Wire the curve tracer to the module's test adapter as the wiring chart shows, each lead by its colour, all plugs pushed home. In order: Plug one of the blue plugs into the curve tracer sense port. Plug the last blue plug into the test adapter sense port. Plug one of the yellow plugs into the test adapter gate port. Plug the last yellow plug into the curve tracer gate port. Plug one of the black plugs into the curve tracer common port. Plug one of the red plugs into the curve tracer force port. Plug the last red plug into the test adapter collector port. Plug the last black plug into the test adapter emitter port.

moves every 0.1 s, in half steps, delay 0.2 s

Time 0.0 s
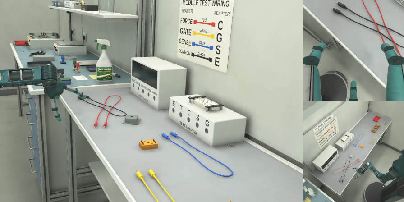C517 R409616609531580552569519430148t500416653i573542653m427542653e338571556

hold
R501492486501502502500t500506500i495497500m505497500
R503478463503506501500t500512500i490494500m510494500
R506474431508514505500t500511500i490494500m510494500
R506480401511524510500t500509500i491495500m509495500
R507486384514534512500t500506500i491495500m509495500
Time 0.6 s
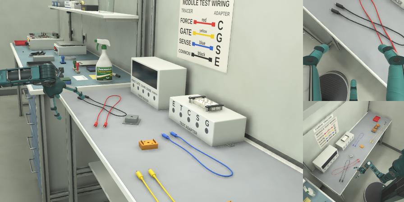C517 R409613602532579552566521428130t500426653i564537653m436537653e337571555

R509490378517542513500t500505500i491495500m509495500
R508494377519546516500t500505500i491495500m509495500
R508498377520548518500t500507500i491495500m509495500
R509498376520550518500t500508500i491495500m509495500
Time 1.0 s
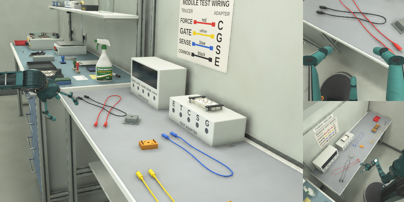C517 R411610577539576553541537417110t500434653i553531653m447531653e333571553

R509498376520550518500t500508500i490494500m510494500
R509498376522550517500t500508500i490494500m510494500
R509498376519548516500t500508500i490494500m510494500
R509498376519546516500t500508500i490494500m510494500
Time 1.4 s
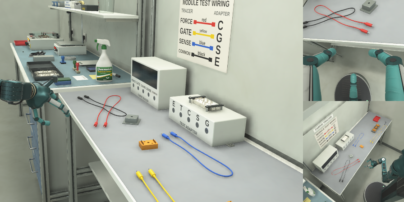C517 R413609551547573549506554416086t500444653i542524653m458524653e335571549

R509498376518544515500t500509500i489494500m511494500
R510498384515538514500t500512500i489494500m511494500
R509498399512530512500t500512500i489493500m511493500
R507498421507520508500t500513500i489493500m511493500
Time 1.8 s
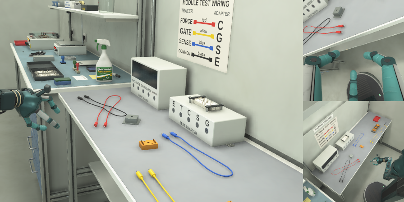C517 R415609526554572544475563427059t500455653i530517653m470517653e340570540

R505498441t500513499i494497499m506497499
R503498463499504503500t500513499i494497499m506497499
Rt500513500
Rt500507497i487493495m513493495
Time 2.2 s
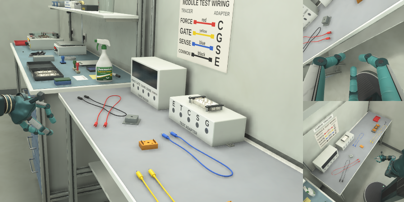C517 R416608513555572542467565432033t500472652i520512652m480512652e343567532

Rt500501500i498499500m502499500
Rt500502500i499499500m501499500
Rt500513496i489494494m511494494 B503500500
Rt500502500i503502501m497502501 B511500500
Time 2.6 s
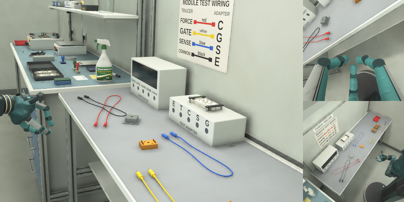C517 R416608513555573541466564432020t500478652i514508651m486508651e343567532

Rt500498501 B523500500
Rt500494503 B535500500
B545500500
B553500500
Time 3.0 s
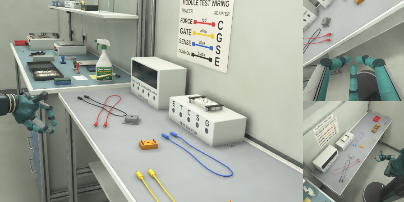C517 R421608518555572542466565432021t500481652i516509652m484509652e349567537

B561500500
B566500500
B569500499
B569500499
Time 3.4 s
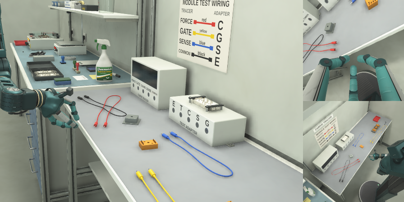C517 R439608535555573541466565432023t500480652i517510652m483510652e367567555

B569500500
B565500500
B561500500
B553500500
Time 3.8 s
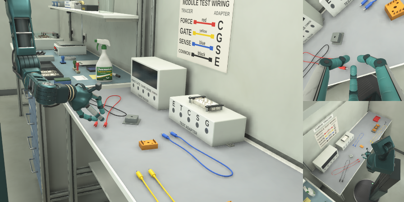C517 R460609556555573541466564431023t500480652i517510652m483510652e387567574

B544500500
B533500500
B522500500
B511500500
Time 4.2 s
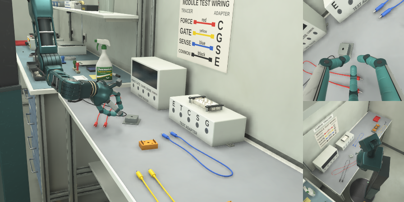C517 R474609569555573541466564431023t500480652i517510652m483510652e401567588

B503500503
B499500509
B499500519
B500500528
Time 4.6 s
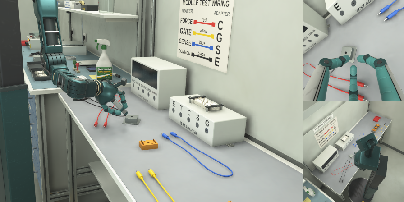C517 R475608571554573542467564431023t500480652i517510652m483510652e403567590

B500500537
B500500544
B500500551
R498500501 B500500558
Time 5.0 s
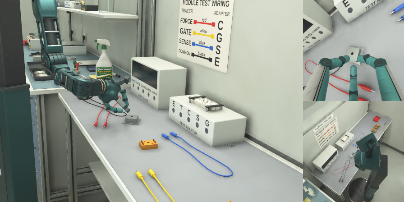C517 R478609582550573547473564428023t500480652i517510652m483510652e403567593

B500500564
B500500570
B500500575
B500500579
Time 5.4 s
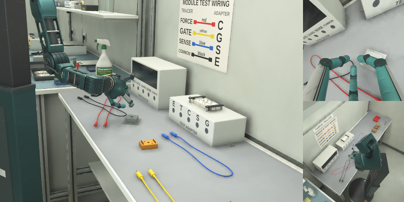C517 R479609601541573555487565425023t500480652i517510652m483510652e404567598

B500500582
B500500584
B500500586
B500500587
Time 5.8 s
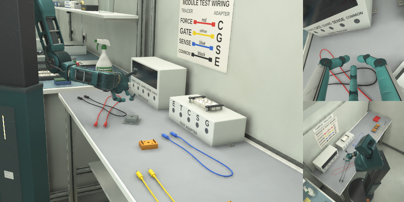C517 R475609625527573563505564424023t500480652i517510652m483510652e403567605

B500500586
B500500586
B500500584
B500500581
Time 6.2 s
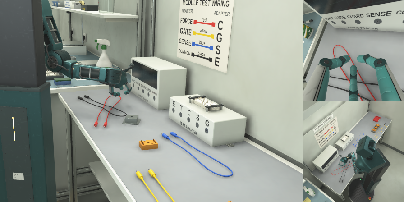C517 R466609650510573568523564427023t500480652i517510652m483510652e400567612

B500500577
B500500572
B500500568
B500500561
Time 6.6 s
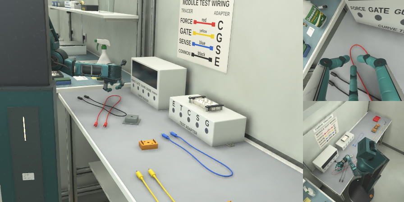C517 R452609669495573568539564434023t500480652i517510652m483510652e396567618

B500500555
B500500547
B500500540
B500500531
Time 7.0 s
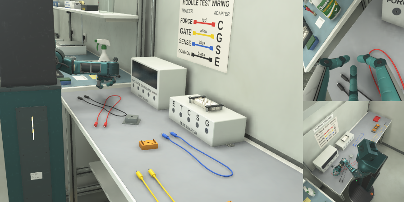C517 R439609681484573567549564442023t500480652i517510652m483510652e393567621

R502500499 B500500523
B500500515
hold
B496500501
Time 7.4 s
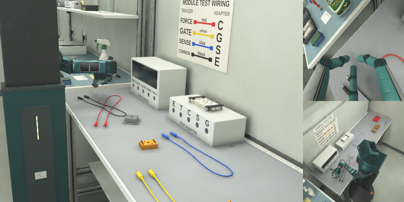C517 R433609685479573565553564445023t500480652i517510652m483510652e391567623

B489500499
B481500499
B473500499
R503498493 B465500500
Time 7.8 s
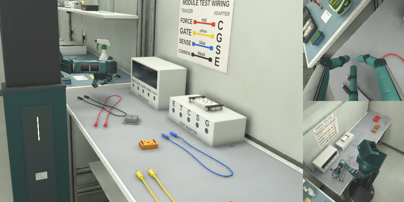C517 R434609683479573565554564445023t500480652i517510652m483510652e393567619

B457500500
B451500500
B445500500
B440500500
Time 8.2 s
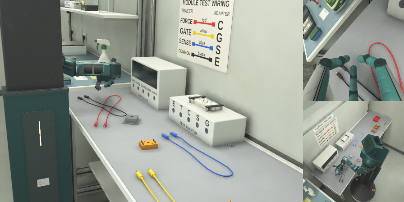C517 R442609667479573565554564445023t500480652i517510652m483510652e400567604

B436500500
B432500499
B429500500
B426500500
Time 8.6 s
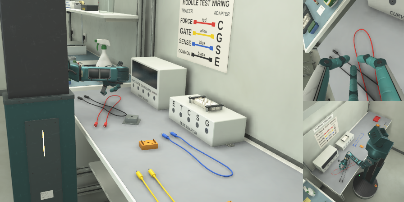C517 R453609643479573565553564445023t500480652i517510652m483510652e412567580

B425500500
B424500499
B426500500
B428500500
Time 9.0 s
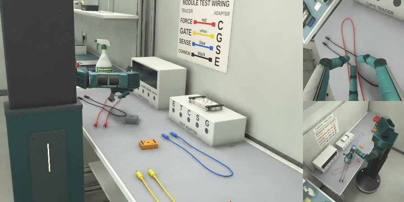C517 R467609615479573565553564445023t500480652i517510652m483510652e425567552

B430500500
B432500500
B437500500
B443500500
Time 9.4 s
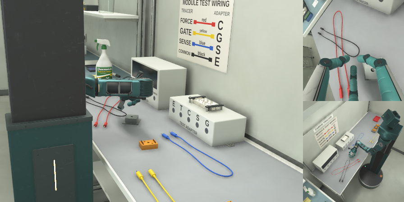C517 R479609588479573565553565445023t500480652i517510652m483510652e437567525

B448500500
B454500500
B461500500
B468500500
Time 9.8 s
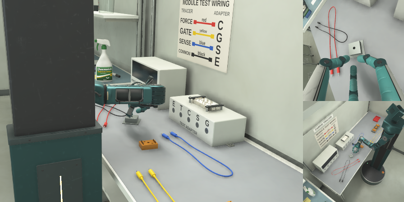C517 R489608567479573565553565445023t500480652i517510652m483510652e447567505

B476500500
B484500500
B492500500
hold
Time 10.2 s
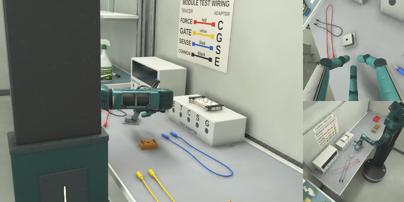C517 R493608558479573566553565446023t500480652i517510652m483510652e451567496

hold
hold
hold
hold
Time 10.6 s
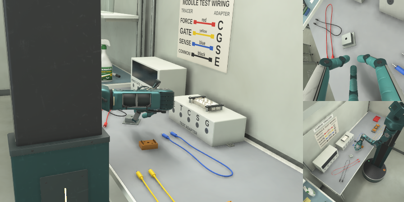C517 R493609558479573565553564445023t500480652i517510652m483510652e452567495

R510476494
R524452486499502503500
R551438472498508508500
R576440459495512515500
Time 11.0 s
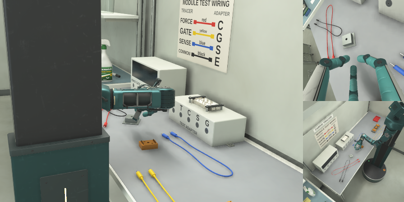C517 R496604556479573565553565445023t500480652i517510652m483510652e453567495

R593444449494514517500
R600450445495514519500
R602452444495514519500
R596456447494514517500
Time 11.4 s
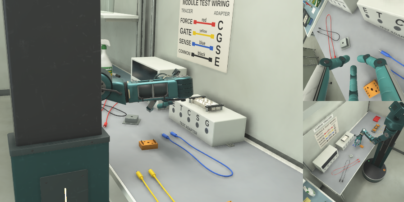C517 R513592547477572565539568438023t500480652i517510652m483510652e468560493

R583462455494512513500
R566470465495508508500
R546478475498504504500
R530486484
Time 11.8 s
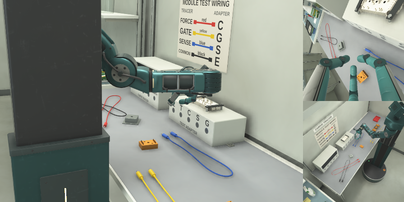C517 R531584537474572565527570434023t500480652i517510652m483510652e485547488

R514494492
hold
hold
hold
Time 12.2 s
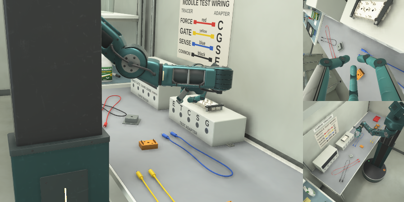C517 R535582535474572565526570433023t500480652i517510652m483510652e489543487

R500504500
R500514500e500514500
R500528500e500530500
R500542500e500542500
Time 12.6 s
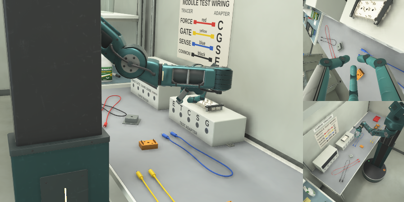C517 R535584535474572565526569433023t500480652i517510652m483510652e489544487

R500552500e503542501
R500552500e502542499
R500548500e500542500
R500544500e500542500
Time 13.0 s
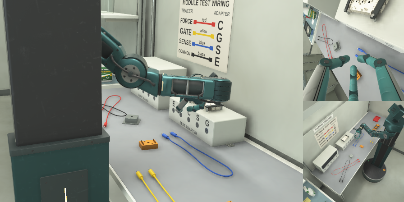C517 R535594535474572565526570433023t500480652i517510652m483510652e489552487

R500542500e500542500
R500540500e500544500
R500542500e500544500
R500544500e500544500
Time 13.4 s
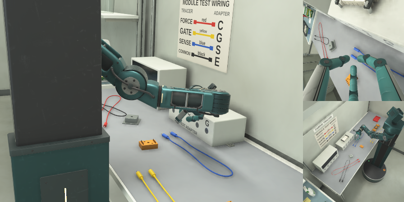C517 R535603535474572565526570433023t500480652i517510652m483510652e489561487

R500544500e500544500
R500536500e497546499
R500522500e496540500
hold
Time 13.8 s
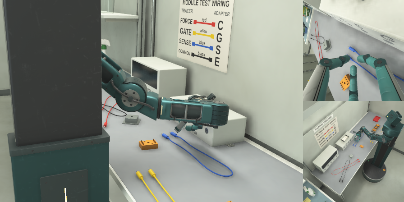C517 R535611535474572565526569433023t500480652i517510652m483510652e489570487

hold
hold
hold
hold
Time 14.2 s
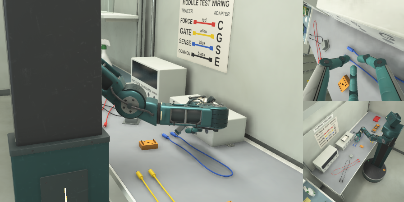C517 R535612535474572565526569433023t500480652i517510652m483510652e489573487

R491508520
R481514542500502500500
R475524559
R472530563500504500500
R478534553
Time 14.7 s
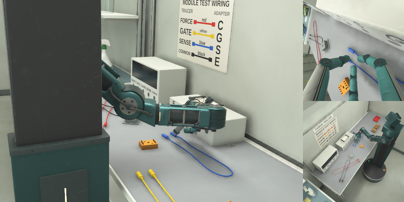C517 R532614540475572565526569433023t500480652i517510652m483510652e486577491

R484532535
R493526516
R496520505
R498518501
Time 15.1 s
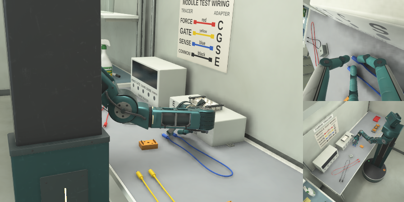C517 R528621550476572565525569432023t500480652i517510652m483510652e482579494

R498516504m497502502
R498516504m495503503
R495516503m493504504
Rm491505504
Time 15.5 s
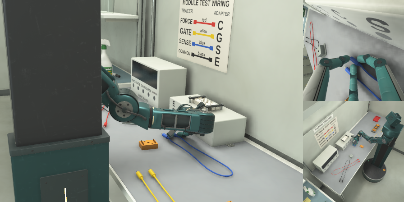C517 R529622550476572565525569432019t500480652i517510652m488507650e484578494

R492512502500500500500i502501502m493504503
Rm492504503
Rm492505503
Ri503502502m491505503
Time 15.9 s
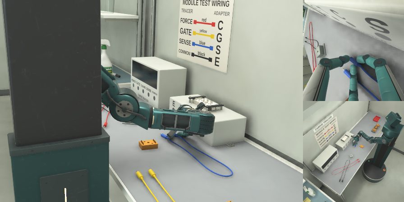C517 R529623550477572566526570433020t500480652i516509651m486508651e483579494

Ri503502503m490505504
Ri504502503m490506504
Rt500503500i501501502m496502503
R494510501t500505500i498499501m501499501
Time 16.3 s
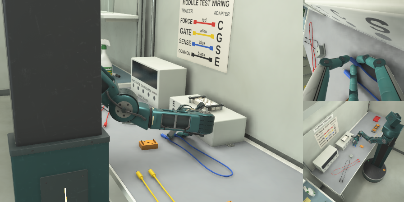C517 R529623550477572566526570433020t500480652i515509651m486508651e483579494

R496506500t500505500i497498501m502499501
Rt500505500m503498501
R495508503t500501500i499500500m501500500
Rt500503498i496498497m504498497
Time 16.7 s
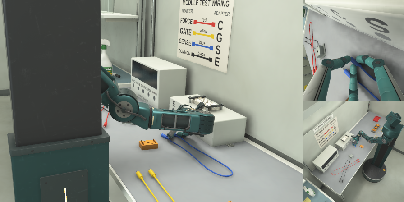C517 R529623550477572565526570433014t500485652i514508652m487508652e483579494

Ri495497497m504498497
R497508502
hold
hold
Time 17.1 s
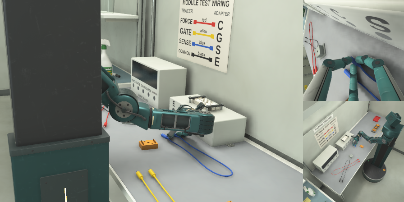C517 R529623550476572565526570433011t500488651i513507651m488507651e483579494

hold
R497500502
R497492502
R498480501
R499472498i496498498
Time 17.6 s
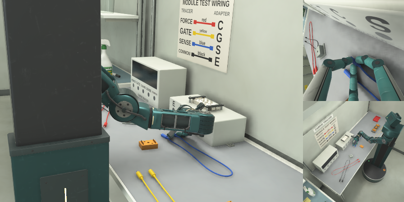C517 R529623550476572565525569433011t500488650i513507651m487507651e483579494

R499480498
hold
hold
hold
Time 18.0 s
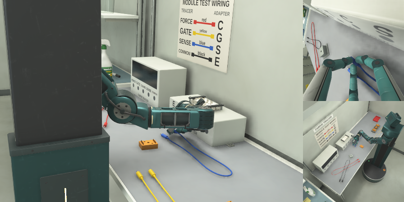C517 R529619550476572565525569433011t500488650i513507652m487507651e482580494

hold
hold
hold
hold
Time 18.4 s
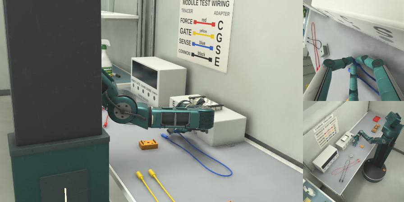C517 R529619550476572565525569433011t500489650i513507651m487507651e482580494

hold
hold
hold
hold
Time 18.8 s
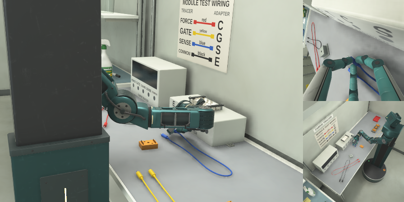C517 R529619550476572565525569433011t500489650i513507651m487507651e482580494

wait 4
R498494501500500493500i495497498m505497498
R496488505501500486500t500502499i494496497m506496497
R493484511504502479500
R489482516504506476500
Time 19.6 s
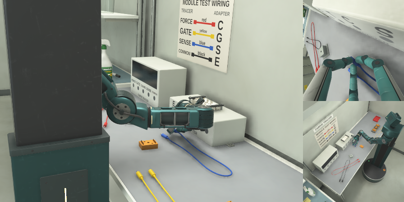C517 R529618550479573565529568433010t500489650i513507652m488507651e480582494

R484480524506510475500
R479478536508516479500
R470478555515524486500
R460478573519530493500
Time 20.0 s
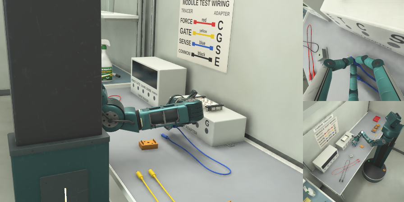C517 R526614555496572569535566433009t500490650i513507651m488507651e469589495

R453480582524534504500
R453482584527538514500
R454486583527536521500
R458488581526534524500
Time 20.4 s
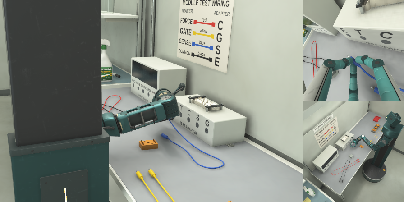C517 R518609572513561578518576437009t500490650i513507651m488507651e451597497

R459490580525532527500
R460492577525530530500
R460492577523528531500
R462492576521528532500
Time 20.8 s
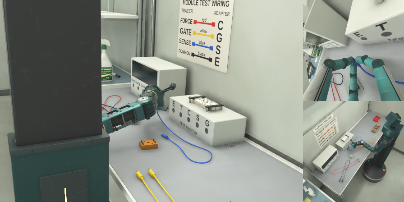C517 R509606589521551584489586450009t500490650i513507651m488507651e440600498

R462492576521528532500
R462492576520526533500
R462492576520526533500
R463492578517526532500
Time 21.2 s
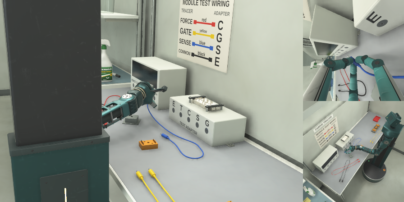C517 R502605605526544586461586468009t500490650i513507651m488507651e436600501

R462496581517526532500
R462494585517528532500
R463496590514530531500
R465502593507532531500
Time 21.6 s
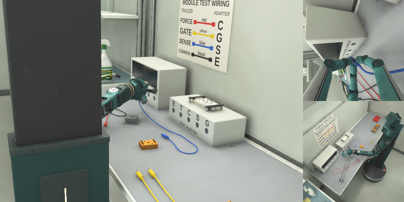C517 R494603622533540586438577488009t500490650i513507651m488507651e435598511

R473508588500530528500
R482514579496528524500
R493520562490524518500
R501522548487520513500t500501500i493496497m507496497
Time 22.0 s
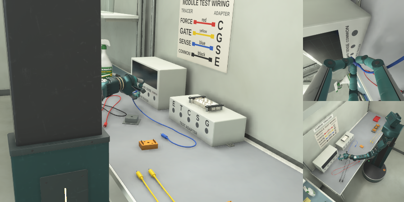C517 R488605640542545579423563505009t500490650i513507651m488507651e435590531

R509524534485514509500
R513522525482508506500
R514520515486502504500
R511514507489502502500i492496496m507496496
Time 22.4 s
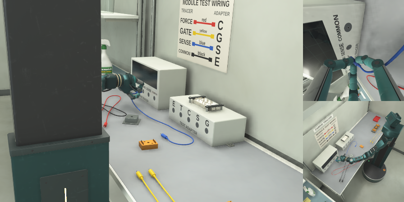C517 R489610648546556569419558507008t500491650i513507652m488507652e436580545

R505508501
R501502502498500501500
hold
R500498500
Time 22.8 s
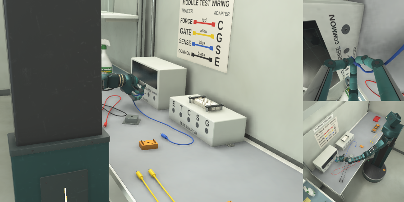C517 R491612649546559566419558505008t500491650i513507652m488507651e437577548

hold
hold
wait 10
R508504498499506503500
R517506497498512504500
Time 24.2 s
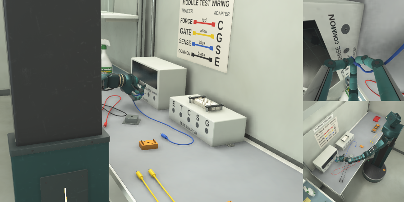C517 R491612649546560566418558505008t500491650i513507652m488507651e437577547

R519504500498510504500
R514502503
R509500504
R508500502
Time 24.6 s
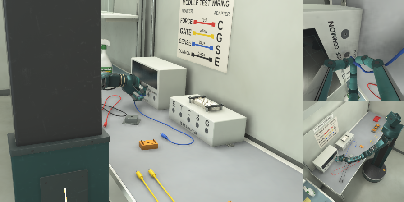C517 R494613648548561563417556509008t500491650i513507652m488507651e438574550

hold
hold
hold
hold
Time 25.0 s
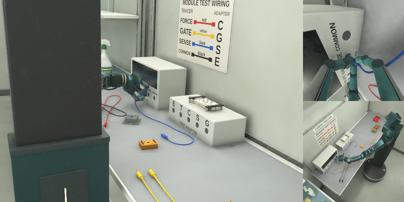C517 R495613649548561563417556509008t500491650i513507652m488507651e439573551

hold
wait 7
R502500503
Rt500508496i483490490m517490490
R503498505t500518488i471483477m529483477
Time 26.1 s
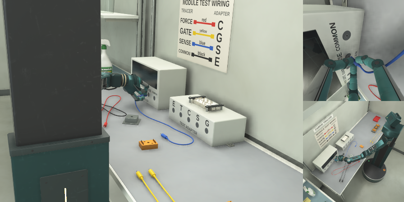C517 R495613649548561563417556509008t500491650i513507652m488507651e439573552

Rt500524482i463479466m536479466
R502498503t500519486i463479465m536479466
R502500503t500515489i465480468
R505500504t500514490
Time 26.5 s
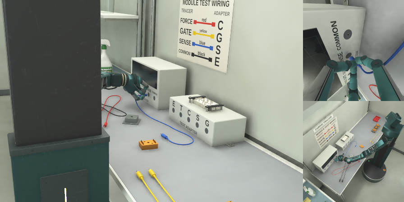C517 R495613649548561563417556509000t500501644i510506650m490506651e439572552

R509498504t500514489m535480467
R516496504
R522496506
R523498507
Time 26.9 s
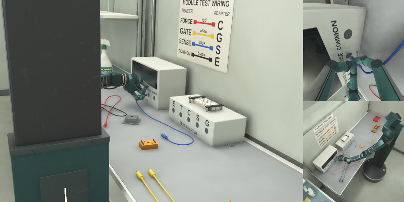C517 R495613650548562562417556509000t500501644i510506650m490506651e439571553

R525496506
R527496507
R530498508
R529498506
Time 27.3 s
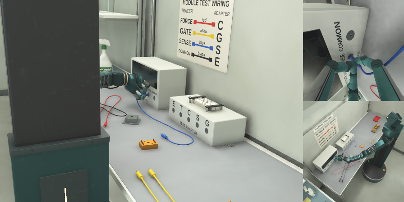C517 R497612650547562563417555508001t500502643i510506650m490506651e441569554

hold
R518498503
hold
hold
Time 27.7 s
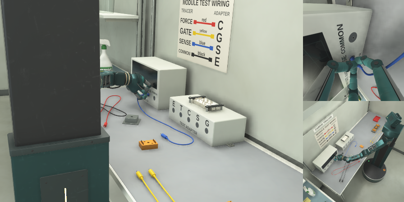C517 R498612651547562563417555508001t500502643i510506650m490506651e442568555

R507500503
R497500502t500512491m535480468
R493500500t500505496i473484478m527484478
R491498496t500490505i491495494m509495494
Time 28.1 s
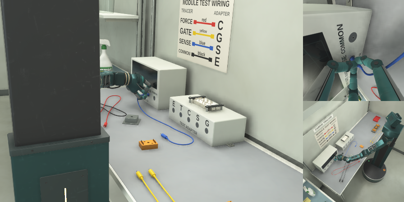C517 R498612651548562562417556509001t500502643i510506651m490506651e441569554

R486494492t500480508i505503501m495503501
R484486489502500499500t500480508i507504502m493504502
R482476490507498496500i508505502m492505502
R488468491511492491500t500495502m495503502
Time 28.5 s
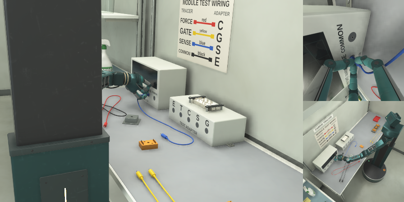C517 R497611649548561563418556509013t500485651i513508651m487507651e439573552

R489464493504478476500i502501501
R488462491495464461500
R487466489489460455500i499499500m501500500
R486468488489466458500
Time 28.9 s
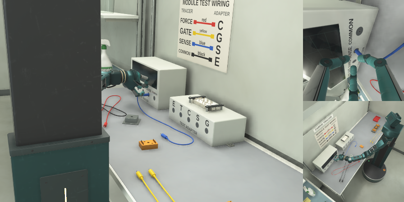C517 R493603648547552571427568499024t500480653i518511653m482510653e438581543

R481468488497478472500
R480470491504488484500
R485480495506494494500
R495492499
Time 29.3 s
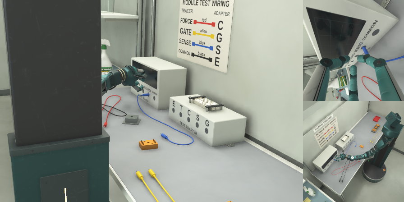C517 R490596646545545577444582485023t500480653i517510653m483510653e437587535

hold
hold
hold
B495500500
B486500500
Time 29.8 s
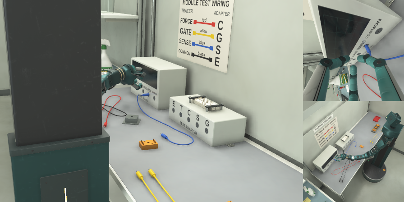C517 R489595646545543578445582486023t500480653i517510653m483510653e437588534

B476500500
B466500500
B457500500
B449500500
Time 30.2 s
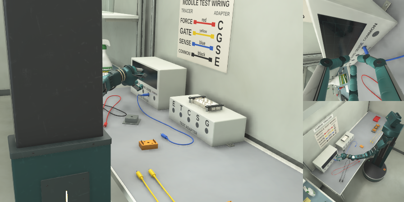C517 R492596640545544578445582485023t500480653i517510653m483510653e441588526

B442500501
B437500501
B433500501
B430500500
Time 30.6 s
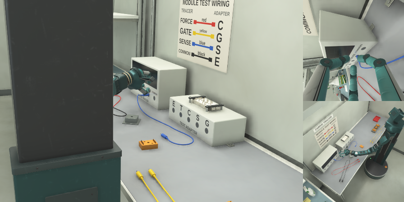C517 R501596620545543578445582486023t500480653i517510653m483510653e451588505

B428500500
B427500500
B429500501
B432500501
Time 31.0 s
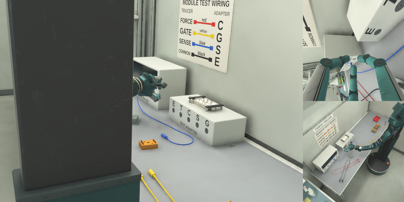C517 R514595594544543578445582486023t500480653i517510653m483510653e463588479

B437500501
B443500500
B451500500
B459500500
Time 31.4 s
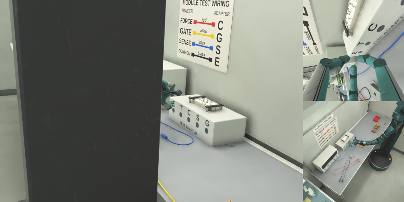C517 R524595571544543579445582486023t500480653i517510653m483510653e472588460

B467500500
B476500500
B487500500
hold
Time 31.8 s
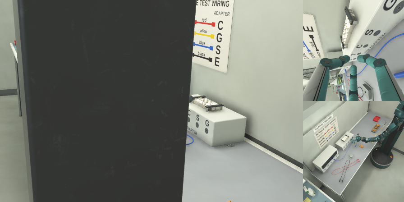C517 R532595554544543579445582486023t500480653i517510653m483510653e481588441

hold
hold
hold
hold
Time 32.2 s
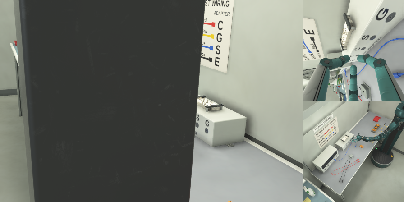C517 R533596552544543578445582485023t500480653i517510653m483510653e481588440

R496494481502494496500
R489496469502484492500
R487508466495468484500
R489516467487456478500
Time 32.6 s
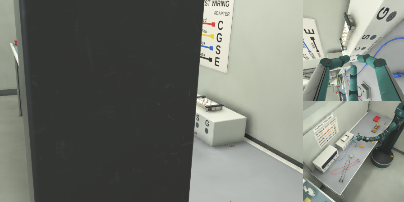C517 R532595550543542580447583484023t500480653i517510653m483510653e481590436

R494520466482448474500
R496520470481444472500
R495522473479444473500
R495522475480442475500
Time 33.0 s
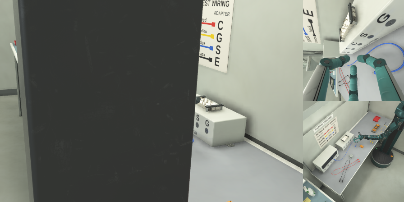C517 R530598544523545586469588463023t500480653i517510653m483510653e485594427

R496522477479440477500
R498522478480440479500
R499524479478440483500
R499524479477440488500
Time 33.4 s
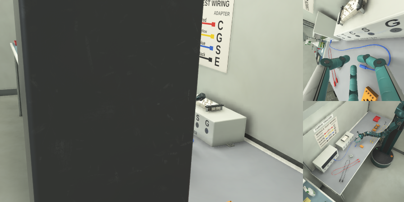C517 R528603539500554584501584446023t500480653i517510653m483510653e491593427

R500520481477448497500
R501518483479460503500
R502520480484476505500
R503522477491490505500
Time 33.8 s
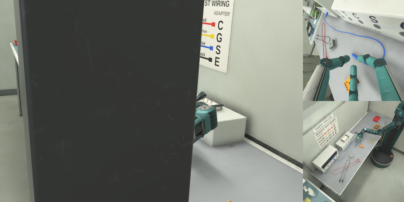C517 R527609534471568568533574441023t500480653i517510653m483510653e506582436

R502516485
R499506494498500501500
R500500500
hold
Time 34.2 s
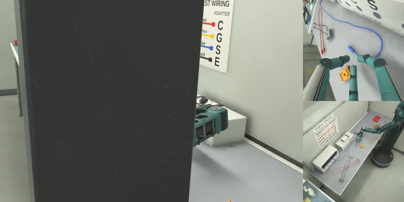C517 R527612530465570562535571439023t500480653i517510653m483510653e508580436

hold
hold
R490504518
R479510536500502500500
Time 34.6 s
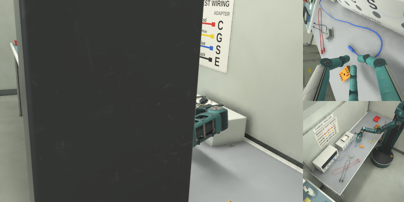C517 R527612530465571561535571439023t500480653i517510653m483510653e508580436

R470520551
R468524556
R473524549
R483524534
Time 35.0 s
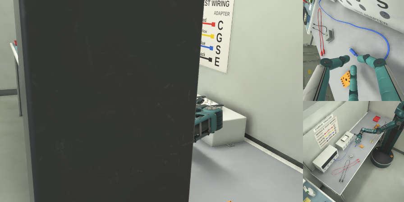C517 R523615538465571562534571438023t500480653i517510653m483510653e507577442

R491520520
R493516511
R496514505
R498516501499502498500
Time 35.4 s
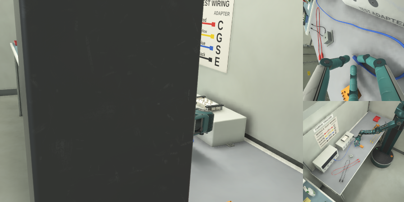C517 R519620544465570562534571439023t500480653i517510653m483510653e508571448

R501512502
R500510500500500500500t500503500i497498500m503498500
R500506500t500505500i496497500m505497500
R500508500t500505500i495497500
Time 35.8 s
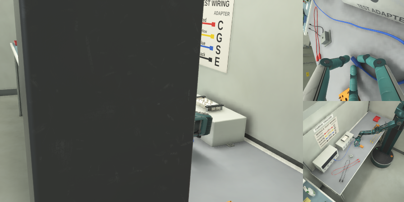C517 R519622545466571562534571438023t500480653i517510653m483510653e509570449

Rt500505500i495497500m505497500
R500508500t500501499i498499499m502499499
Rt500503498i495497497m506497497
R498508501
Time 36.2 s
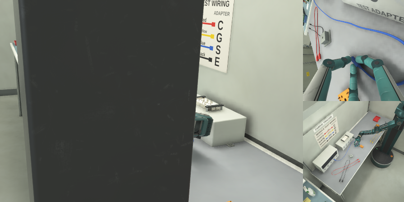C517 R519623545465570562534571439012t500486653i513508653m487507653e509569449

hold
hold
hold
hold
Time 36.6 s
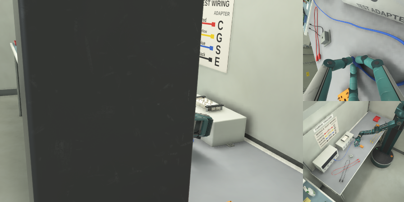C517 R519623545466570562534571439010t500489651i513507652m488507652e509569449

R500500500
R500492500
R498480501
R499472498
R499480498
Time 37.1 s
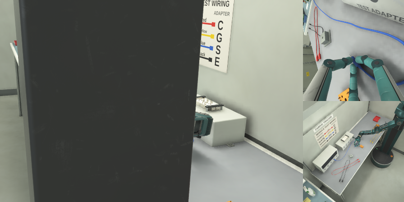C517 R519621545466571562534571438010t500489651i513507652m488507652e508571448

hold
R500498500
hold
hold
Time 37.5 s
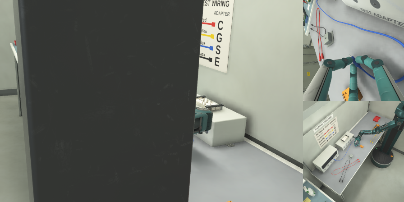C517 R519619545466571562534571438010t500489651i513507652m488507652e507572447

hold
hold
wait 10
R500490504505504497500
R503478512510508494500t500503498i491495495m509495495
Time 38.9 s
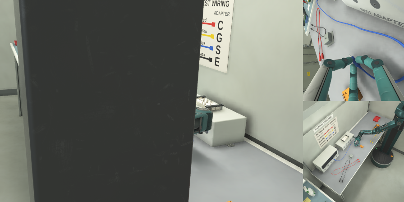C517 R519619545466571562534571438010t500489651i513507652m488507652e507573447

R506466526514522496500t500507496i487492492m514492492
R509460539517536501500i486492491m514492491
R513464541514546508500i486492492
R515470537511550514500
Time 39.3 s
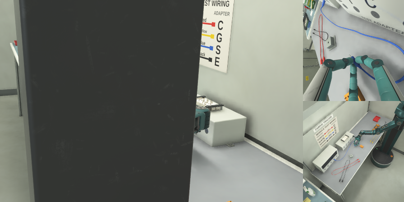C517 R521613549474567570529574440006t500493648i512507652m489507652e502578444

R517476532511550519500
R517482525511548522500
R518488515507548524500
R519490508508548525500
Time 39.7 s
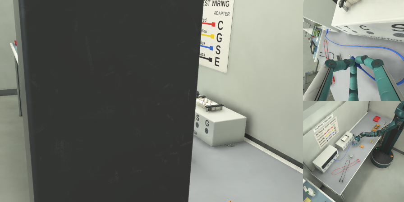C517 R524607557494559581500581441004t500495647i512507651m489506651e495583442

R516496500508548525500
R515498494508548525500
R515498486509548527500
R514498480511548526500
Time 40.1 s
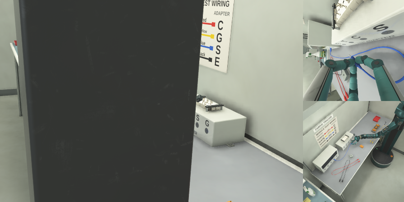C517 R529606558511555583466581451004t500495647i512507651m489506651e489586441

R514500473513546525500
R514504468513546525500
R513510464511548526500
R512516462508548525500
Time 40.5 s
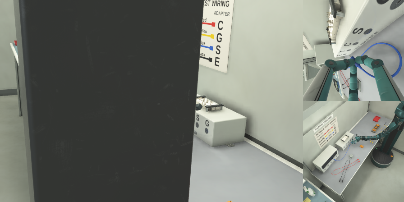C517 R532606553528552581439574474004t500495647i512507651m489506651e484588439

R516522465503544521500
R519522473500536519500
R521520485497526514500
R523516496493516509500
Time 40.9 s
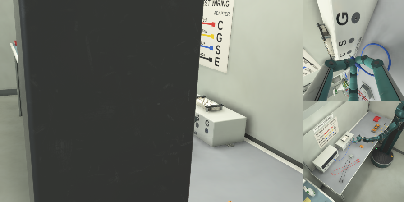C517 R536609546544554572422563500004t500495647i512507651m489506651e481588441

R516510500495508503500
R507504500
hold
hold
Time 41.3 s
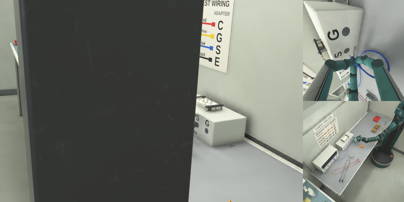C517 R540612544548558566419559506004t500495647i512507651m489506651e482586444

hold
hold
R509502507502504499500
R516502511501508497500
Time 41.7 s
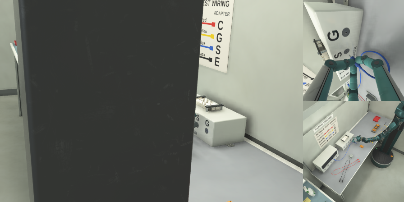C517 R540612545548558566419559506004t500495647i512507651m489506651e482585444

R518500510501506497500
R513500506
R509500504
R507498503
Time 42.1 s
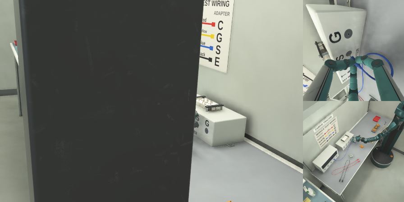C517 R543613546551557564421560510004t500495647i512507651m489506651e483583447

R505498501
hold
hold
R507500503t500504498i482490489m517490489
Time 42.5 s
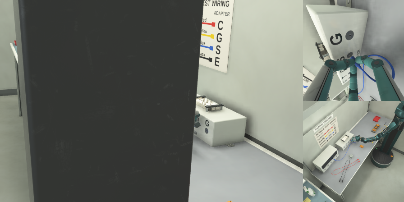C517 R544612547551557564421560510004t500495647i512507651m489506651e483582448

R512498504t500513492i471483478m529484478
R517498506t500519486i464479467m536479466
R522498506i464479467
R523498507t500514489
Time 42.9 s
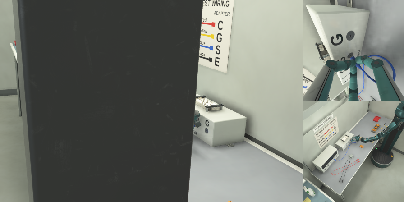C517 R545612547551557564421560509000t500501644i511506651m490506651e484581449

R526496508t500513490
R527498510
R528498511
R528498509
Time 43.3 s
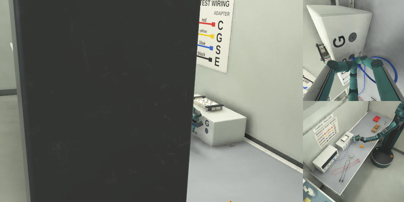C517 R546612547550558564420560509000t500502643i511506651m490506651e485580450

hold
hold
hold
R502498503
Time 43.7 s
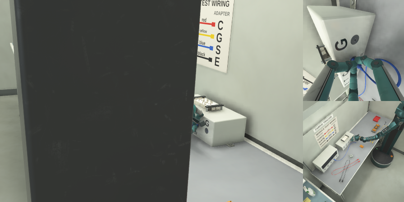C517 R548612548550558565420560508000t500502643i511506651m490506651e486580450

R494500501t500509493i472484477m528484477
R488500500t500503498i489494494m511494494
R488498496t500499500i501500500m499500500
R484492493t500499500
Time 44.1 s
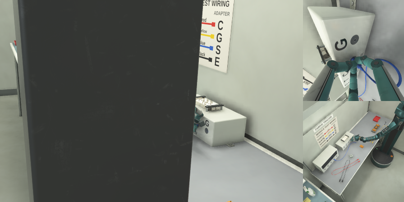C517 R547612548551557564421560510000t500501644i511506651m490506651e485580450

R482488490t500498500i502501500m498501500
R479480485506496499500t500498500i502501500m498501500
R479476480513492495500t500497500i502501499m498501500
R473474467517484490500t500496501m498501500
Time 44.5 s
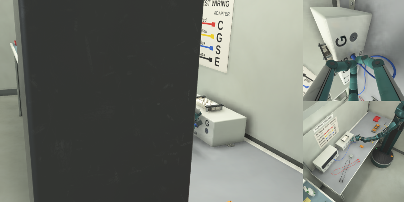C517 R545610546551557565421560510003t500500644i513508651m488507651e484582448

R470474450518474487500t500490505i502501501m497502501
R469478428516462484500t500488507i502501502m497502501
R465482411513452478500t500488506i502501502
R465492402505448474500t500492504
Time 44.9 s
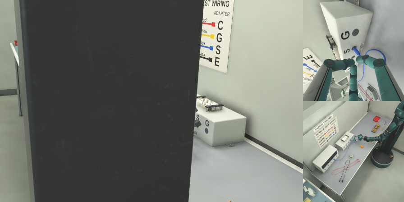C517 R537604537542544580425566503014t500490648i515509652m485509652e480594428

R464498400500448472500t500495502m499501500
R468502403495450473500t500497501
R470502406494452474500i501500500
R472504410491454473500
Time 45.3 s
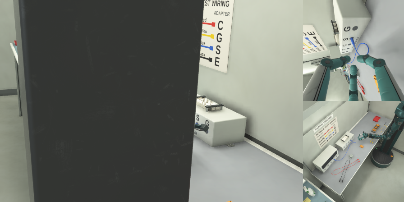C517 R530603517518537591442579479021t500481652i516509653m483510652e475601404

R473506411489456474500
R473508411489456474500
R474508410486456473500
R473508409484454470500
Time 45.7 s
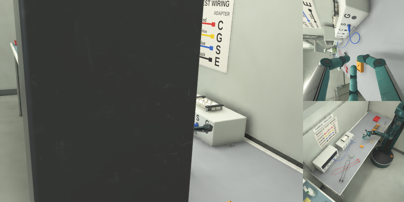C517 R523604498497543590468585459022t500481652i517510653m483510652e470602395

R472510407483452468500
R472512403479450466500
R474514399475452466500
R478518401475458470500
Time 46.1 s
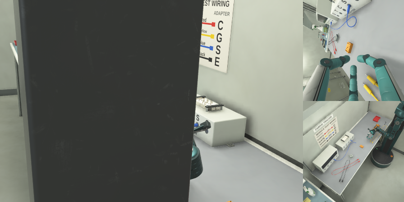C517 R516606478480555581504583444023t500481652i517510653m483510652e470602395

R483522410478466478500
R492524432483484491500
R500522453489500502500
R501514478494504506500
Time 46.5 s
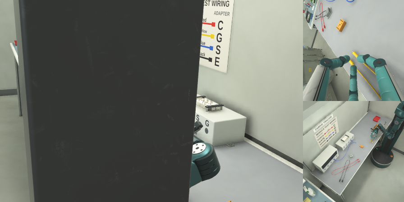C517 R512611460474570567529572437023t500480652i517510653m483510652e471602395

R500506493
hold
hold
hold
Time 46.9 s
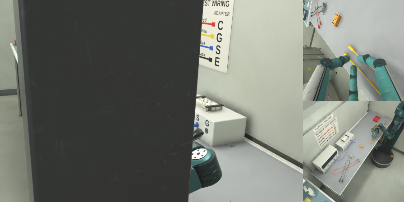C517 R512612457473571566526571434023t500480652i517510653m483510652e470602395

hold
R493506520
R485512541
R480520556
R479526562
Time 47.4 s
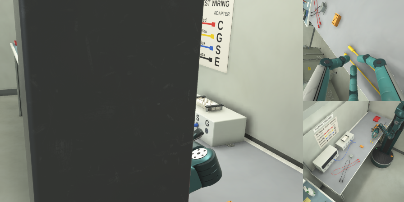C517 R512613460473571565526571434023t500480652i517510653m483510652e470602395

R481530551
R488530535
R494526517
R499520505
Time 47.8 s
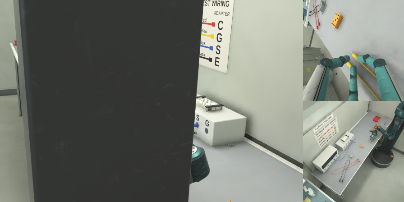C517 R508619471473571565527570434023t500480652i517510653m483510652e469602395

R500514500
R500508500t500503500i497498500m502499500
R500506500t500505500i496497500m504498500
R499506498t500505500
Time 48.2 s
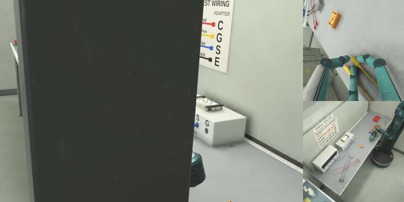C517 R507622472473571566527571434022t500481652i516510652m483510652e468602394

R497506499t500505500i496498500m503498500
R498506501t500501500i499499500m501500500
Rt500503498i495497497m504498498
hold
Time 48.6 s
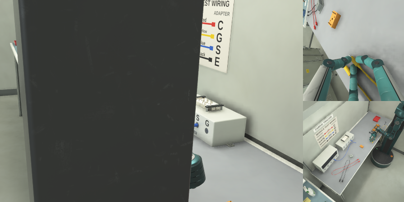C517 R507623472474571566527571435013t500486652i513508652m486508652e468602394

Rm504498498
hold
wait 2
R500498500
R500490500
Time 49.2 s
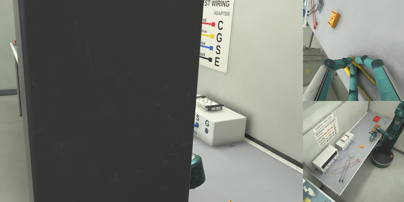C517 R507623472473571566526571434010t500489651i512507652m487507651e468602394

R499478503
R500472500
R500480500
hold
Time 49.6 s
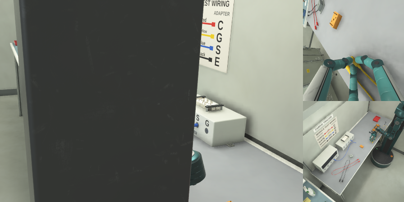C517 R507619472473571565527571434010t500489651i512507652m487508652e468602395

hold
hold
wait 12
R502482508507506496500t500501499i494497497m506497497
R507464519515512494500t500505498i489494495m510494495
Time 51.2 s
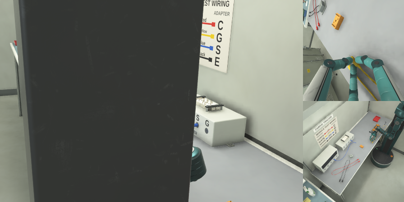C517 R507618472473571565526571434010t500489651i512507652m487508652e469602395

R514458538521524499500t500507496i486492492m513492492
R521466555526534508500t500506497
R525474565525538515500
R525482565525538518500
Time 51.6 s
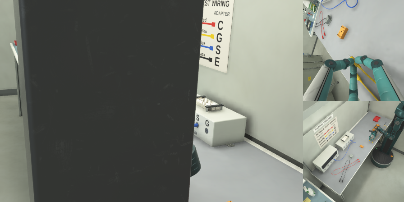C517 R510611480485561577517579441005t500495647i511506651m488507651e466602393

R525486562521538520500
R523490558518538519500
R523490558516536519500
R522492557513536518500
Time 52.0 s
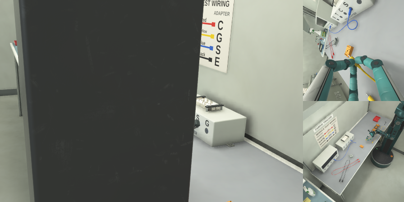C517 R516607493499548588491587452004t500495647i511506651m488507651e465602391

R522492557511536519500
R522492557507536519500
R525494557505536520500
R528492558505536520500
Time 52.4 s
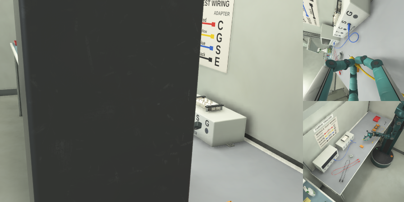C517 R521605505515543589469588464004t500496647i511506651m488507651e468602394

R529496557503538521500
R534500557501540521500
R539508554497544523500
R545510552496546524500
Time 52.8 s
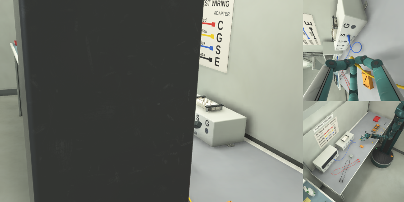C517 R528605517532544584448582477004t500496647i511506651m488507651e473601404

R550514549491546524500
R550518545488544523500
R548520537485536518500
R542518528485526514500
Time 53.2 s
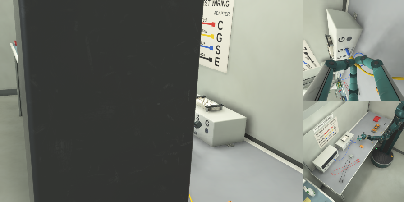C517 R538608527549555568430571493004t500496647i511506651m488507651e478596423

R535514519487516510500
R525510511491508505500
R514506503
R505502501
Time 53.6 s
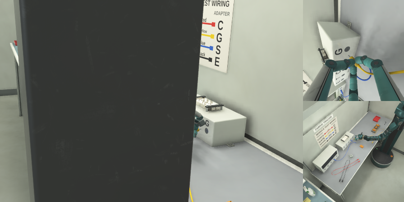C517 R546612531553564556424565497004t500496647i511506651m488507651e482591435

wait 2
Rm513493493
hold
Rm513493493
Rm513493493
Rm513493493
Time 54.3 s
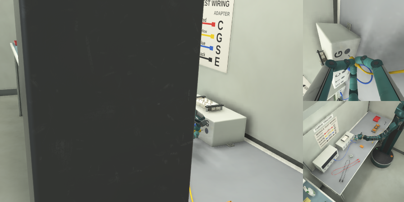C517 R546612531553564556424565497004t500496647i511506651m488507651e482590435

R505502497499504503500m513493493
R511504496498506504500m513493493
R514502501498506504500m513493493
R514500503m513493493
R512500504m513493493
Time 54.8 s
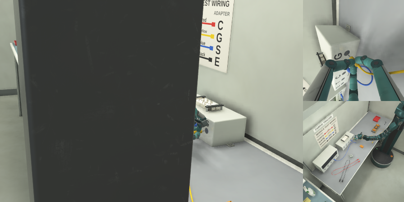C517 R548612531553566554423564498004t500496647i511506651m488507651e483589437

R508500502m513493493
Rm513493493
Ri487493492m513493493
Ri487493492m513493493
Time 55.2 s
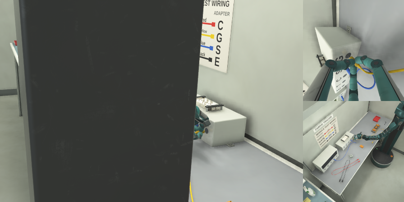C517 R550612531553566553423563499004t500496647i511506651m488507651e484589438

Ri487493492m513493493
R501500502t500503498i483491489m517491490
R507500503t500513492i472484478m528484479
R512498504t500519486i465480467m536480468
R516498504i464480466m536480467
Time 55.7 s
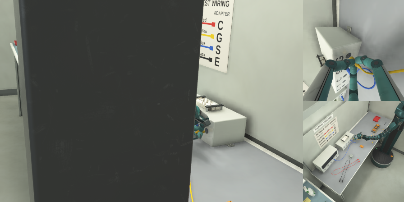C517 R550612532553566553423563499003t500496647i511506651m488507651e484588438

R517498506i465480467m534481468
R520498507
R522498506
R523498507t500513490
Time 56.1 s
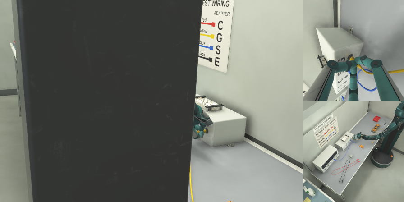C517 R552612532553566553422563498000t500501644i510506651m489506650e486587439

R523498507
R520498507
hold
hold
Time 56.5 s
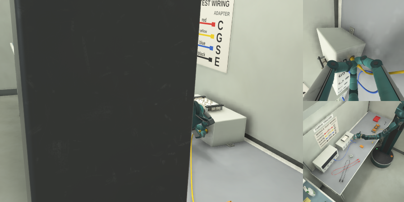C517 R553612533552566554422563498001t500502643i510506651m489506650e486587440

R507500500
R499500498i466480468m534481469
R493500497t500505496i473485478m526485479
R491498493t500491504i491495494m509495494
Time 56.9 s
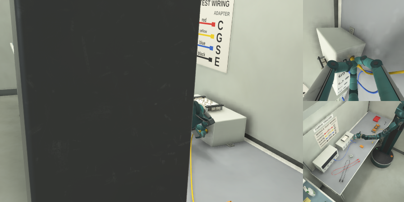C517 R553612533552566554422563498001t500502644i510506651m489506650e486587440

R488492488t500480508i506503501m495503501
R483486487502498499500t500480508i508505502m493504502
R475478482507496496500i509505502m493504502
R472472477512492493500i505503502m496502502
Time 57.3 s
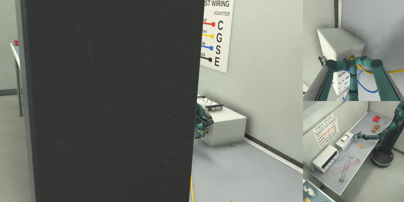C517 R552611532553566553423563499009t500489649i511506650m488507650e485589438

R465470461517480485500
R458472441522466478500
R452478419520456472500i499500500
R450484409515450470500
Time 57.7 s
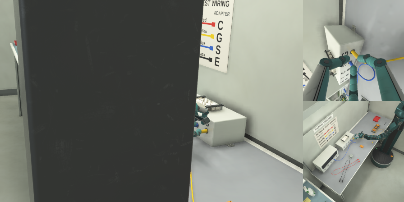C517 R545605526551556565428569497024t500480652i518510653m482510653e480596423

R451492406509450472500
R456498410503452475500
R459502415499454475500
R461502419498458478500
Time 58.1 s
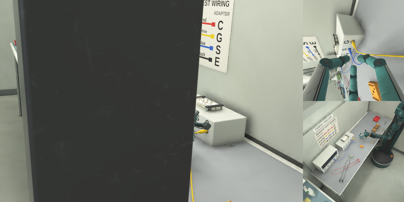C517 R535602508535541584447583482024t500480652i517510653m482510653e471602397

R462502418497460479500
R463502419494460478500
R463504419489462478500
R462506420486462480500
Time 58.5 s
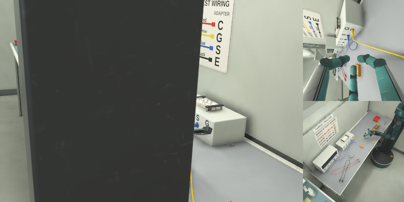C517 R526602491516538591469589468024t500480652i517510653m482510653e461601389

R461508419480460479500
R460508417477460477500
R457510412471458475500
R454514411467458476500
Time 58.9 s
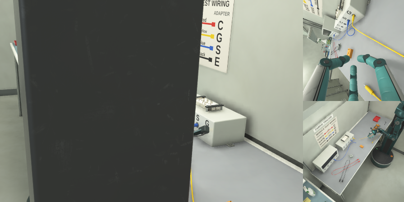C517 R517603474498547588494588453024t500480652i517510653m482510653e457601390

R453522418465460481500
R457530435469466491500
R470532465479476501500
R481530488489484509500
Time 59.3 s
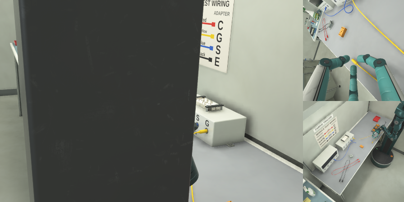C517 R507607456484566573522575437024t500480652i517510653m482510653e457601393

R493518500
R498506501
R500500500498500501500
R500500500
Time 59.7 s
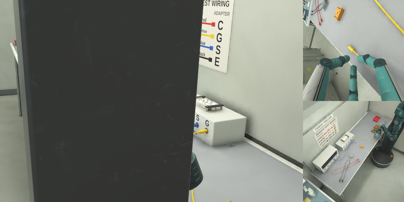C517 R503612453475571566525571434024t500480652i517510653m482510653e459601393

hold
hold
R493506520
R485514541500498500500
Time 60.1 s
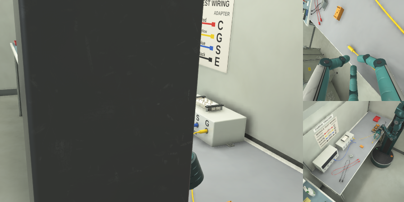C517 R503612453475571566525570434024t500480652i517510653m482510653e459601393

R478522557
R477526563
R480530552
R487530536
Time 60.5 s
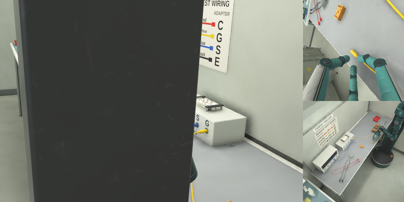C517 R499616464474571565526570434024t500480652i517510653m482510653e459601391

R494526517503500501500
R499520505
R501514502
R500510500t500502500i497498500m503498500
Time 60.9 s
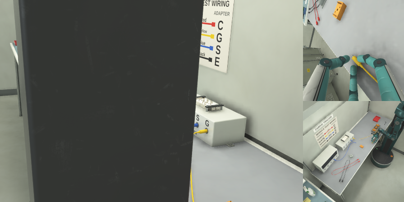C517 R498622468474570566526571434024t500480652i517510653m482510653e458601390

R500508500t500505500i495497500m505497500
hold
R501508502t500505500i496497500m504497500
R499508503t500505500i501500500m499500500
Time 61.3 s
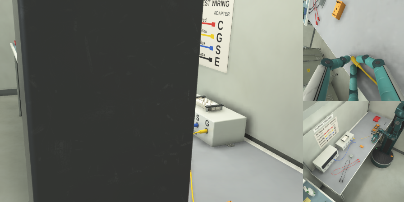C517 R498623468474570566526571435015t500484652i513508652m487508653e458601390

R499508503t500502499i496498498m504498498
Rt500502498i494497497m506497497
hold
hold
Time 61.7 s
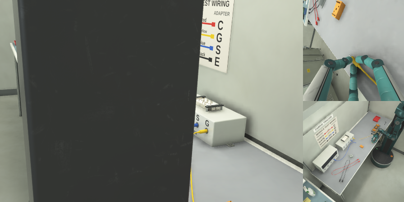C517 R498623468474570566526571435011t500488651i513507652m487507652e458601390

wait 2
R499500503
R499492503
R499480503
R500472500
R499480498
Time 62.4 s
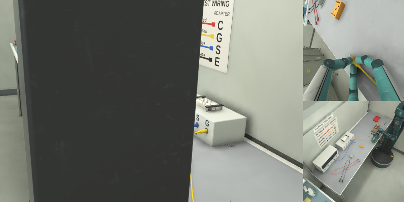C517 R498622469474570566526571434010t500489650i513507652m488507652e459601390

hold
hold
hold
hold
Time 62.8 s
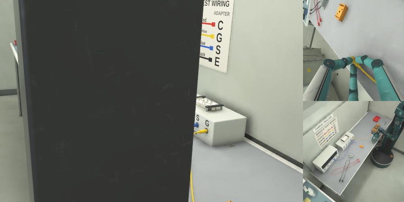C517 R498619469474570566526571434010t500489650i513507652m488507652e459601390

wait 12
R513484506t500501500i493496497m507496497
R529468513501500497500t500504498i489493494m511493494
R555464525t500507497i486492492m514492492
R574470535501500495500t500506497
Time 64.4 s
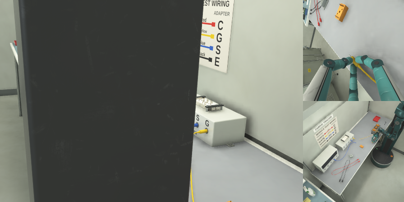C517 R499616469474570566526571435009t500489650i512507652m488507652e462601391

R587476541503502493500t500503498i486492491
R589480540505502492500
R589482540505502492500m514492492
R586482539504502491500
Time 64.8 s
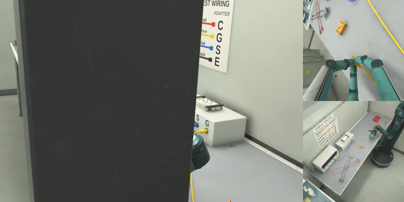C517 R512611476476570567528571435005t500495647i512507652m488507652e474602397

R580484536
R568488532501500495500
R551490523
R535492516
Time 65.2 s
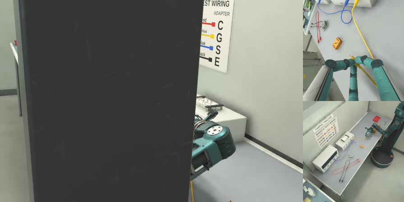C517 R532607485480570569531571437004t500495647i511507652m488507652e493597407

R517496509
hold
hold
hold
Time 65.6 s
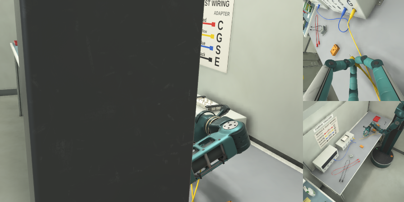C517 R539606488481570569532571437004t500495647i511507652m488507652e498596409

B501500500
B506500500
B513500500
B520500500
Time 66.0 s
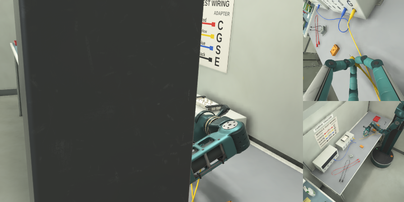C517 R538606488481570569532571437004t500495647i511507652m488507652e497596409

B526500500
B533500500
B540500500
B545500500
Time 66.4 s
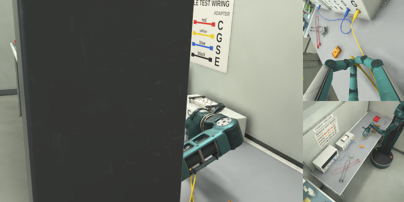C517 R534606496481570569532571437004t500495647i511507652m488507652e493596419

B550500500
B556500500
B561500500
R499500503 B564500500
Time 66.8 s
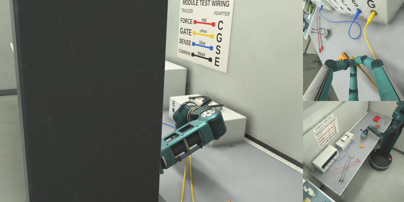C517 R526606513481570569532571437004t500495647i511507652m488507652e484596437

B568500501
B572500501
B573500501
B575500500
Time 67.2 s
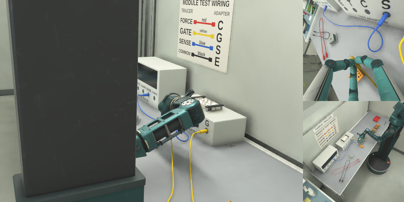C517 R514606538481570569532571437004t500495647i511507652m488507652e472596463

B576500500
B576500500
B576500500
B575500500
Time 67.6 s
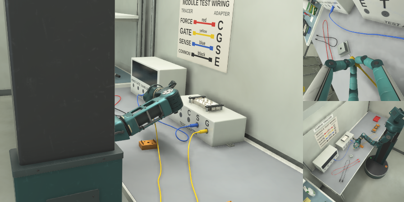C517 R501606566481570569532571437004t500495647i511507652m488507652e458596491

B574500500
B573500501
B569500501
B565500500
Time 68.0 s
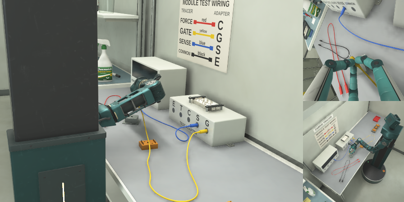C517 R487606594481570569532571437004t500495647i511507652m488507652e445596519

B561500500
B557500500
B553500500
B547500500
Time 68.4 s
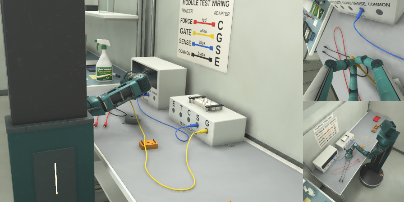C517 R476606619481570569532571437004t500495647i511507652m488507652e434596542

B541500500
B535500500
B529500500
B522500500
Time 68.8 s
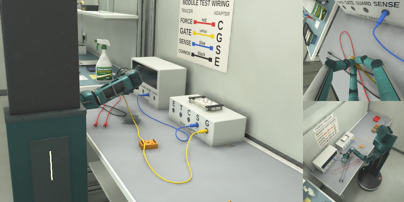C517 R467606636481570569532571437004t500495647i511507652m488507652e426596558

B515500500
B508500500
hold
hold
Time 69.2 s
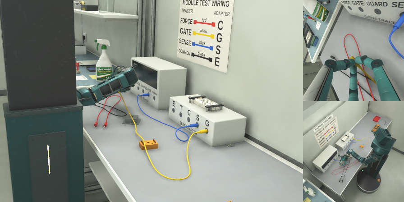C517 R464606644481570569532571437004t500495647i511507652m488507652e423596565

hold
hold
hold
R500490512506506499500
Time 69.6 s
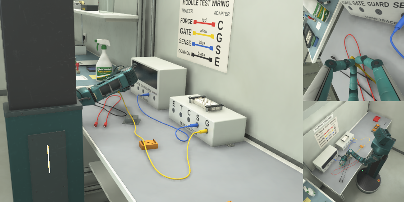C517 R464606643481570569532571437004t500495647i511507652m488507652e423596565

R503482521513514499500
R504486530524526504500
R503496536529538510500
R503502536529546513500
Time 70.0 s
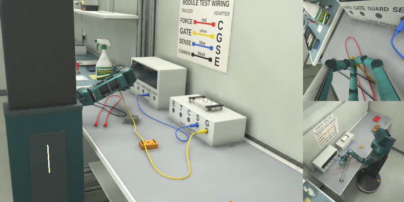C517 R465604647486565574528575440004t500495647i511507652m488507652e420597564

R504504535525548515500
R503506533522548517500
R503508533519548516500
R505508532514546515500
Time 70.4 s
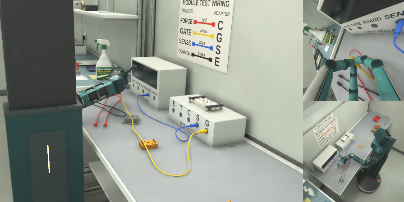C517 R466604655506549587502587450004t500495647i511507651m488507652e407600559

R505508532511544514500
R505508532508542516500
R505508532503540517500
R508504533501540518500
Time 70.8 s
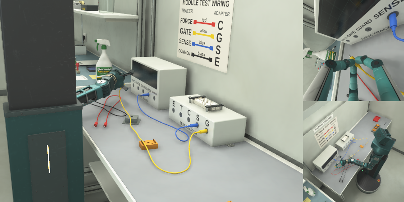C517 R468605661529543586478590462004t500495647i511507651m488507652e401601558

R508504533500542516500
R508508533497544518500
R509510534493544520500
R511512538491544524500
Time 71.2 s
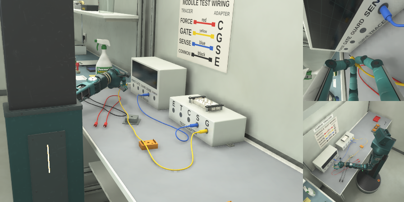C517 R470607668546547575457586472004t500495647i511507651m488507652e402600564

R515512540488544523500
R516514539485538521500
R519514535482528517500
R519512528487516513500
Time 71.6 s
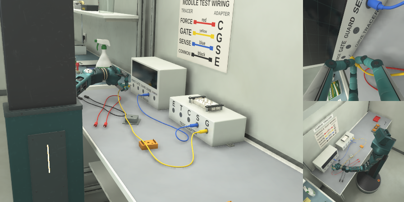C517 R473609675558560555437576483004t500495647i511507651m488507652e406595581

R518508519491508505500
R511504507
R504502502498500501500
R500500500
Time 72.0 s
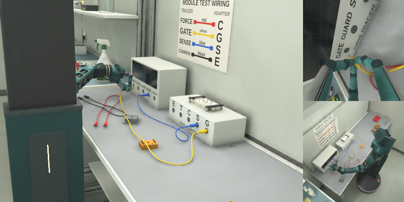C517 R476612680559568543430570484004t500495647i511506651m488507652e409591590

hold
hold
hold
R509502499
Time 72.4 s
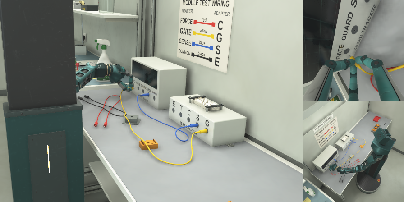C517 R476612680559569543430570484004t500495647i511506651m488507652e409591590

R517502501
R518500503
R513500506
R510500506
R509500504
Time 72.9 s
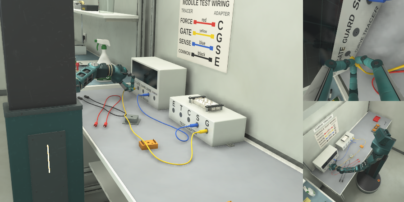C517 R479613681558569543430570484004t500495647i511506651m488507652e410590591

hold
Ri487492492
hold
hold
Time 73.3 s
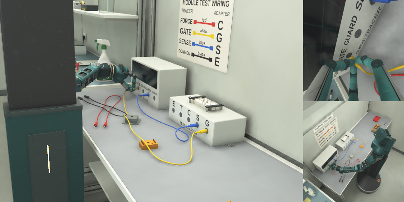C517 R480613681558569543430570484004t500495647i511506651m488507652e411589592

R505500504
R508500505
hold
R507500503
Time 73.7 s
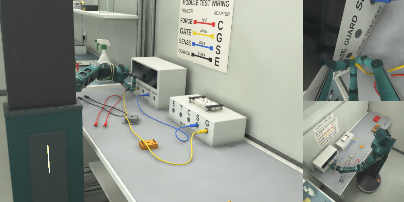C517 R481613681558569543430570484004t500496647i511507651m488507652e411589592

R507500503
hold
Rt500503498i483490489m518490488
R507500503t500512492i471484478m529483477
R507498503t500519487i464479467m537479466
R512496504t500517488i464479466m536479466
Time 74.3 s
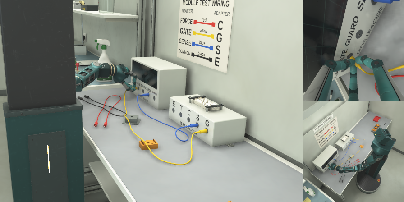C517 R481613682558569543430570484003t500496646i511506651m489507652e411589593

R517498506t500512491m536479465
R521498508i464480466
R525498511t500511492
R525498511t500510492i464480465m536480466
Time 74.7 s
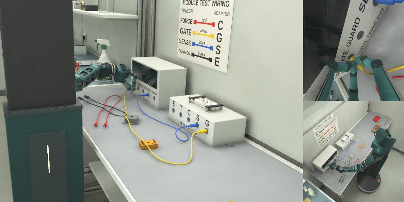C517 R482612682558569543430569483000t500502643i510506651m490506651e412588593

R525498511t500512491i465480467m535480467
hold
hold
R508500505
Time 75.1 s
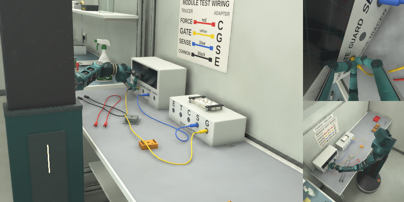C517 R484612682558569543430569483000t500502643i510506651m490506651e413588594

R497502502t500509493i471484477m528484477
R493502500t500503498i489494494m511494494
R489500497t500499500i501500500m499500500
R487494494t500499500
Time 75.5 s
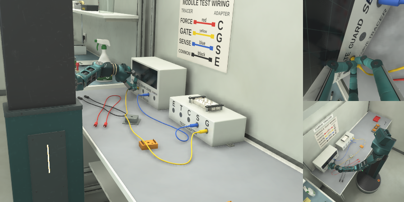C517 R483612682558569543430569484000t500502643i510506651m490506651e412588593

R481488492502500499500t500498500i502501500m499501500
R474482488507494496500t500498500m498501500
R465478481513486490500t500492503i503502500m497502500
R456478473518470483500t500490504i503502500m497502500
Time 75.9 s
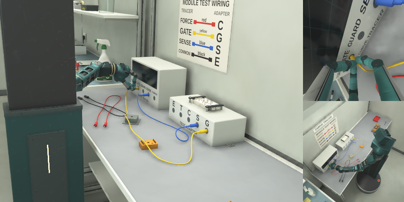C517 R481610681559568544430570484002t500500644i512507651m488507651e410590590

R450478467521454473500t500488506i503502501m497502501
R445484463518442471500t500489505i503502501
R443488464511438472500t500492504m498501501
R446492467508440474500t500495502
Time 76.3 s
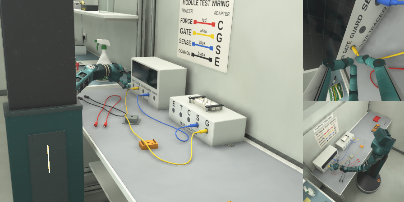C517 R471605676553553566446581478015t500488649i515509652m485509652e404599572

R449496470504440476500t500497501
R452498470500440477500t500498501
R453500472497440479500
R451502473493440481500
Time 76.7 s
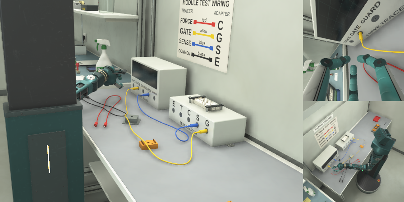C517 R460603671533543584471589466022t500482652i517510652m484510652e401601561

R452506475489438481500
R453508477483436482500
R454510478478434483500
R455512480474434483500
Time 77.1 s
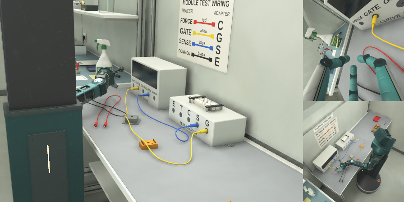C517 R449604665501544590501590456023t500480653i517510652m483510652e403601559

R457514483470436485500
R462516488471444490500
R465518493474452495500
R468522498479468501500
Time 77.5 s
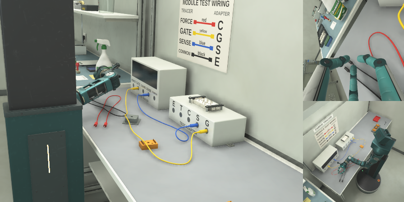C517 R438607660470561573534579449023t500480653i517510652m483510652e413598566

R473522502484482505500
R485516502491492505500
hold
hold
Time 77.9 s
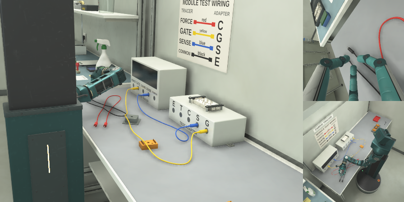C517 R431612659453571553548571447023t500480653i517510652m483510652e419595574

hold
hold
R485504518500498500500
R469512535
R459520545500496500500
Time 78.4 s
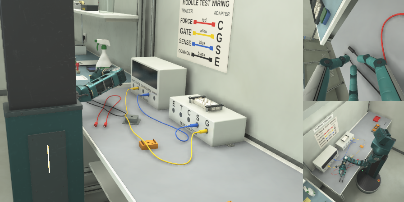C517 R431613659453571552547571447023t500480653i517510652m483510652e419595575

R458526546500496500500
R465530539502496499500
R477530528
R489526513
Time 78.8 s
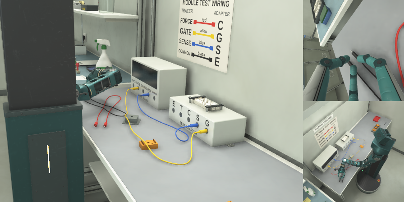C517 R422617668451571551549571449023t500480653i517510652m483510652e418594579

R496520505
R499514498
R499508498t500503500i498499500m502499500
R500506500t500505500i496498500m504498500
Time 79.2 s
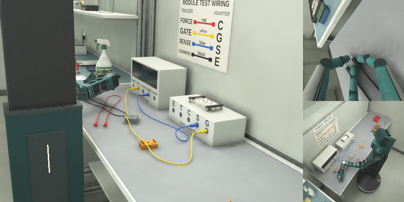C517 R420622671451571551549571450023t500480653i517510652m483510652e417593580

R500506500t500505500
R500506500t500505500i497498500m504498500
R500506500t500504500i496498500m501499500
Rt500502499i498499499m502499499
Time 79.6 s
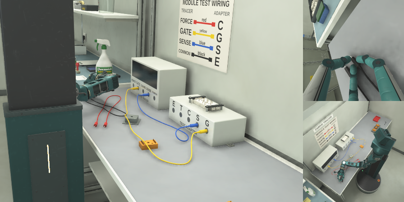C517 R420623671451570551549571450014t500485653i514508652m487508652e417593580

Rt500502498i496497497m505497497
hold
hold
hold
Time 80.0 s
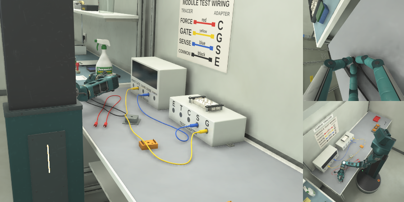C517 R420623671451570551549571450010t500489651i513507651m488507652e417593580

hold
R500498500
R499490498
R500478500
R500474500
R500480500
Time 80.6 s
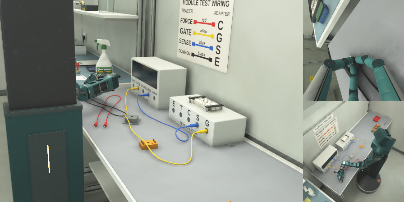C517 R420622671451571551549571450010t500489651i513508651m488507651e417594580

hold
hold
hold
hold
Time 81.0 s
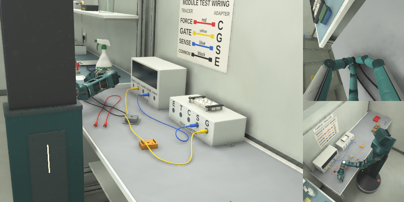C517 R420619671451571551549571450010t500489651i513508651m488507651e417593580

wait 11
R500498500
R504486495507504496500t500503498i492495496m508495496
R513474490515510494500t500507496i487493493m513493493
R524470481525522495500t500507497i487492493
R535472472529534499500m513493493
R543476467532542502500
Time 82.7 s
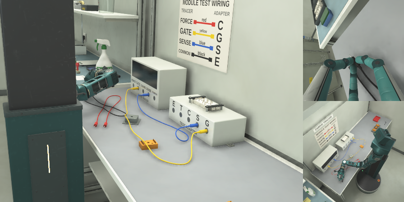C517 R422615670456568558549573452006t500494648i512507651m489506651e415596575

R546480468531544505500i487492492m513493492
R546486468526546505500
R549490469523548507500
R549490469521550508500
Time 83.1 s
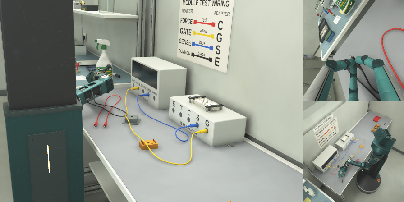C517 R432610664476552582534583457005t500495648i512507651m489506651e405601560

R550490467519550508500
R551490465516550507500
R556490464514552508500
R557490463510554508500
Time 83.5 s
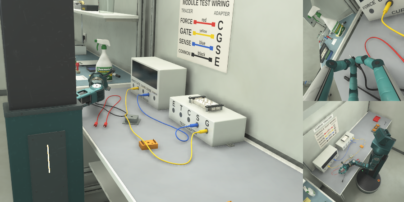C517 R443607658504540592515591460005t500495648i512507651m489506651e395602551

R560490464505552509500t500501499
R562490463501552509500m513493492
R566488463496552512500m513493492
R570488461493552516500m513494492
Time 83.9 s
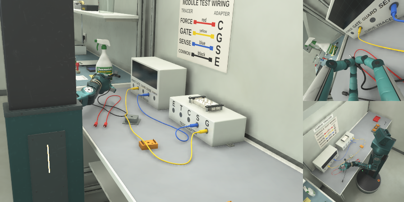C517 R456605650536535586494593464005t500495648i512507651m489506651e389601545

R574488460493550516500i486493492m513494492
R577492461491550517500i486493493m513494493
R581494463491550520500i486493493m513494493
R585502470490548522500i486493493m513494493
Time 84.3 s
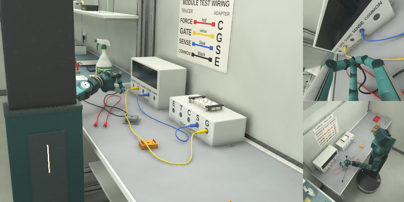C517 R471604641559545567472590466005t500495648i512507651m489506651e391602546

R588512475487542524500i486493492m514494492
R580524485484534524500i486493492m514494492
R565532496483524522500i486494492m514494492
R546532503487514517500i486494492m514494492
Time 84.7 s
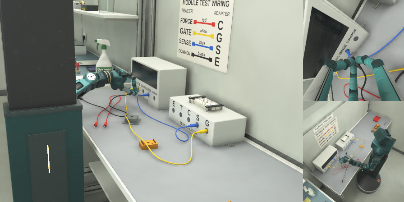C517 R489606634568560542447580471005t500495648i512507651m489506651e401601557

R529524506492508510500i486494492m514494492
R514514503i486494492m514494492
Ri486494492m514494492
Ri486494492m514494492
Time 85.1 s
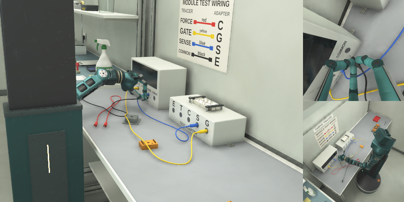C517 R498612634565570531437572471005t500495648i512507651m489506651e407600564

Ri486494492m514494492
Ri486494492m514494492
Ri486494492m514494492
Ri485494492m514494492
Ri485494492m514494492
R502500499i485494492m514494492
R509500499501500495500i485494492m514494492
R515502502504502491500i485494492m514494492
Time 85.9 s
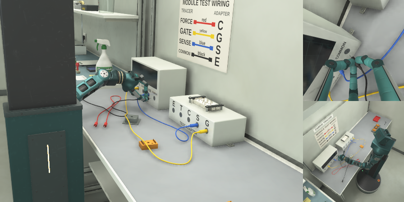C517 R498612634565570531437572471004t500495648i512507651m489506651e407600564

R516502504505502492500i485494492m514494492
R513500506502500496500i485495492m514494492
R512498504i485495492m514495492
R509500504i485495492m514495492
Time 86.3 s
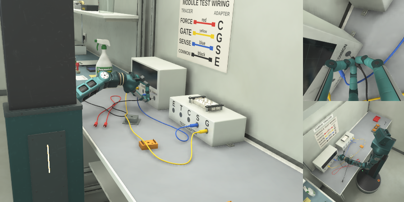C517 R501612635568566532440575473004t500495648i512507651m489506651e407600564

Ri485495492m514495492
Ri485495492m515495492
Ri485495492m515495492
Ri485495492m515495492
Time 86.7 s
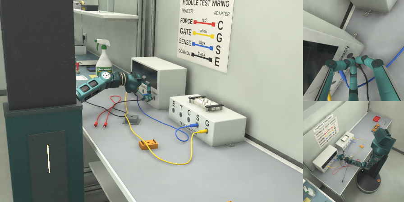C517 R502612636568566532440575473004t500495648i512507651m489506651e408600565

Rt500503498i481493488m518492489
R507498503t500513492i470486477m529486478
R512496504t500519486i463481466m537481466
R516496507i463482467m537481466
R518494510t500515488i466480469m534480468
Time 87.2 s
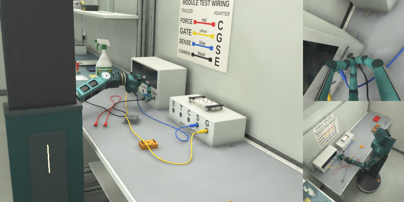C517 R503612636568566532440575473000t500499645i510506650m490506650e409599565

R521494511
R522494510
R523496512
R521496511
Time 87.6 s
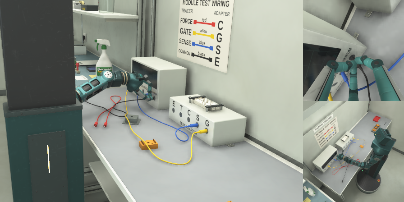C517 R504612637568566531440575472000t500501644i510506650m490506650e411599567

R518496510
hold
hold
R508498505
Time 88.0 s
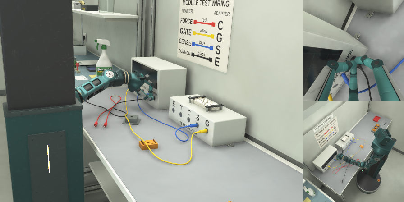C517 R505612637568567531439574472001t500502644i511506650m490506650e411598568

R497500499t500513490i466480469
R493500497t500506495i474485479m527485478
R490498494t500491504i491495494m509495494
R486492492t500480508i505503501m495503501
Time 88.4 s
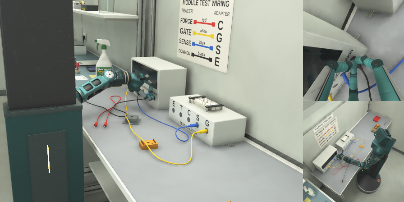C517 R505612637568566531440575473000t500502644i511506650m490506650e410599567

R483484491499500498500t500480508i507504502m493504502
R481472492497498490500i508505503m492505502
R485462495493494481500i505503502m495503502
R488466496479488468500i501501501m498501501
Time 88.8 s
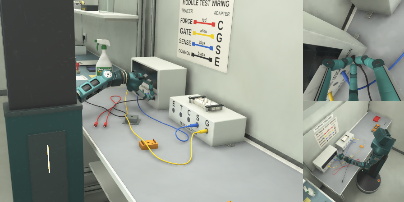C517 R503609636569565531441576472018t500483652i515509651m485508651e408599565

R489474497465484458500
R486478497457484451500
R485482495457484451500
R485482495459484455500
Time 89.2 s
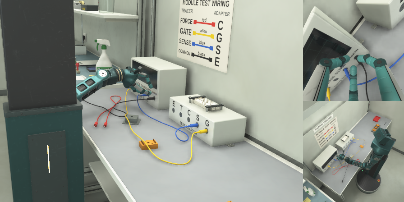C517 R501602635581552528464581454024t500480652i518510653m482510653e404601561

R488482496466488462500
R487476494480492475500
R483474491494496485500
R489482493500498493500
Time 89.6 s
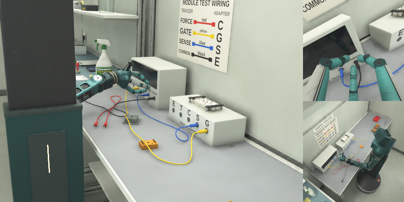C517 R498598634591533524493572431024t500480652i517510653m482510653e401601558

hold
hold
hold
hold
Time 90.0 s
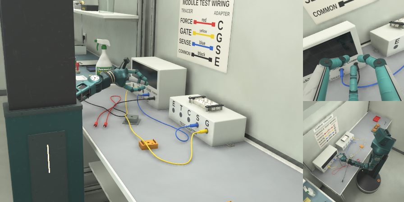C517 R496595633592528525497571430024t500480652i517510653m482510653e400601556

hold
B503500500
B511500500
B522500500
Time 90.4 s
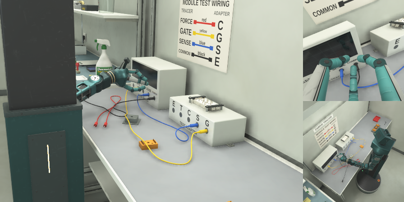C517 R496595633592529525497571430024t500480652i517510653m482510653e400601557

B534500499
B545500499
B554500499
B560500499
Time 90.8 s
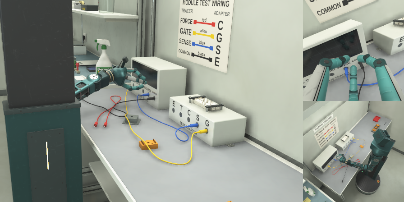C517 R492595641592529525497572430024t500480652i517510653m482510653e394601568

B565500498
B568500498
B569500498
B567500498
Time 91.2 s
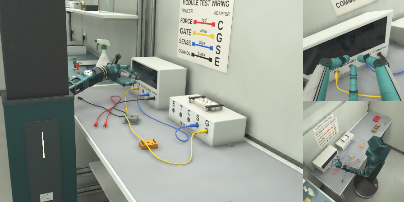C517 R481595665592529525497571430024t500480652i517510653m482510653e383601592

B563500498
B556500498
B548500499
B537500499
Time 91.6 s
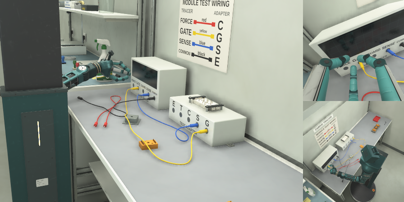C517 R470595689593529524497571430024t500480652i517510653m482510653e372601616

B526500500
R501498495 B515500500
hold
hold
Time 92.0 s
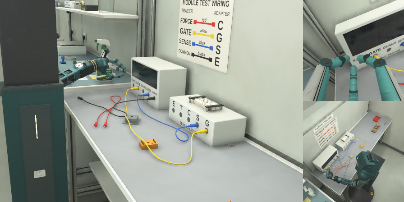C517 R464595702593529524496571430024t500480652i517510653m482510653e367601627

hold
hold
hold
hold
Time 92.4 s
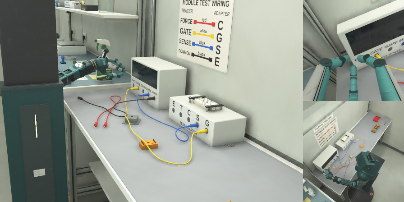C517 R464595702593529524496572430024t500480652i517510653m482510653e367601627

hold
hold
R500478493497500490500
R502456487489502478500
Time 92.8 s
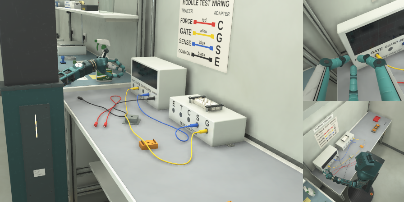C517 R464595702593529524496571430024t500480652i517510653m482510653e367601627

R503446475477506465500
R506452464462508455500
R508460458455510452500
R507470456454512455500
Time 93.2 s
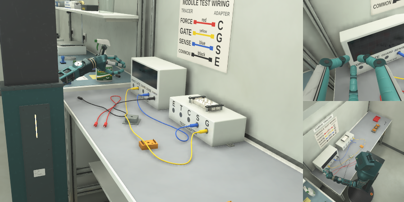C517 R464586698597514519507562422024t500480652i517510653m482510653e365602625

R508476455453514456500
R507482454452516454500
R508484451449518454500
R507488449448518452500
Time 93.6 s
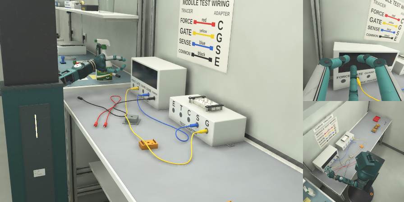C517 R466579689599487511514529405024t500480652i517510653m482510653e363602622

R506490448444520454500
R505494450446520456500
R505496450445520458500
R505498450442520462500
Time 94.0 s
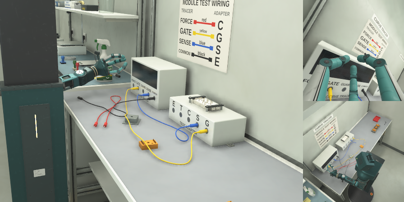C517 R467576678590458509504487401024t500480652i517510653m482510653e360602620

R505498450440520466500
R503498451439520469500
R502502452438520470500
R502502452437520472500
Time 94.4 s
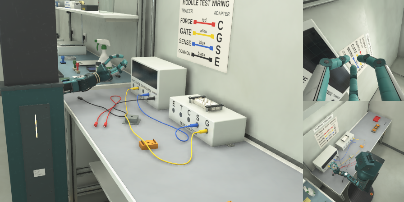C517 R468575668578441519483450415024t500480652i517510653m482510653e357602620

R502502452436520475500
R502504452436520478500
R500506453435518481500
R498504454434518483500
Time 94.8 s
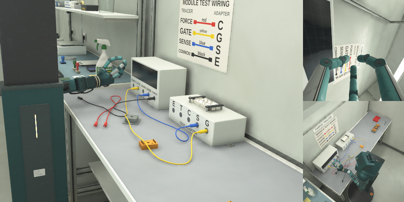C517 R468576659570439538460423450024t500480652i517510653m482510653e355601621

R498504454432520487500
R497506455430520488500
R497508455431518490500
R497508455431518494500
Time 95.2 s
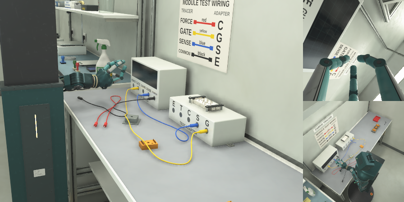C517 R468577650570454555447415496024t500480652i517510653m482510653e353601622

R495508456432518499500
R495510456430518500500
R495512456429518503500
R494514455431518506500
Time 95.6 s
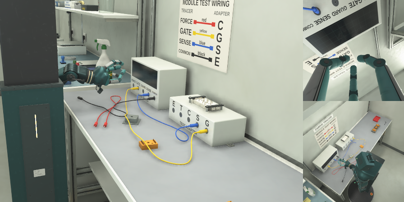C517 R467580641576482563447427544024t500480652i517510653m482510653e353601623

R494514455432518511500
R493516453431518513500
R492518451433518517500
R491522450435520520500
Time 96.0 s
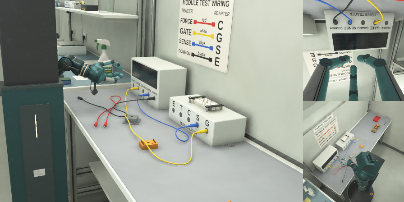C517 R466584632582512555456452576024t500480652i517510653m482510653e354601623

R490526448437524526500
R490530448439526530500
R491532447442528532500
R491534447445530537500
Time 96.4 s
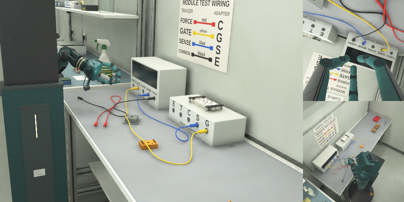C517 R463590619584549525476493597024t500480652i517510653m482510653e360602621

R491536447449534540500
R493536449452536540500
R492538451456538543500
R494536455457538545500
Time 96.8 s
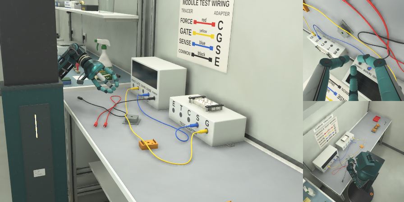C517 R461598607568571484495527596024t500480652i517510653m482510653e371601623

R494534459459536548500
R496534463462536549500
R498530469466530544500
R498526473471524538500
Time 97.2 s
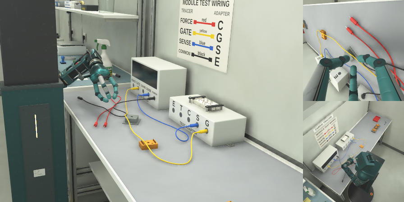C517 R458605597534578447505555583024t500480652i517510653m482510653e384599627

R498524478481516530500
R498526478490512522500
R500520484497506514500
hold
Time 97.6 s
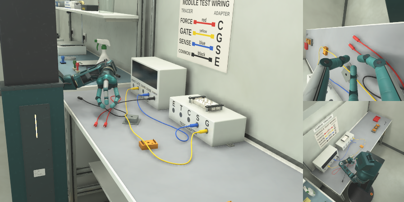C517 R457611591505571430501570571024t500480652i517510653m482510653e393596629

hold
hold
hold
R501506478
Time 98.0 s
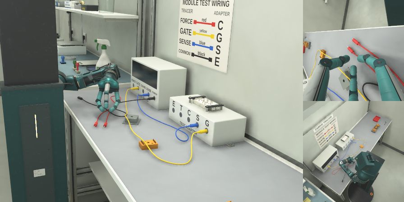C517 R457612589500571429500571571024t500480652i517510653m482510653e393595628

R501514455
R502522438500502500500
R503526435
R503528447
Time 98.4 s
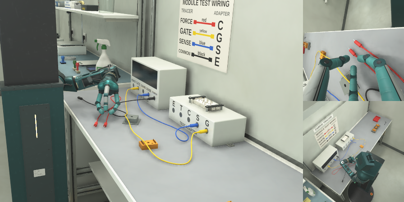C517 R457615581500571429500571571024t500480652i517510653m482510653e393596626

R500530465
R500526484
R499520494
R500514500
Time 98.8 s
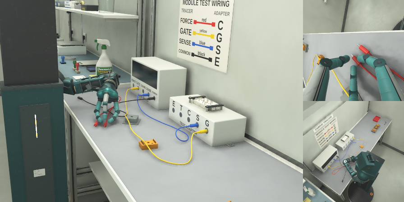C517 R458621573500571429500571571024t500480652i517510653m482510653e392596623

R500510500t500503500i497498500m503498500
R500508500t500505500i495497500m505497500
R500508500t500505500
R500508500t500505500i496497500m504497500
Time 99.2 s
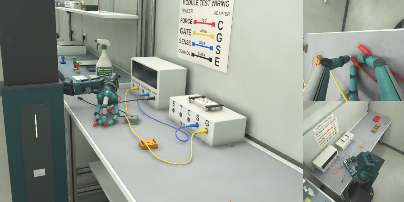C517 R458622573500570429501571570018t500482652i515508653m485509652e392596623

R500508500t500501499i499499499m501499499
Rt500503498i495497497m505497497
hold
hold
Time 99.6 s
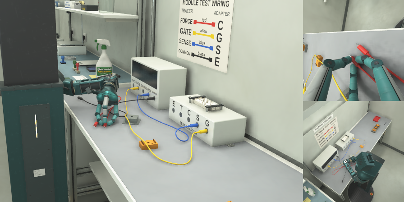C517 R458623573500570429501571570013t500486652i513507652m487508652e392596623

Ri495497498
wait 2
R500500500
R500492500
R500480500
R500472500m505497498
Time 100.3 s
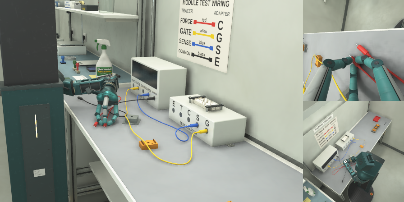C517 R458623573500571429500571571010t500488651i512507652m487507652e392596623

R498480501
hold
hold
hold
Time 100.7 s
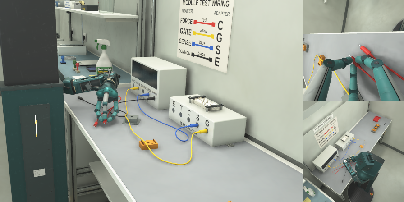C517 R458619573500571429500571571010t500488651i512507652m487507652e392596623

hold
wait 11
R500482516500494500500
R499466538500488500500t500503499i491495496m508495496
R499460568500476500500t500505498i489494494m511494494
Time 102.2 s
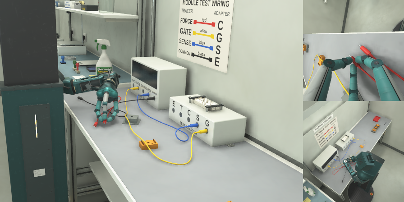C517 R458618574501571429499571571010t500488651i512507652m487507652e392596623

R498466594500464500500
R497474609500454500500
R497480611500450500500
R497484609500448500500
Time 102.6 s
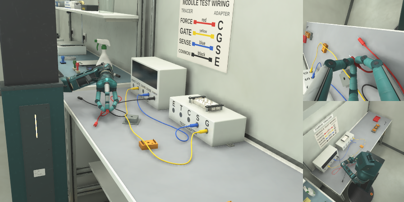C517 R458611589515571431486571569007t500493649i511507652m488507652e386598626

R498486606500446500500
R499488603500444500500
R500490600502444499500
R500490598502444499500
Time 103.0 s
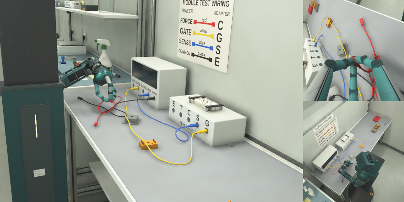C517 R458607615542570443458571556006t500493649i511507652m488507652e372601627

R501490595500446500500
R501492595500444500500
R501492595502444499500
R501492595502444499500
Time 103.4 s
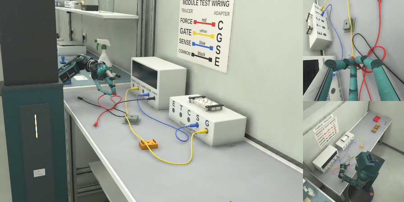C517 R459605635561570463440571536006t500493649i511507652m488507652e365602624

R502492597500444500500
R504494600500444500500
R506496604502444499500
R510498606502446499500
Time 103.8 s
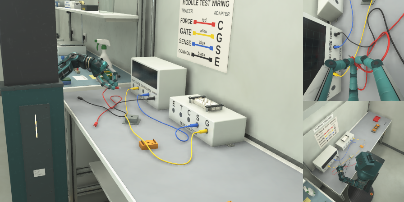C517 R459603656571570489431571509006t500493649i511507652m488507652e363602622

R512502609502446499500
R519510610502448499500
R525520604503452501500
R531530586501464502500
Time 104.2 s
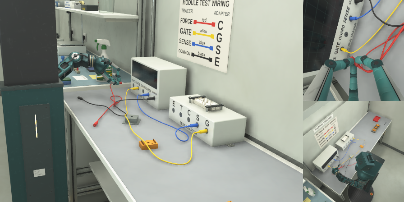C517 R462604680570570516432572483006t500493649i511507652m488507652e365602625

R532536565500474500500
R528534539502486499500
R521526520503494501500
R511514507
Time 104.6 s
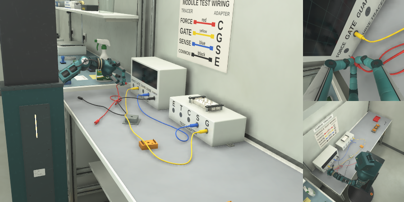C517 R467610694565570530437572470006t500493649i511507652m488507652e371601630

hold
R500502500
hold
hold
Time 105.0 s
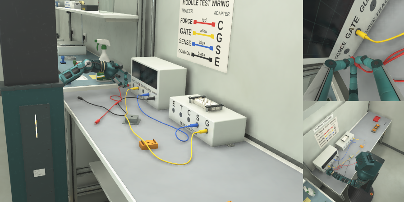C517 R469612695565570531437572470006t500493649i511507652m488507652e372601630

hold
hold
hold
hold
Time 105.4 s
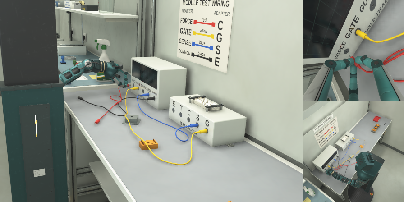C517 R469612695565570531437572470006t500493649i511507652m488507652e372601630

hold
hold
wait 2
R510500501501504497500
R517500501501508497500
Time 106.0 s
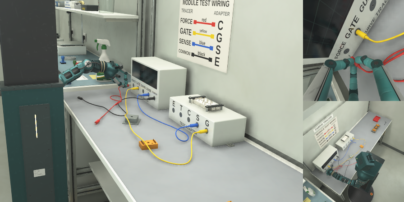C517 R469612695565570531437572470006t500493649i511507652m488507652e372601630

R519500505
R515500505
R510498506
R507500503
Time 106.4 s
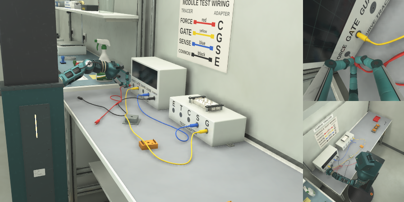C517 R472612696567569529437572473006t500493649i511507652m488507652e374600632

hold
hold
hold
hold
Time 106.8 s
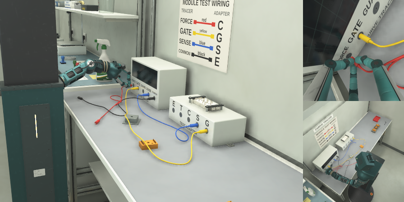C517 R473612697566569529437572473006t500493649i511507652m488507652e375600633

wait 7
R507498503t500503498i486492491m514492491
R512496504t500512492i474485481m526485481
R516496507t500521484i464479466m536479466
R520496509m537479466
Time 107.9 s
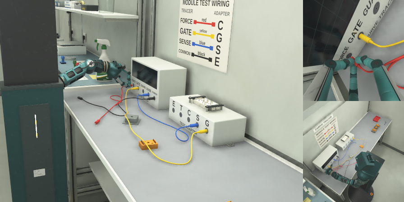C517 R473612697566569529437572473005t500495647i511506651m488507651e376600633

R520498509t500513490i464479465
R521494511i465480467m535480467
R523494512
R523494512t500511491
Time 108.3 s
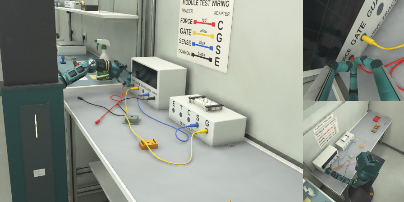C517 R475611698566570528436572472001t500502643i510506651m489506651e378599635

hold
R517494509
hold
hold
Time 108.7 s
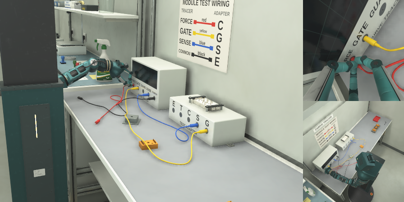C517 R476611698565570528436571472001t500503643i510506651m489506651e379599636

R507498503
R498500497t500508494i472484477m528484477
R492500495t500503498i489494494m511494494
R490498494t500499500i501500500m499500500
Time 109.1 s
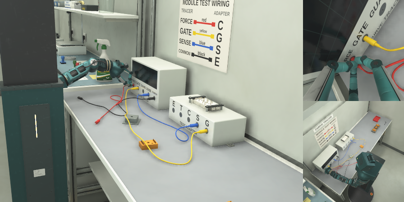C517 R476611698566570528436572473001t500503643i510506651m489506651e378599635

R487492494t500499500
R482484490t500498500i502501500m498501500
R474472480500506500500t500491503i504502500m496502500
R468464466500514500500t500486507i504503501m496502501
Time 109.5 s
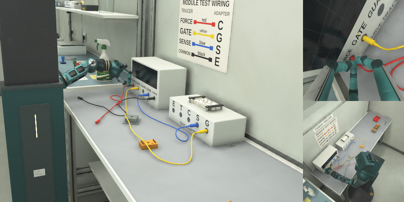C517 R474610697567569529437572473002t500501643i511507651m488507651e376600634

R462464436500532500500t500485507i504502501m496502501
R458468406501552502500t500489505
R461478393501564502500t500493503i502501501
R468490391501570502500t500496502
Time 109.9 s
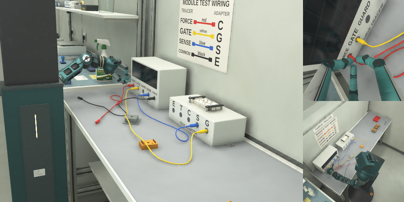C517 R467604687570569518433572483017t500486650i516509652m484509652e370601630

R474500394501572502500
R480502400499572503500
R481504402499572503500t500499500
R482506404499572503500
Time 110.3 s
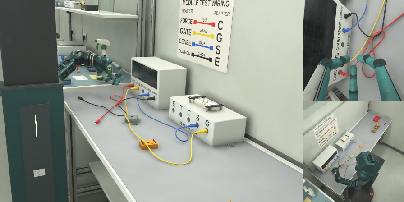C517 R461602664570570485433572518022t500481652i517510653m483510652e370601631

R483506401499572503500
R484506400499572503500
R483508398499572503500
R484510395499572503500
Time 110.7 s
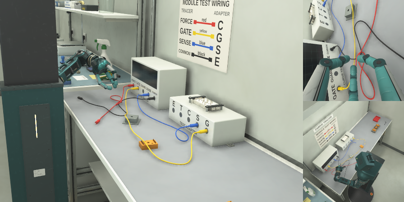C517 R456603642553571454448570549022t500480652i517510653m483510652e375600635

R483514389499572503500
R483518386499568503500
R485524393499558503500
R486528406499546503500
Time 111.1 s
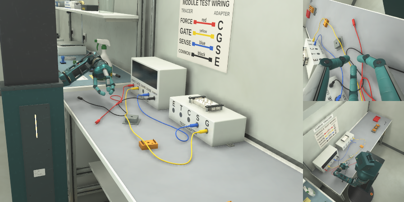C517 R453605623527572436474570567022t500480652i517510653m483510652e382598635

R489530432498530501500
R493528457500514500500
R495518480
hold
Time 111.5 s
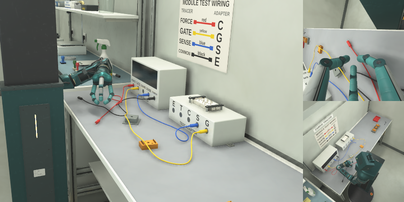C517 R449611603503572430497570572022t500480652i517510653m483510652e387597631

hold
hold
hold
R503504475498510501500
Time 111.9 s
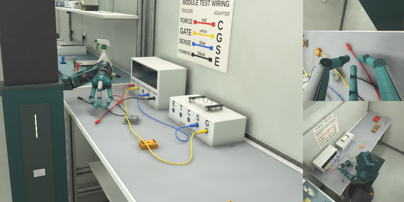C517 R448613601503572431498569572022t500480652i517510653m483510652e386598631

R505512446498520501500
R506520424498528501500
R505526418497530499500
R504528432497522499500
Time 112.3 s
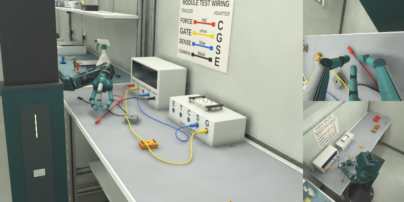C517 R449615592494571430506570571022t500480652i517510653m483510652e390597629

R500530453500512500500
R497526476500504500500
R498520492
R500514500
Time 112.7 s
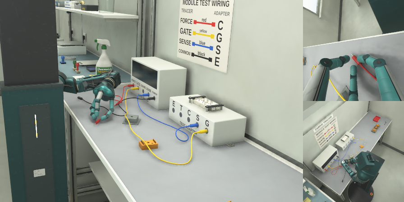C517 R449621581486571431514571569022t500480652i517510653m483510652e394595625

R501510502t500502500i497498500m501499501
Rt500505500i495497500m503498501
R503506501
R500506500t500505500i495497500m504498500
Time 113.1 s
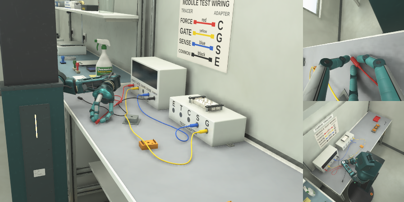C517 R449622581486570430514571569020t500481652i515509652m484509652e394595625

R497508499i499499500m501500500
Rt500502499i495497498m504498498
Rt500502498i494497496m505497497
hold
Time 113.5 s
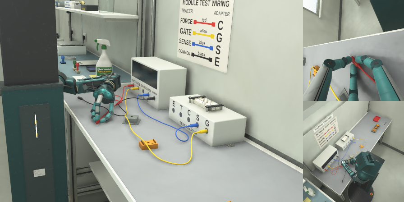C517 R449623581487570430514571569012t500487652i512507653m486508652e394595625

Ri495497497
hold
R497504499
R497498499
R497490499
R497480499
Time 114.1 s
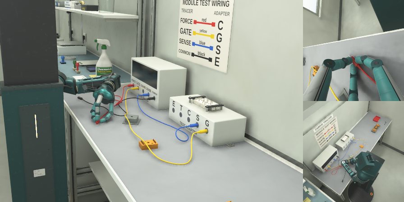C517 R449623581487571430514571569010t500489650i512507652m487507651e394595625

R500474500
R500480500
hold
hold
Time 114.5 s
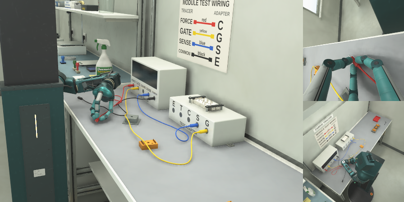C517 R449619581486571431514571569010t500489650i512507652m487508652e394595625

hold
hold
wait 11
R507484508t500501500i494496497m506496497
R515470521500496500500t500505498i489494494m511494494
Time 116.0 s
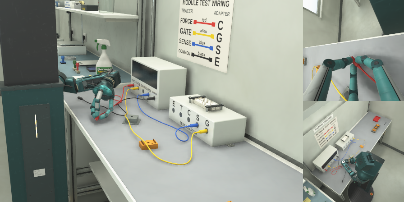C517 R449619581486571431514571569010t500489650i512507652m487508652e394595625

R531464540501490497500t500507497i486492492m514492493
R543468556501486495500t500506497m514492492
R552474567501482495500t500503498
R554480570501478495500
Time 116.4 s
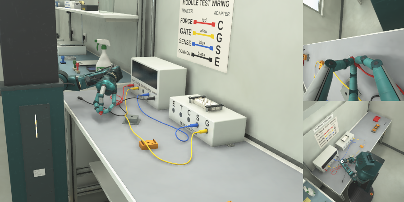C517 R455612588492571430511570570005t500495648i511506652m487507652e398594628

R554482570501478495500i486492492
R553484569501480495500
R548484560502484496500m514492492
R539488549501488497500
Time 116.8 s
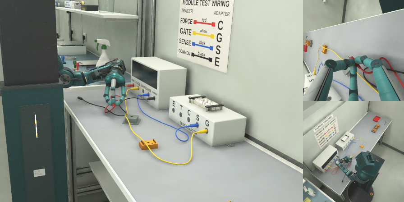C517 R466608603505572430503570572005t500495647i511506652m487507651e403590635

R529492536t500499500
R519494524
R509496511t500501500
R502498503502500499500t500501500
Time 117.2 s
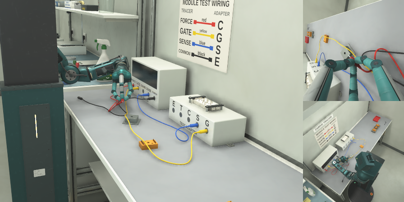C517 R473606611509571431500570572005t500495647i511506652m488507651e407586639

hold
hold
hold
B494500500
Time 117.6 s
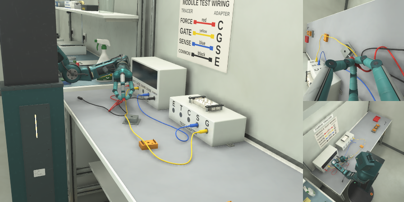C517 R473606612509572431500569572005t500495647i511506652m488507652e407586640

B484500500
B472500500
B461500500
B451500499
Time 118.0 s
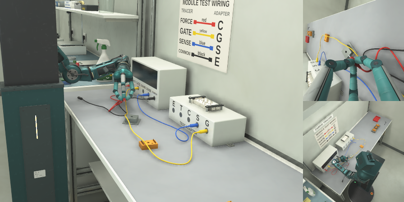C517 R475606607509572431500569572005t500495647i511506652m488507652e410586634

B443500499
B437500499
B433500500
B431500500
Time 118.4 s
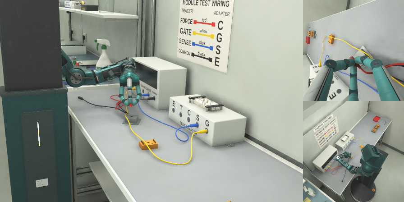C517 R485606586509572431500569572005t500495647i511506652m488507652e419586614

B431500499
B433500499
B438500499
B445500500
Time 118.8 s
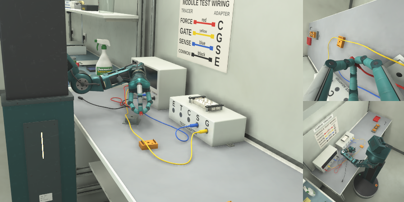C517 R497606559509572431500569572005t500495647i511506652m488507651e431586588

B453500500
B463500500
B474500500
B485500500
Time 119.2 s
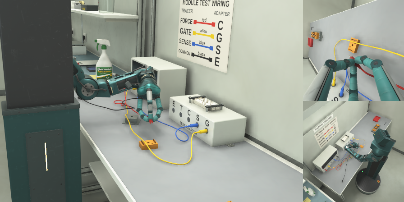C517 R506606541509572431500569572005t500495647i511506652m488507651e440586570

hold
hold
hold
hold
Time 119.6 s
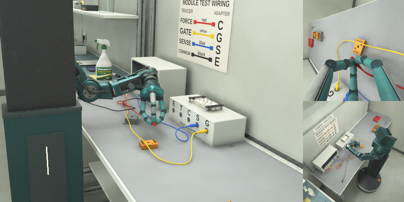C517 R507606538509572431500569572005t500495647i511506652m488507652e442586566

hold
hold
hold
hold
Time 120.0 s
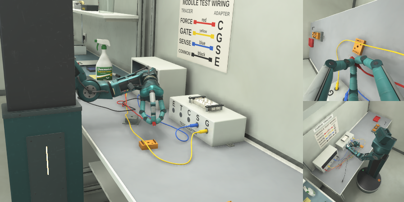C517 R507606538509572431500569572005t500495647i511506652m488507652e441586566

R503490505499494491500
R508484509499486482500
R510486513491472477500
R508494514484460477500
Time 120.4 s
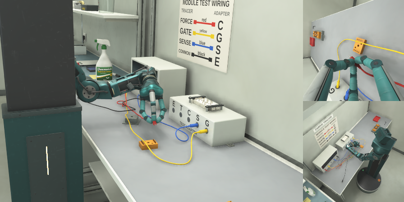C517 R508604539516571431501569572005t500495647i511506652m488507652e439588566

R506500515479454477500
R506500515478452478500
R510502513475450482500
R512504512475448485500
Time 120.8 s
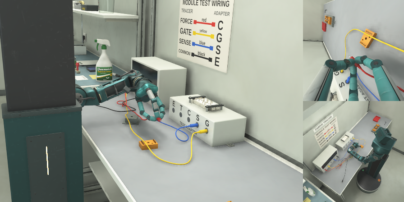C517 R511603542548557433492579561005t500495647i511506652m488507652e424596562

R512506512476448487500
R512506512478448490500
R513506513478448494500
R513506513479446496500
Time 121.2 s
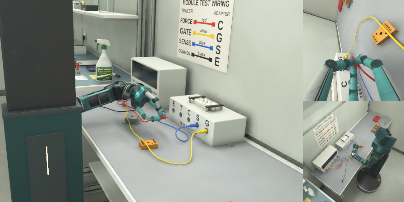C517 R514604545575541448480589542005t500495647i511506652m488507652e408601554

R514506512483448499500
R515506514485450502500
R517506513488452507500
R517508513490454511500
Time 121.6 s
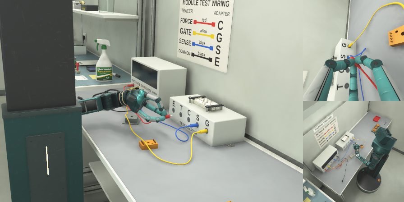C517 R518605548590535473469593520005t500495647i511506652m488507652e398602549

R517508513492456514500
R518506515492458519500
R520504514492458519500
R521504515492458521500
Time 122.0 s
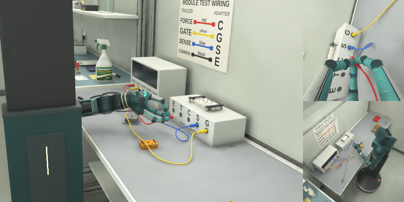C517 R521607552590544499456590503005t500495647i511506652m488507652e396602548

R524506516491458524500
R525510518490460527500
R525510518491464528500
R526512517493470527500
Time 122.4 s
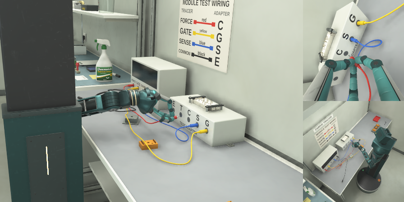C517 R526608556578558521444581482005t500495647i511506652m488507652e406601547

R529512518495480519500
R526512517497490511500
R515508514
hold
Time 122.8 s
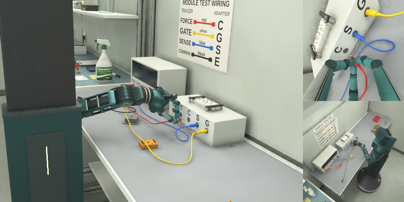C517 R531611560565570530437572470005t500495647i511506652m488507652e419599545

R500500500500500500500
hold
hold
hold
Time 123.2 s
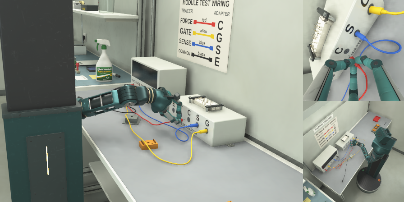C517 R532612560565570530436571470005t500495647i511506652m488507652e419598545

hold
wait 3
R508500502502502499500
R515502502501504497500
R516500504501504497500
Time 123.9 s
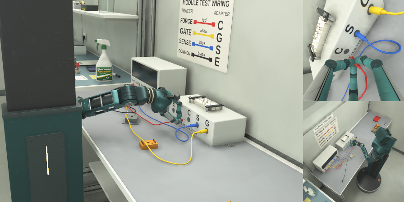C517 R532612560565570530436571470005t500495647i511506652m488507652e420598545

R515500505
R512500504
R508498502
hold
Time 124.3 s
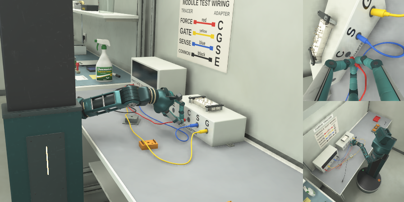C517 R535612561566569529437572472005t500495647i511506652m488507652e422598546

hold
R500500500
hold
R503500501t500504498i483490489m518490489
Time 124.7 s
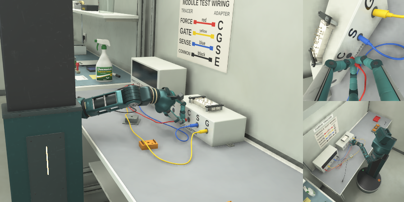C517 R536612562566569529437572472005t500495647i511506652m487507652e422598546

R507500503t500513492i471483477m529483478
R510498506t500519486i464479466m536479467
R514498508t500516487i464479465m537479466
R519498508i465480466
R520498509m535480467
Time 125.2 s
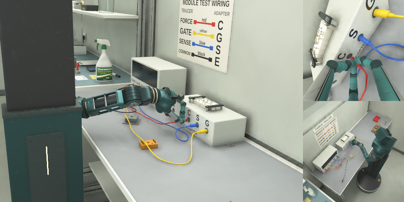C517 R537612562566569529437572472000t500501644i509505651m489506651e424597546

R522494510
R525496511
R523496512
Rm535480468
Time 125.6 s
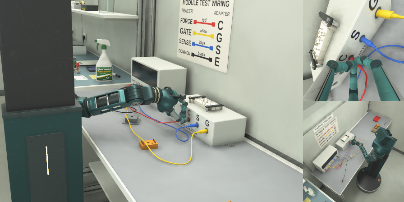C517 R539611563566570529436572472000t500501644i509505651m489506650e426596546

hold
hold
R509498504
R502500499t500510493i471484477m528484478
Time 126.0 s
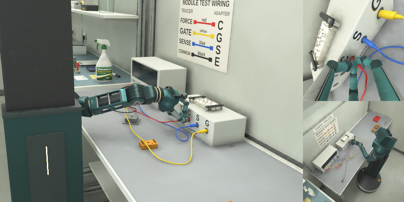C517 R539612563565570529436571472000t500501644i510506651m489506650e426596546

R498500497t500503498i489494494m511494494
R492498495t500499500i501500500m499500500
R490494494t500499500
R484486493502500499500t500499500i502501500m499501500
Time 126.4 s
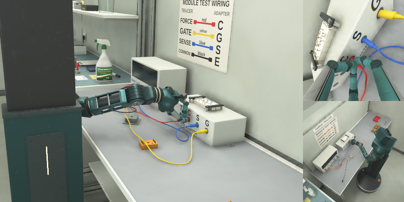C517 R539611563566569529437572472000t500501644i510506651m489506651e425597546

R473468493506502494500t500498500i502501500m498501500
R460450499513502487500t500491503i504502500m497502500
R446442518534500487500t500487506i504502501m497502501
R441440538558496491500t500487506i504502501m497502501
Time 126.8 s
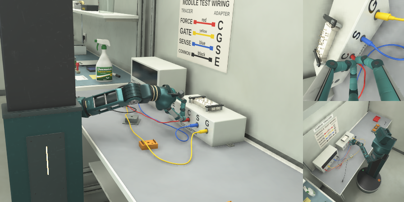C517 R535607562568566530439575475004t500498645i512507651m487507651e419598546

R445448549568492497500t500490504
R455456553571490502500t500494502
R464464552571490506500t500496501
R466466548573492510500t500498501m499501500
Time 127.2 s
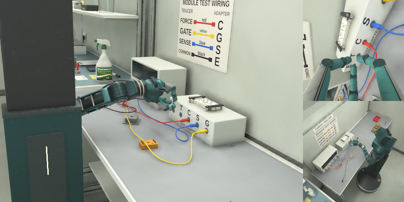C517 R525596569571549551443582500018t500485651i516509652m484509652e411600546

R468472540571494513500
R470476536570496516500
R475482532569496522500
R477486528568496524500
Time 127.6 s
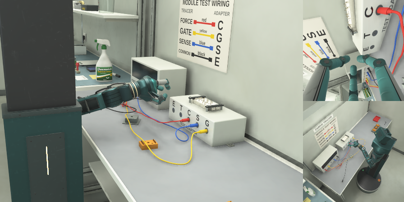C517 R517588579565521573437569537022t500481652i517510652m483510652e404601547

R479490524568496524500
R481490523568496524500
R484488519568496524500
R483486515567496523500
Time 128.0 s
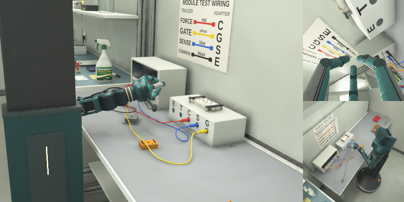C517 R511583586562489578426527562022t500481652i517510652m483510652e397602548

R483486510566498521500
R484482508567498518500
R484480505568498516500
R485478502569496515500
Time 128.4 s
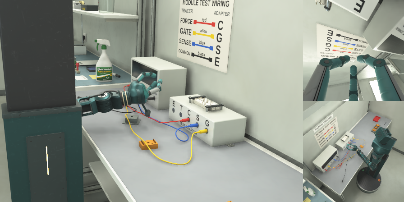C517 R508580588564463568424483563022t500481652i517510652m483510652e393602547

R486478499570494516500
R487482498570494516500
R489490502568494520500
R494498506567492523500
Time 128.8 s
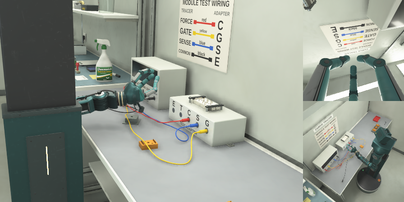C517 R505575588568442545427447543022t500481652i517510652m483510652e391602546

R497506511565488527500
R499510514564488529500
R498516520563488532500
R498522527562486533500
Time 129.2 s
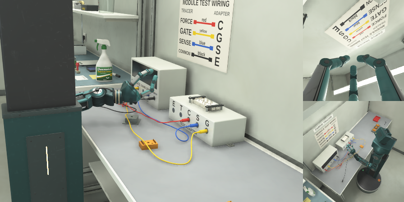C517 R504575588577439520437423507022t500481652i517510652m483510652e392602546

R498528532561486536500
R497530537558486538500
R492532542557484541500
R491534547556484543500
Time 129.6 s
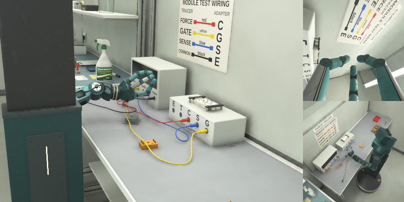C517 R504580593589455503459416464022t500481652i517510652m483510652e394602546

R487536552554484544500
R483538554551484546500
R478538557550484549500
R473538560547484551500
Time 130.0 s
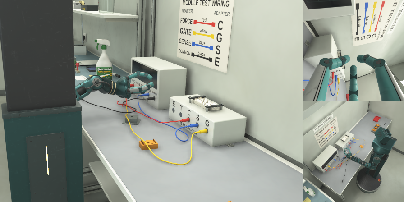C517 R502588604599484501489430430022t500481652i517510652m483510652e396602548

R466538564543484553500
R460536566543482556500
R451532566541480557500
R447526567538478559500
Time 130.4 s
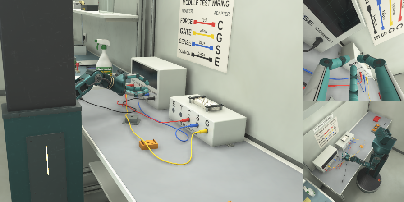C517 R496597617597520512519458411022t500481652i517510652m483510652e399602551

R437522566531476560500
R430518565530474561500
R420514562525472562500
R415510556523470561500
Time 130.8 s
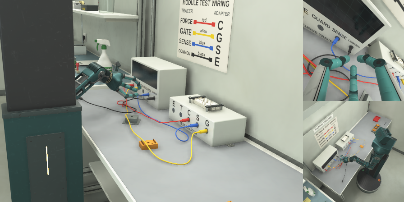C517 R483604631578552535543496410022t500481652i517510652m483510652e403601555

R407506551518466561500
R401504545514462562500
R396502537511460561500
R394502529508458560500
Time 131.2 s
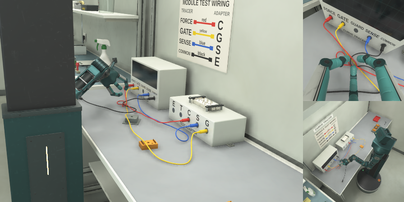C517 R463606644540571558556531423022t500481652i517510652m483510652e407600558

R394502521503456559500
R397504515497456558500
R409514512492460553500
R427522514491468547500
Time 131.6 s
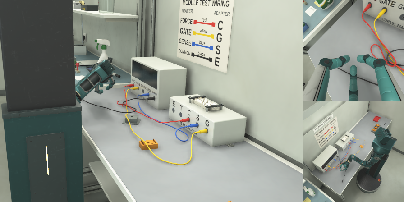C517 R442606649496575565558555440022t500481652i517510652m483510652e410600561

R450528514490478534500
R470526513490486522500
R485518509493492511500
hold
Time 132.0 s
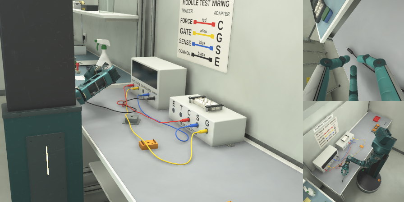C517 R425611652455571554550571449022t500481652i517510652m483510652e414598567

hold
hold
hold
hold
R486508515
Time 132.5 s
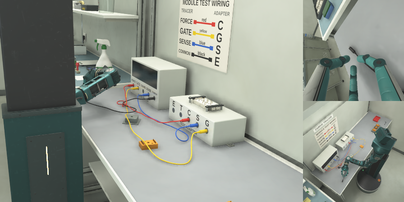C517 R423612653451570552548571449022t500481652i517510652m483510652e415597567

R472516531
R460524542
R458528544499500498500
R465530535
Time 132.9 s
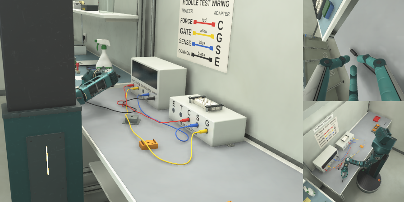C517 R419615658451570552548571449022t500481652i517510652m483510652e413597569

R478530525500500500500
R489526513
R498520504
R500512500
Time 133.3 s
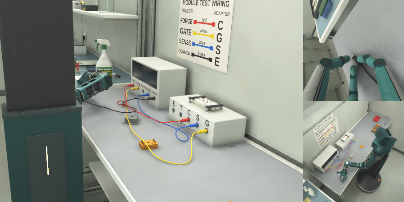C517 R413621663451571551549570448022t500481652i517510652m483510652e412597571

R499508498t500502500i498499500m501499500
R499508498t500504500i496498500m503498500
Rt500504500
R501508502t500504500i496498500m503499501
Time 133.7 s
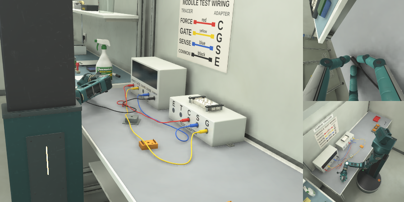C517 R413623663451571551549571449019t500482652i515509652m484509652e412597571

R501508502t500504500i496498500m503499501
Rt500501499i499499499m501500500
Rt500502498i495497497m503498498
hold
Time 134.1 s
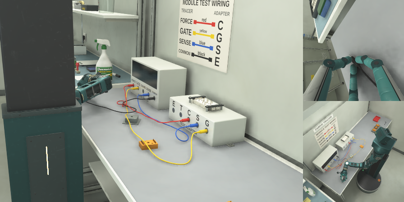C517 R413623663451571551549571449012t500487652i512507653m486508652e412597571

Rm503498498
hold
hold
R501500502i496498498
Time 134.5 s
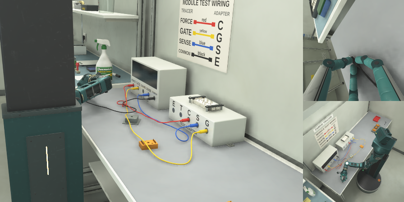C517 R413623663451571551548571449011t500488650i512507652m487508651e412597571

R501492502
R501480502
R500472500
R499480498
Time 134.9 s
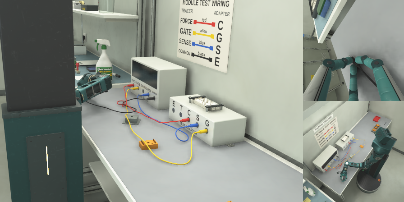C517 R413621664451571551549570448011t500488650i512507652m486508651e412597571

hold
hold
hold
hold
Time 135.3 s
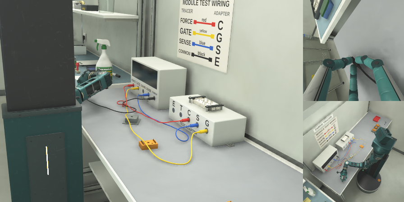C517 R413619663451571551549571448011t500488650i512507652m486508651e412597571

hold
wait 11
R513482490500504500500
R530466475500510500500t500503499i492496496m507496497
R554462454500522500500t500507497i488493493m512493494
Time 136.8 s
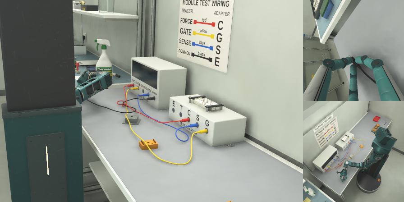C517 R413619663451571551549571448011t500488650i512507652m486508651e412597571

R570468437500534500500t500507497i487493493
R581472428500542500500
R584478426500544500500i488493493
R586484425500548500500m512493493
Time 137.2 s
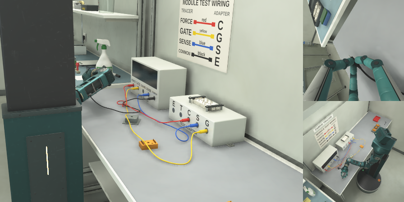C517 R426611653462571559538571441005t500494648i511506651m487507651e409600561

R587486427500552500500
R585488428500554500500
R583488429500554500500
R582490430499554498500
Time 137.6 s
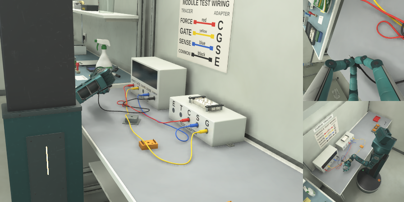C517 R444607638484570569515571431005t500495648i511506651m487507651e402601552

R580490431499554498500
R581492433499556498500
R581492433500556500500
R583492432500556500500
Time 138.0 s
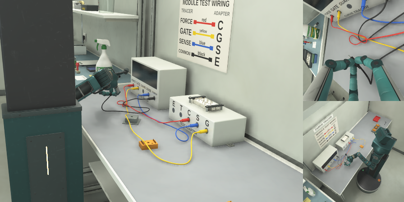C517 R462605624511570570489571430005t500495648i511506651m487507651e396602548

R586492433499554498500
R587492432499554498500
R590494432499554498500
R594498435499552498500
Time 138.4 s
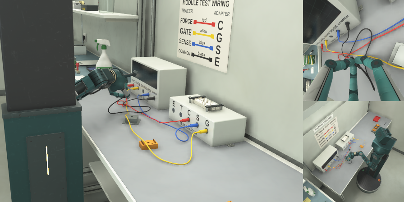C517 R479603609537570561463571440005t500495648i511506651m487507651e394602547

R595504436499550498500
R598512441500548500500
R597520449500544500500
R587528467499534498500i487493493
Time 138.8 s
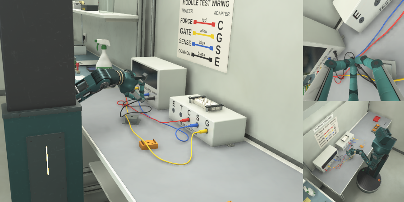C517 R499603595556570544445571457005t500495648i511506651m487507651e399602549

R570534481499524498500i487493493
R550534494i487493493
R532528502i487493492
R514516503499502498500i487493492
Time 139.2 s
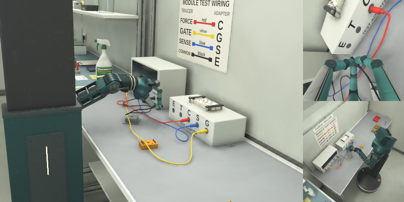C517 R514608589564570532437571469005t500495648i511506651m487507651e406601550

Ri487493492
Ri487494492
Ri487494492
Ri487494492
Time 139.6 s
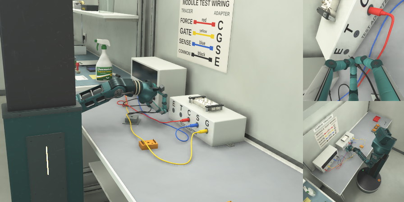C517 R519612589565570530437572470005t500495648i511506651m487507651e408601551

Ri488494492
Ri488494492
Ri487494493
R503500501t500499500i487494493
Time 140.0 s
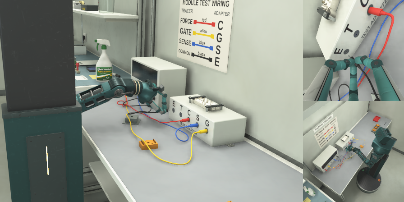C517 R519612589565570530437572470005t500495648i511506651m487507651e408601551

R509502504499504503500i487494493
R519502508499506503500i487494492m512494493
R519502508t500501500i488493493
R515502505498502501500
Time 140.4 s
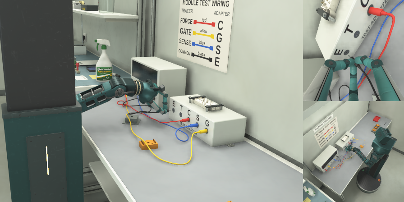C517 R520612590565571529435571472005t500494647i511506651m487507651e410600552

R510500506
R508500505
hold
hold
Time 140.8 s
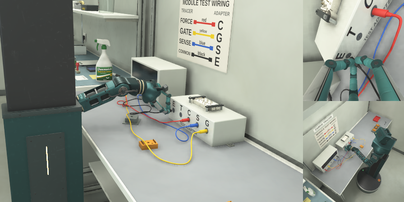C517 R523612591564571528435570472005t500495648i511506651m487507651e412600553

R507500503m512493494
R509500504
hold
hold
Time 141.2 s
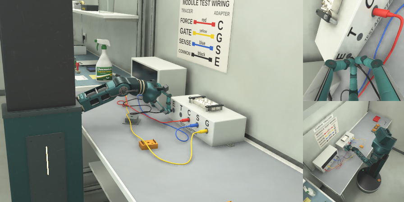C517 R523612591564571528435570472005t500495648i511506651m487507651e413600553

R507500503t500503498i484491490m516491491
R509498504t500513491i473484478m527484479
R513496506t500520485i465480467m535480468
R516494507t500517487i465480467m535480468
R520494509m534481470
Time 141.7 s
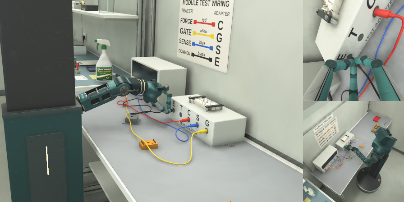C517 R524612591564571528435570472001t500498645i510506650m489507650e414600553

R522496510t500513490
R525496511t500512491i465480467m534481469
R524494509m534481469
R519494508t500512491i466480468
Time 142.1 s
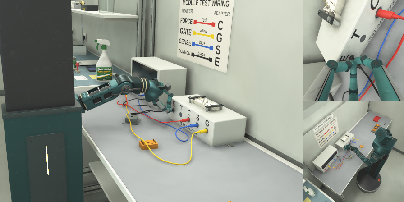C517 R526612592564572528434569471000t500501643i510506650m489506650e417599554

R519494508
hold
hold
R508498502
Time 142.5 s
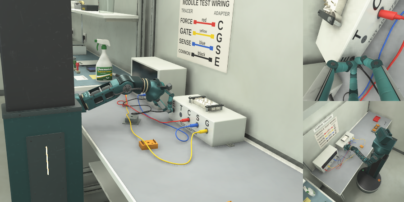C517 R526612592563573527434569471001t500502643i510506650m489506650e417599554

R499500498t500511491m533481470
R493502497t500502498i475486480m524486481
R490500494t500484506i496498496m504498496
R486492492t500473509i513507502m488507502
R480484491502500499500t500472508i516509502m485508502
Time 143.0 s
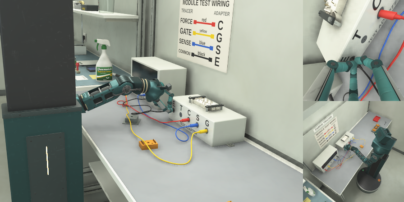C517 R526612592565571528435570472000t500501643i510506650m489506650e415599553

R474472488501500495500t500483504i517510503m484509503
R468460486503502489500i508504501m493504501
R453448479504502484500i502501501m499501501
R434440472505504481500i499499500
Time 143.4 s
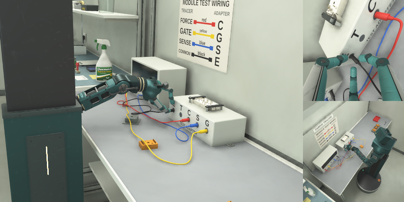C517 R522607590567569528437572472040t500473652i525514652m475514652e410600552

R426436465505504481500
R423436465506504483500
R432446468503504486500
R445456475503504489500
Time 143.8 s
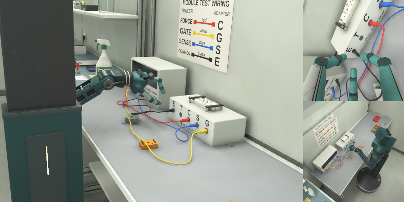C517 R508595584576559529446581477041t500472652i525514653m475514653e395602548

R460468480502502492500
R471478487501500495500
R484488493
hold
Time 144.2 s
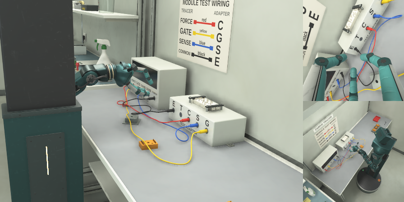C517 R498586579580552528452585479040t500472652i525514652m475514653e385601546

hold
hold
R500500500
hold
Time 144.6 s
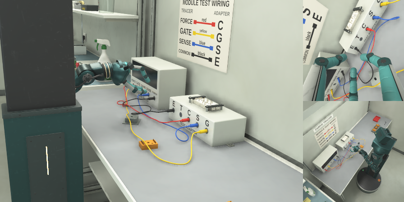C517 R496585579581552528452585479040t500472652i525514652m475514653e385601545

hold
hold
hold
hold
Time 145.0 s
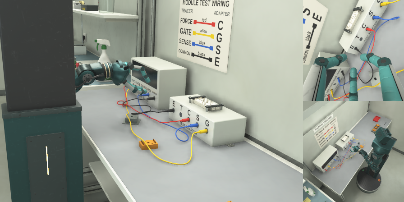C517 R496585578581552528452585479040t500472652i525514652m475514653e385601545

hold
hold
hold
hold
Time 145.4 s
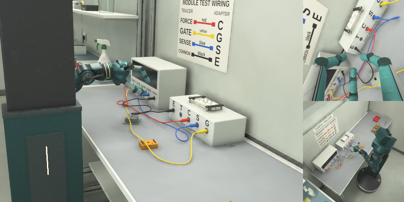C517 R496585579581552528452585479040t500472652i525514652m475514653e385601545

done
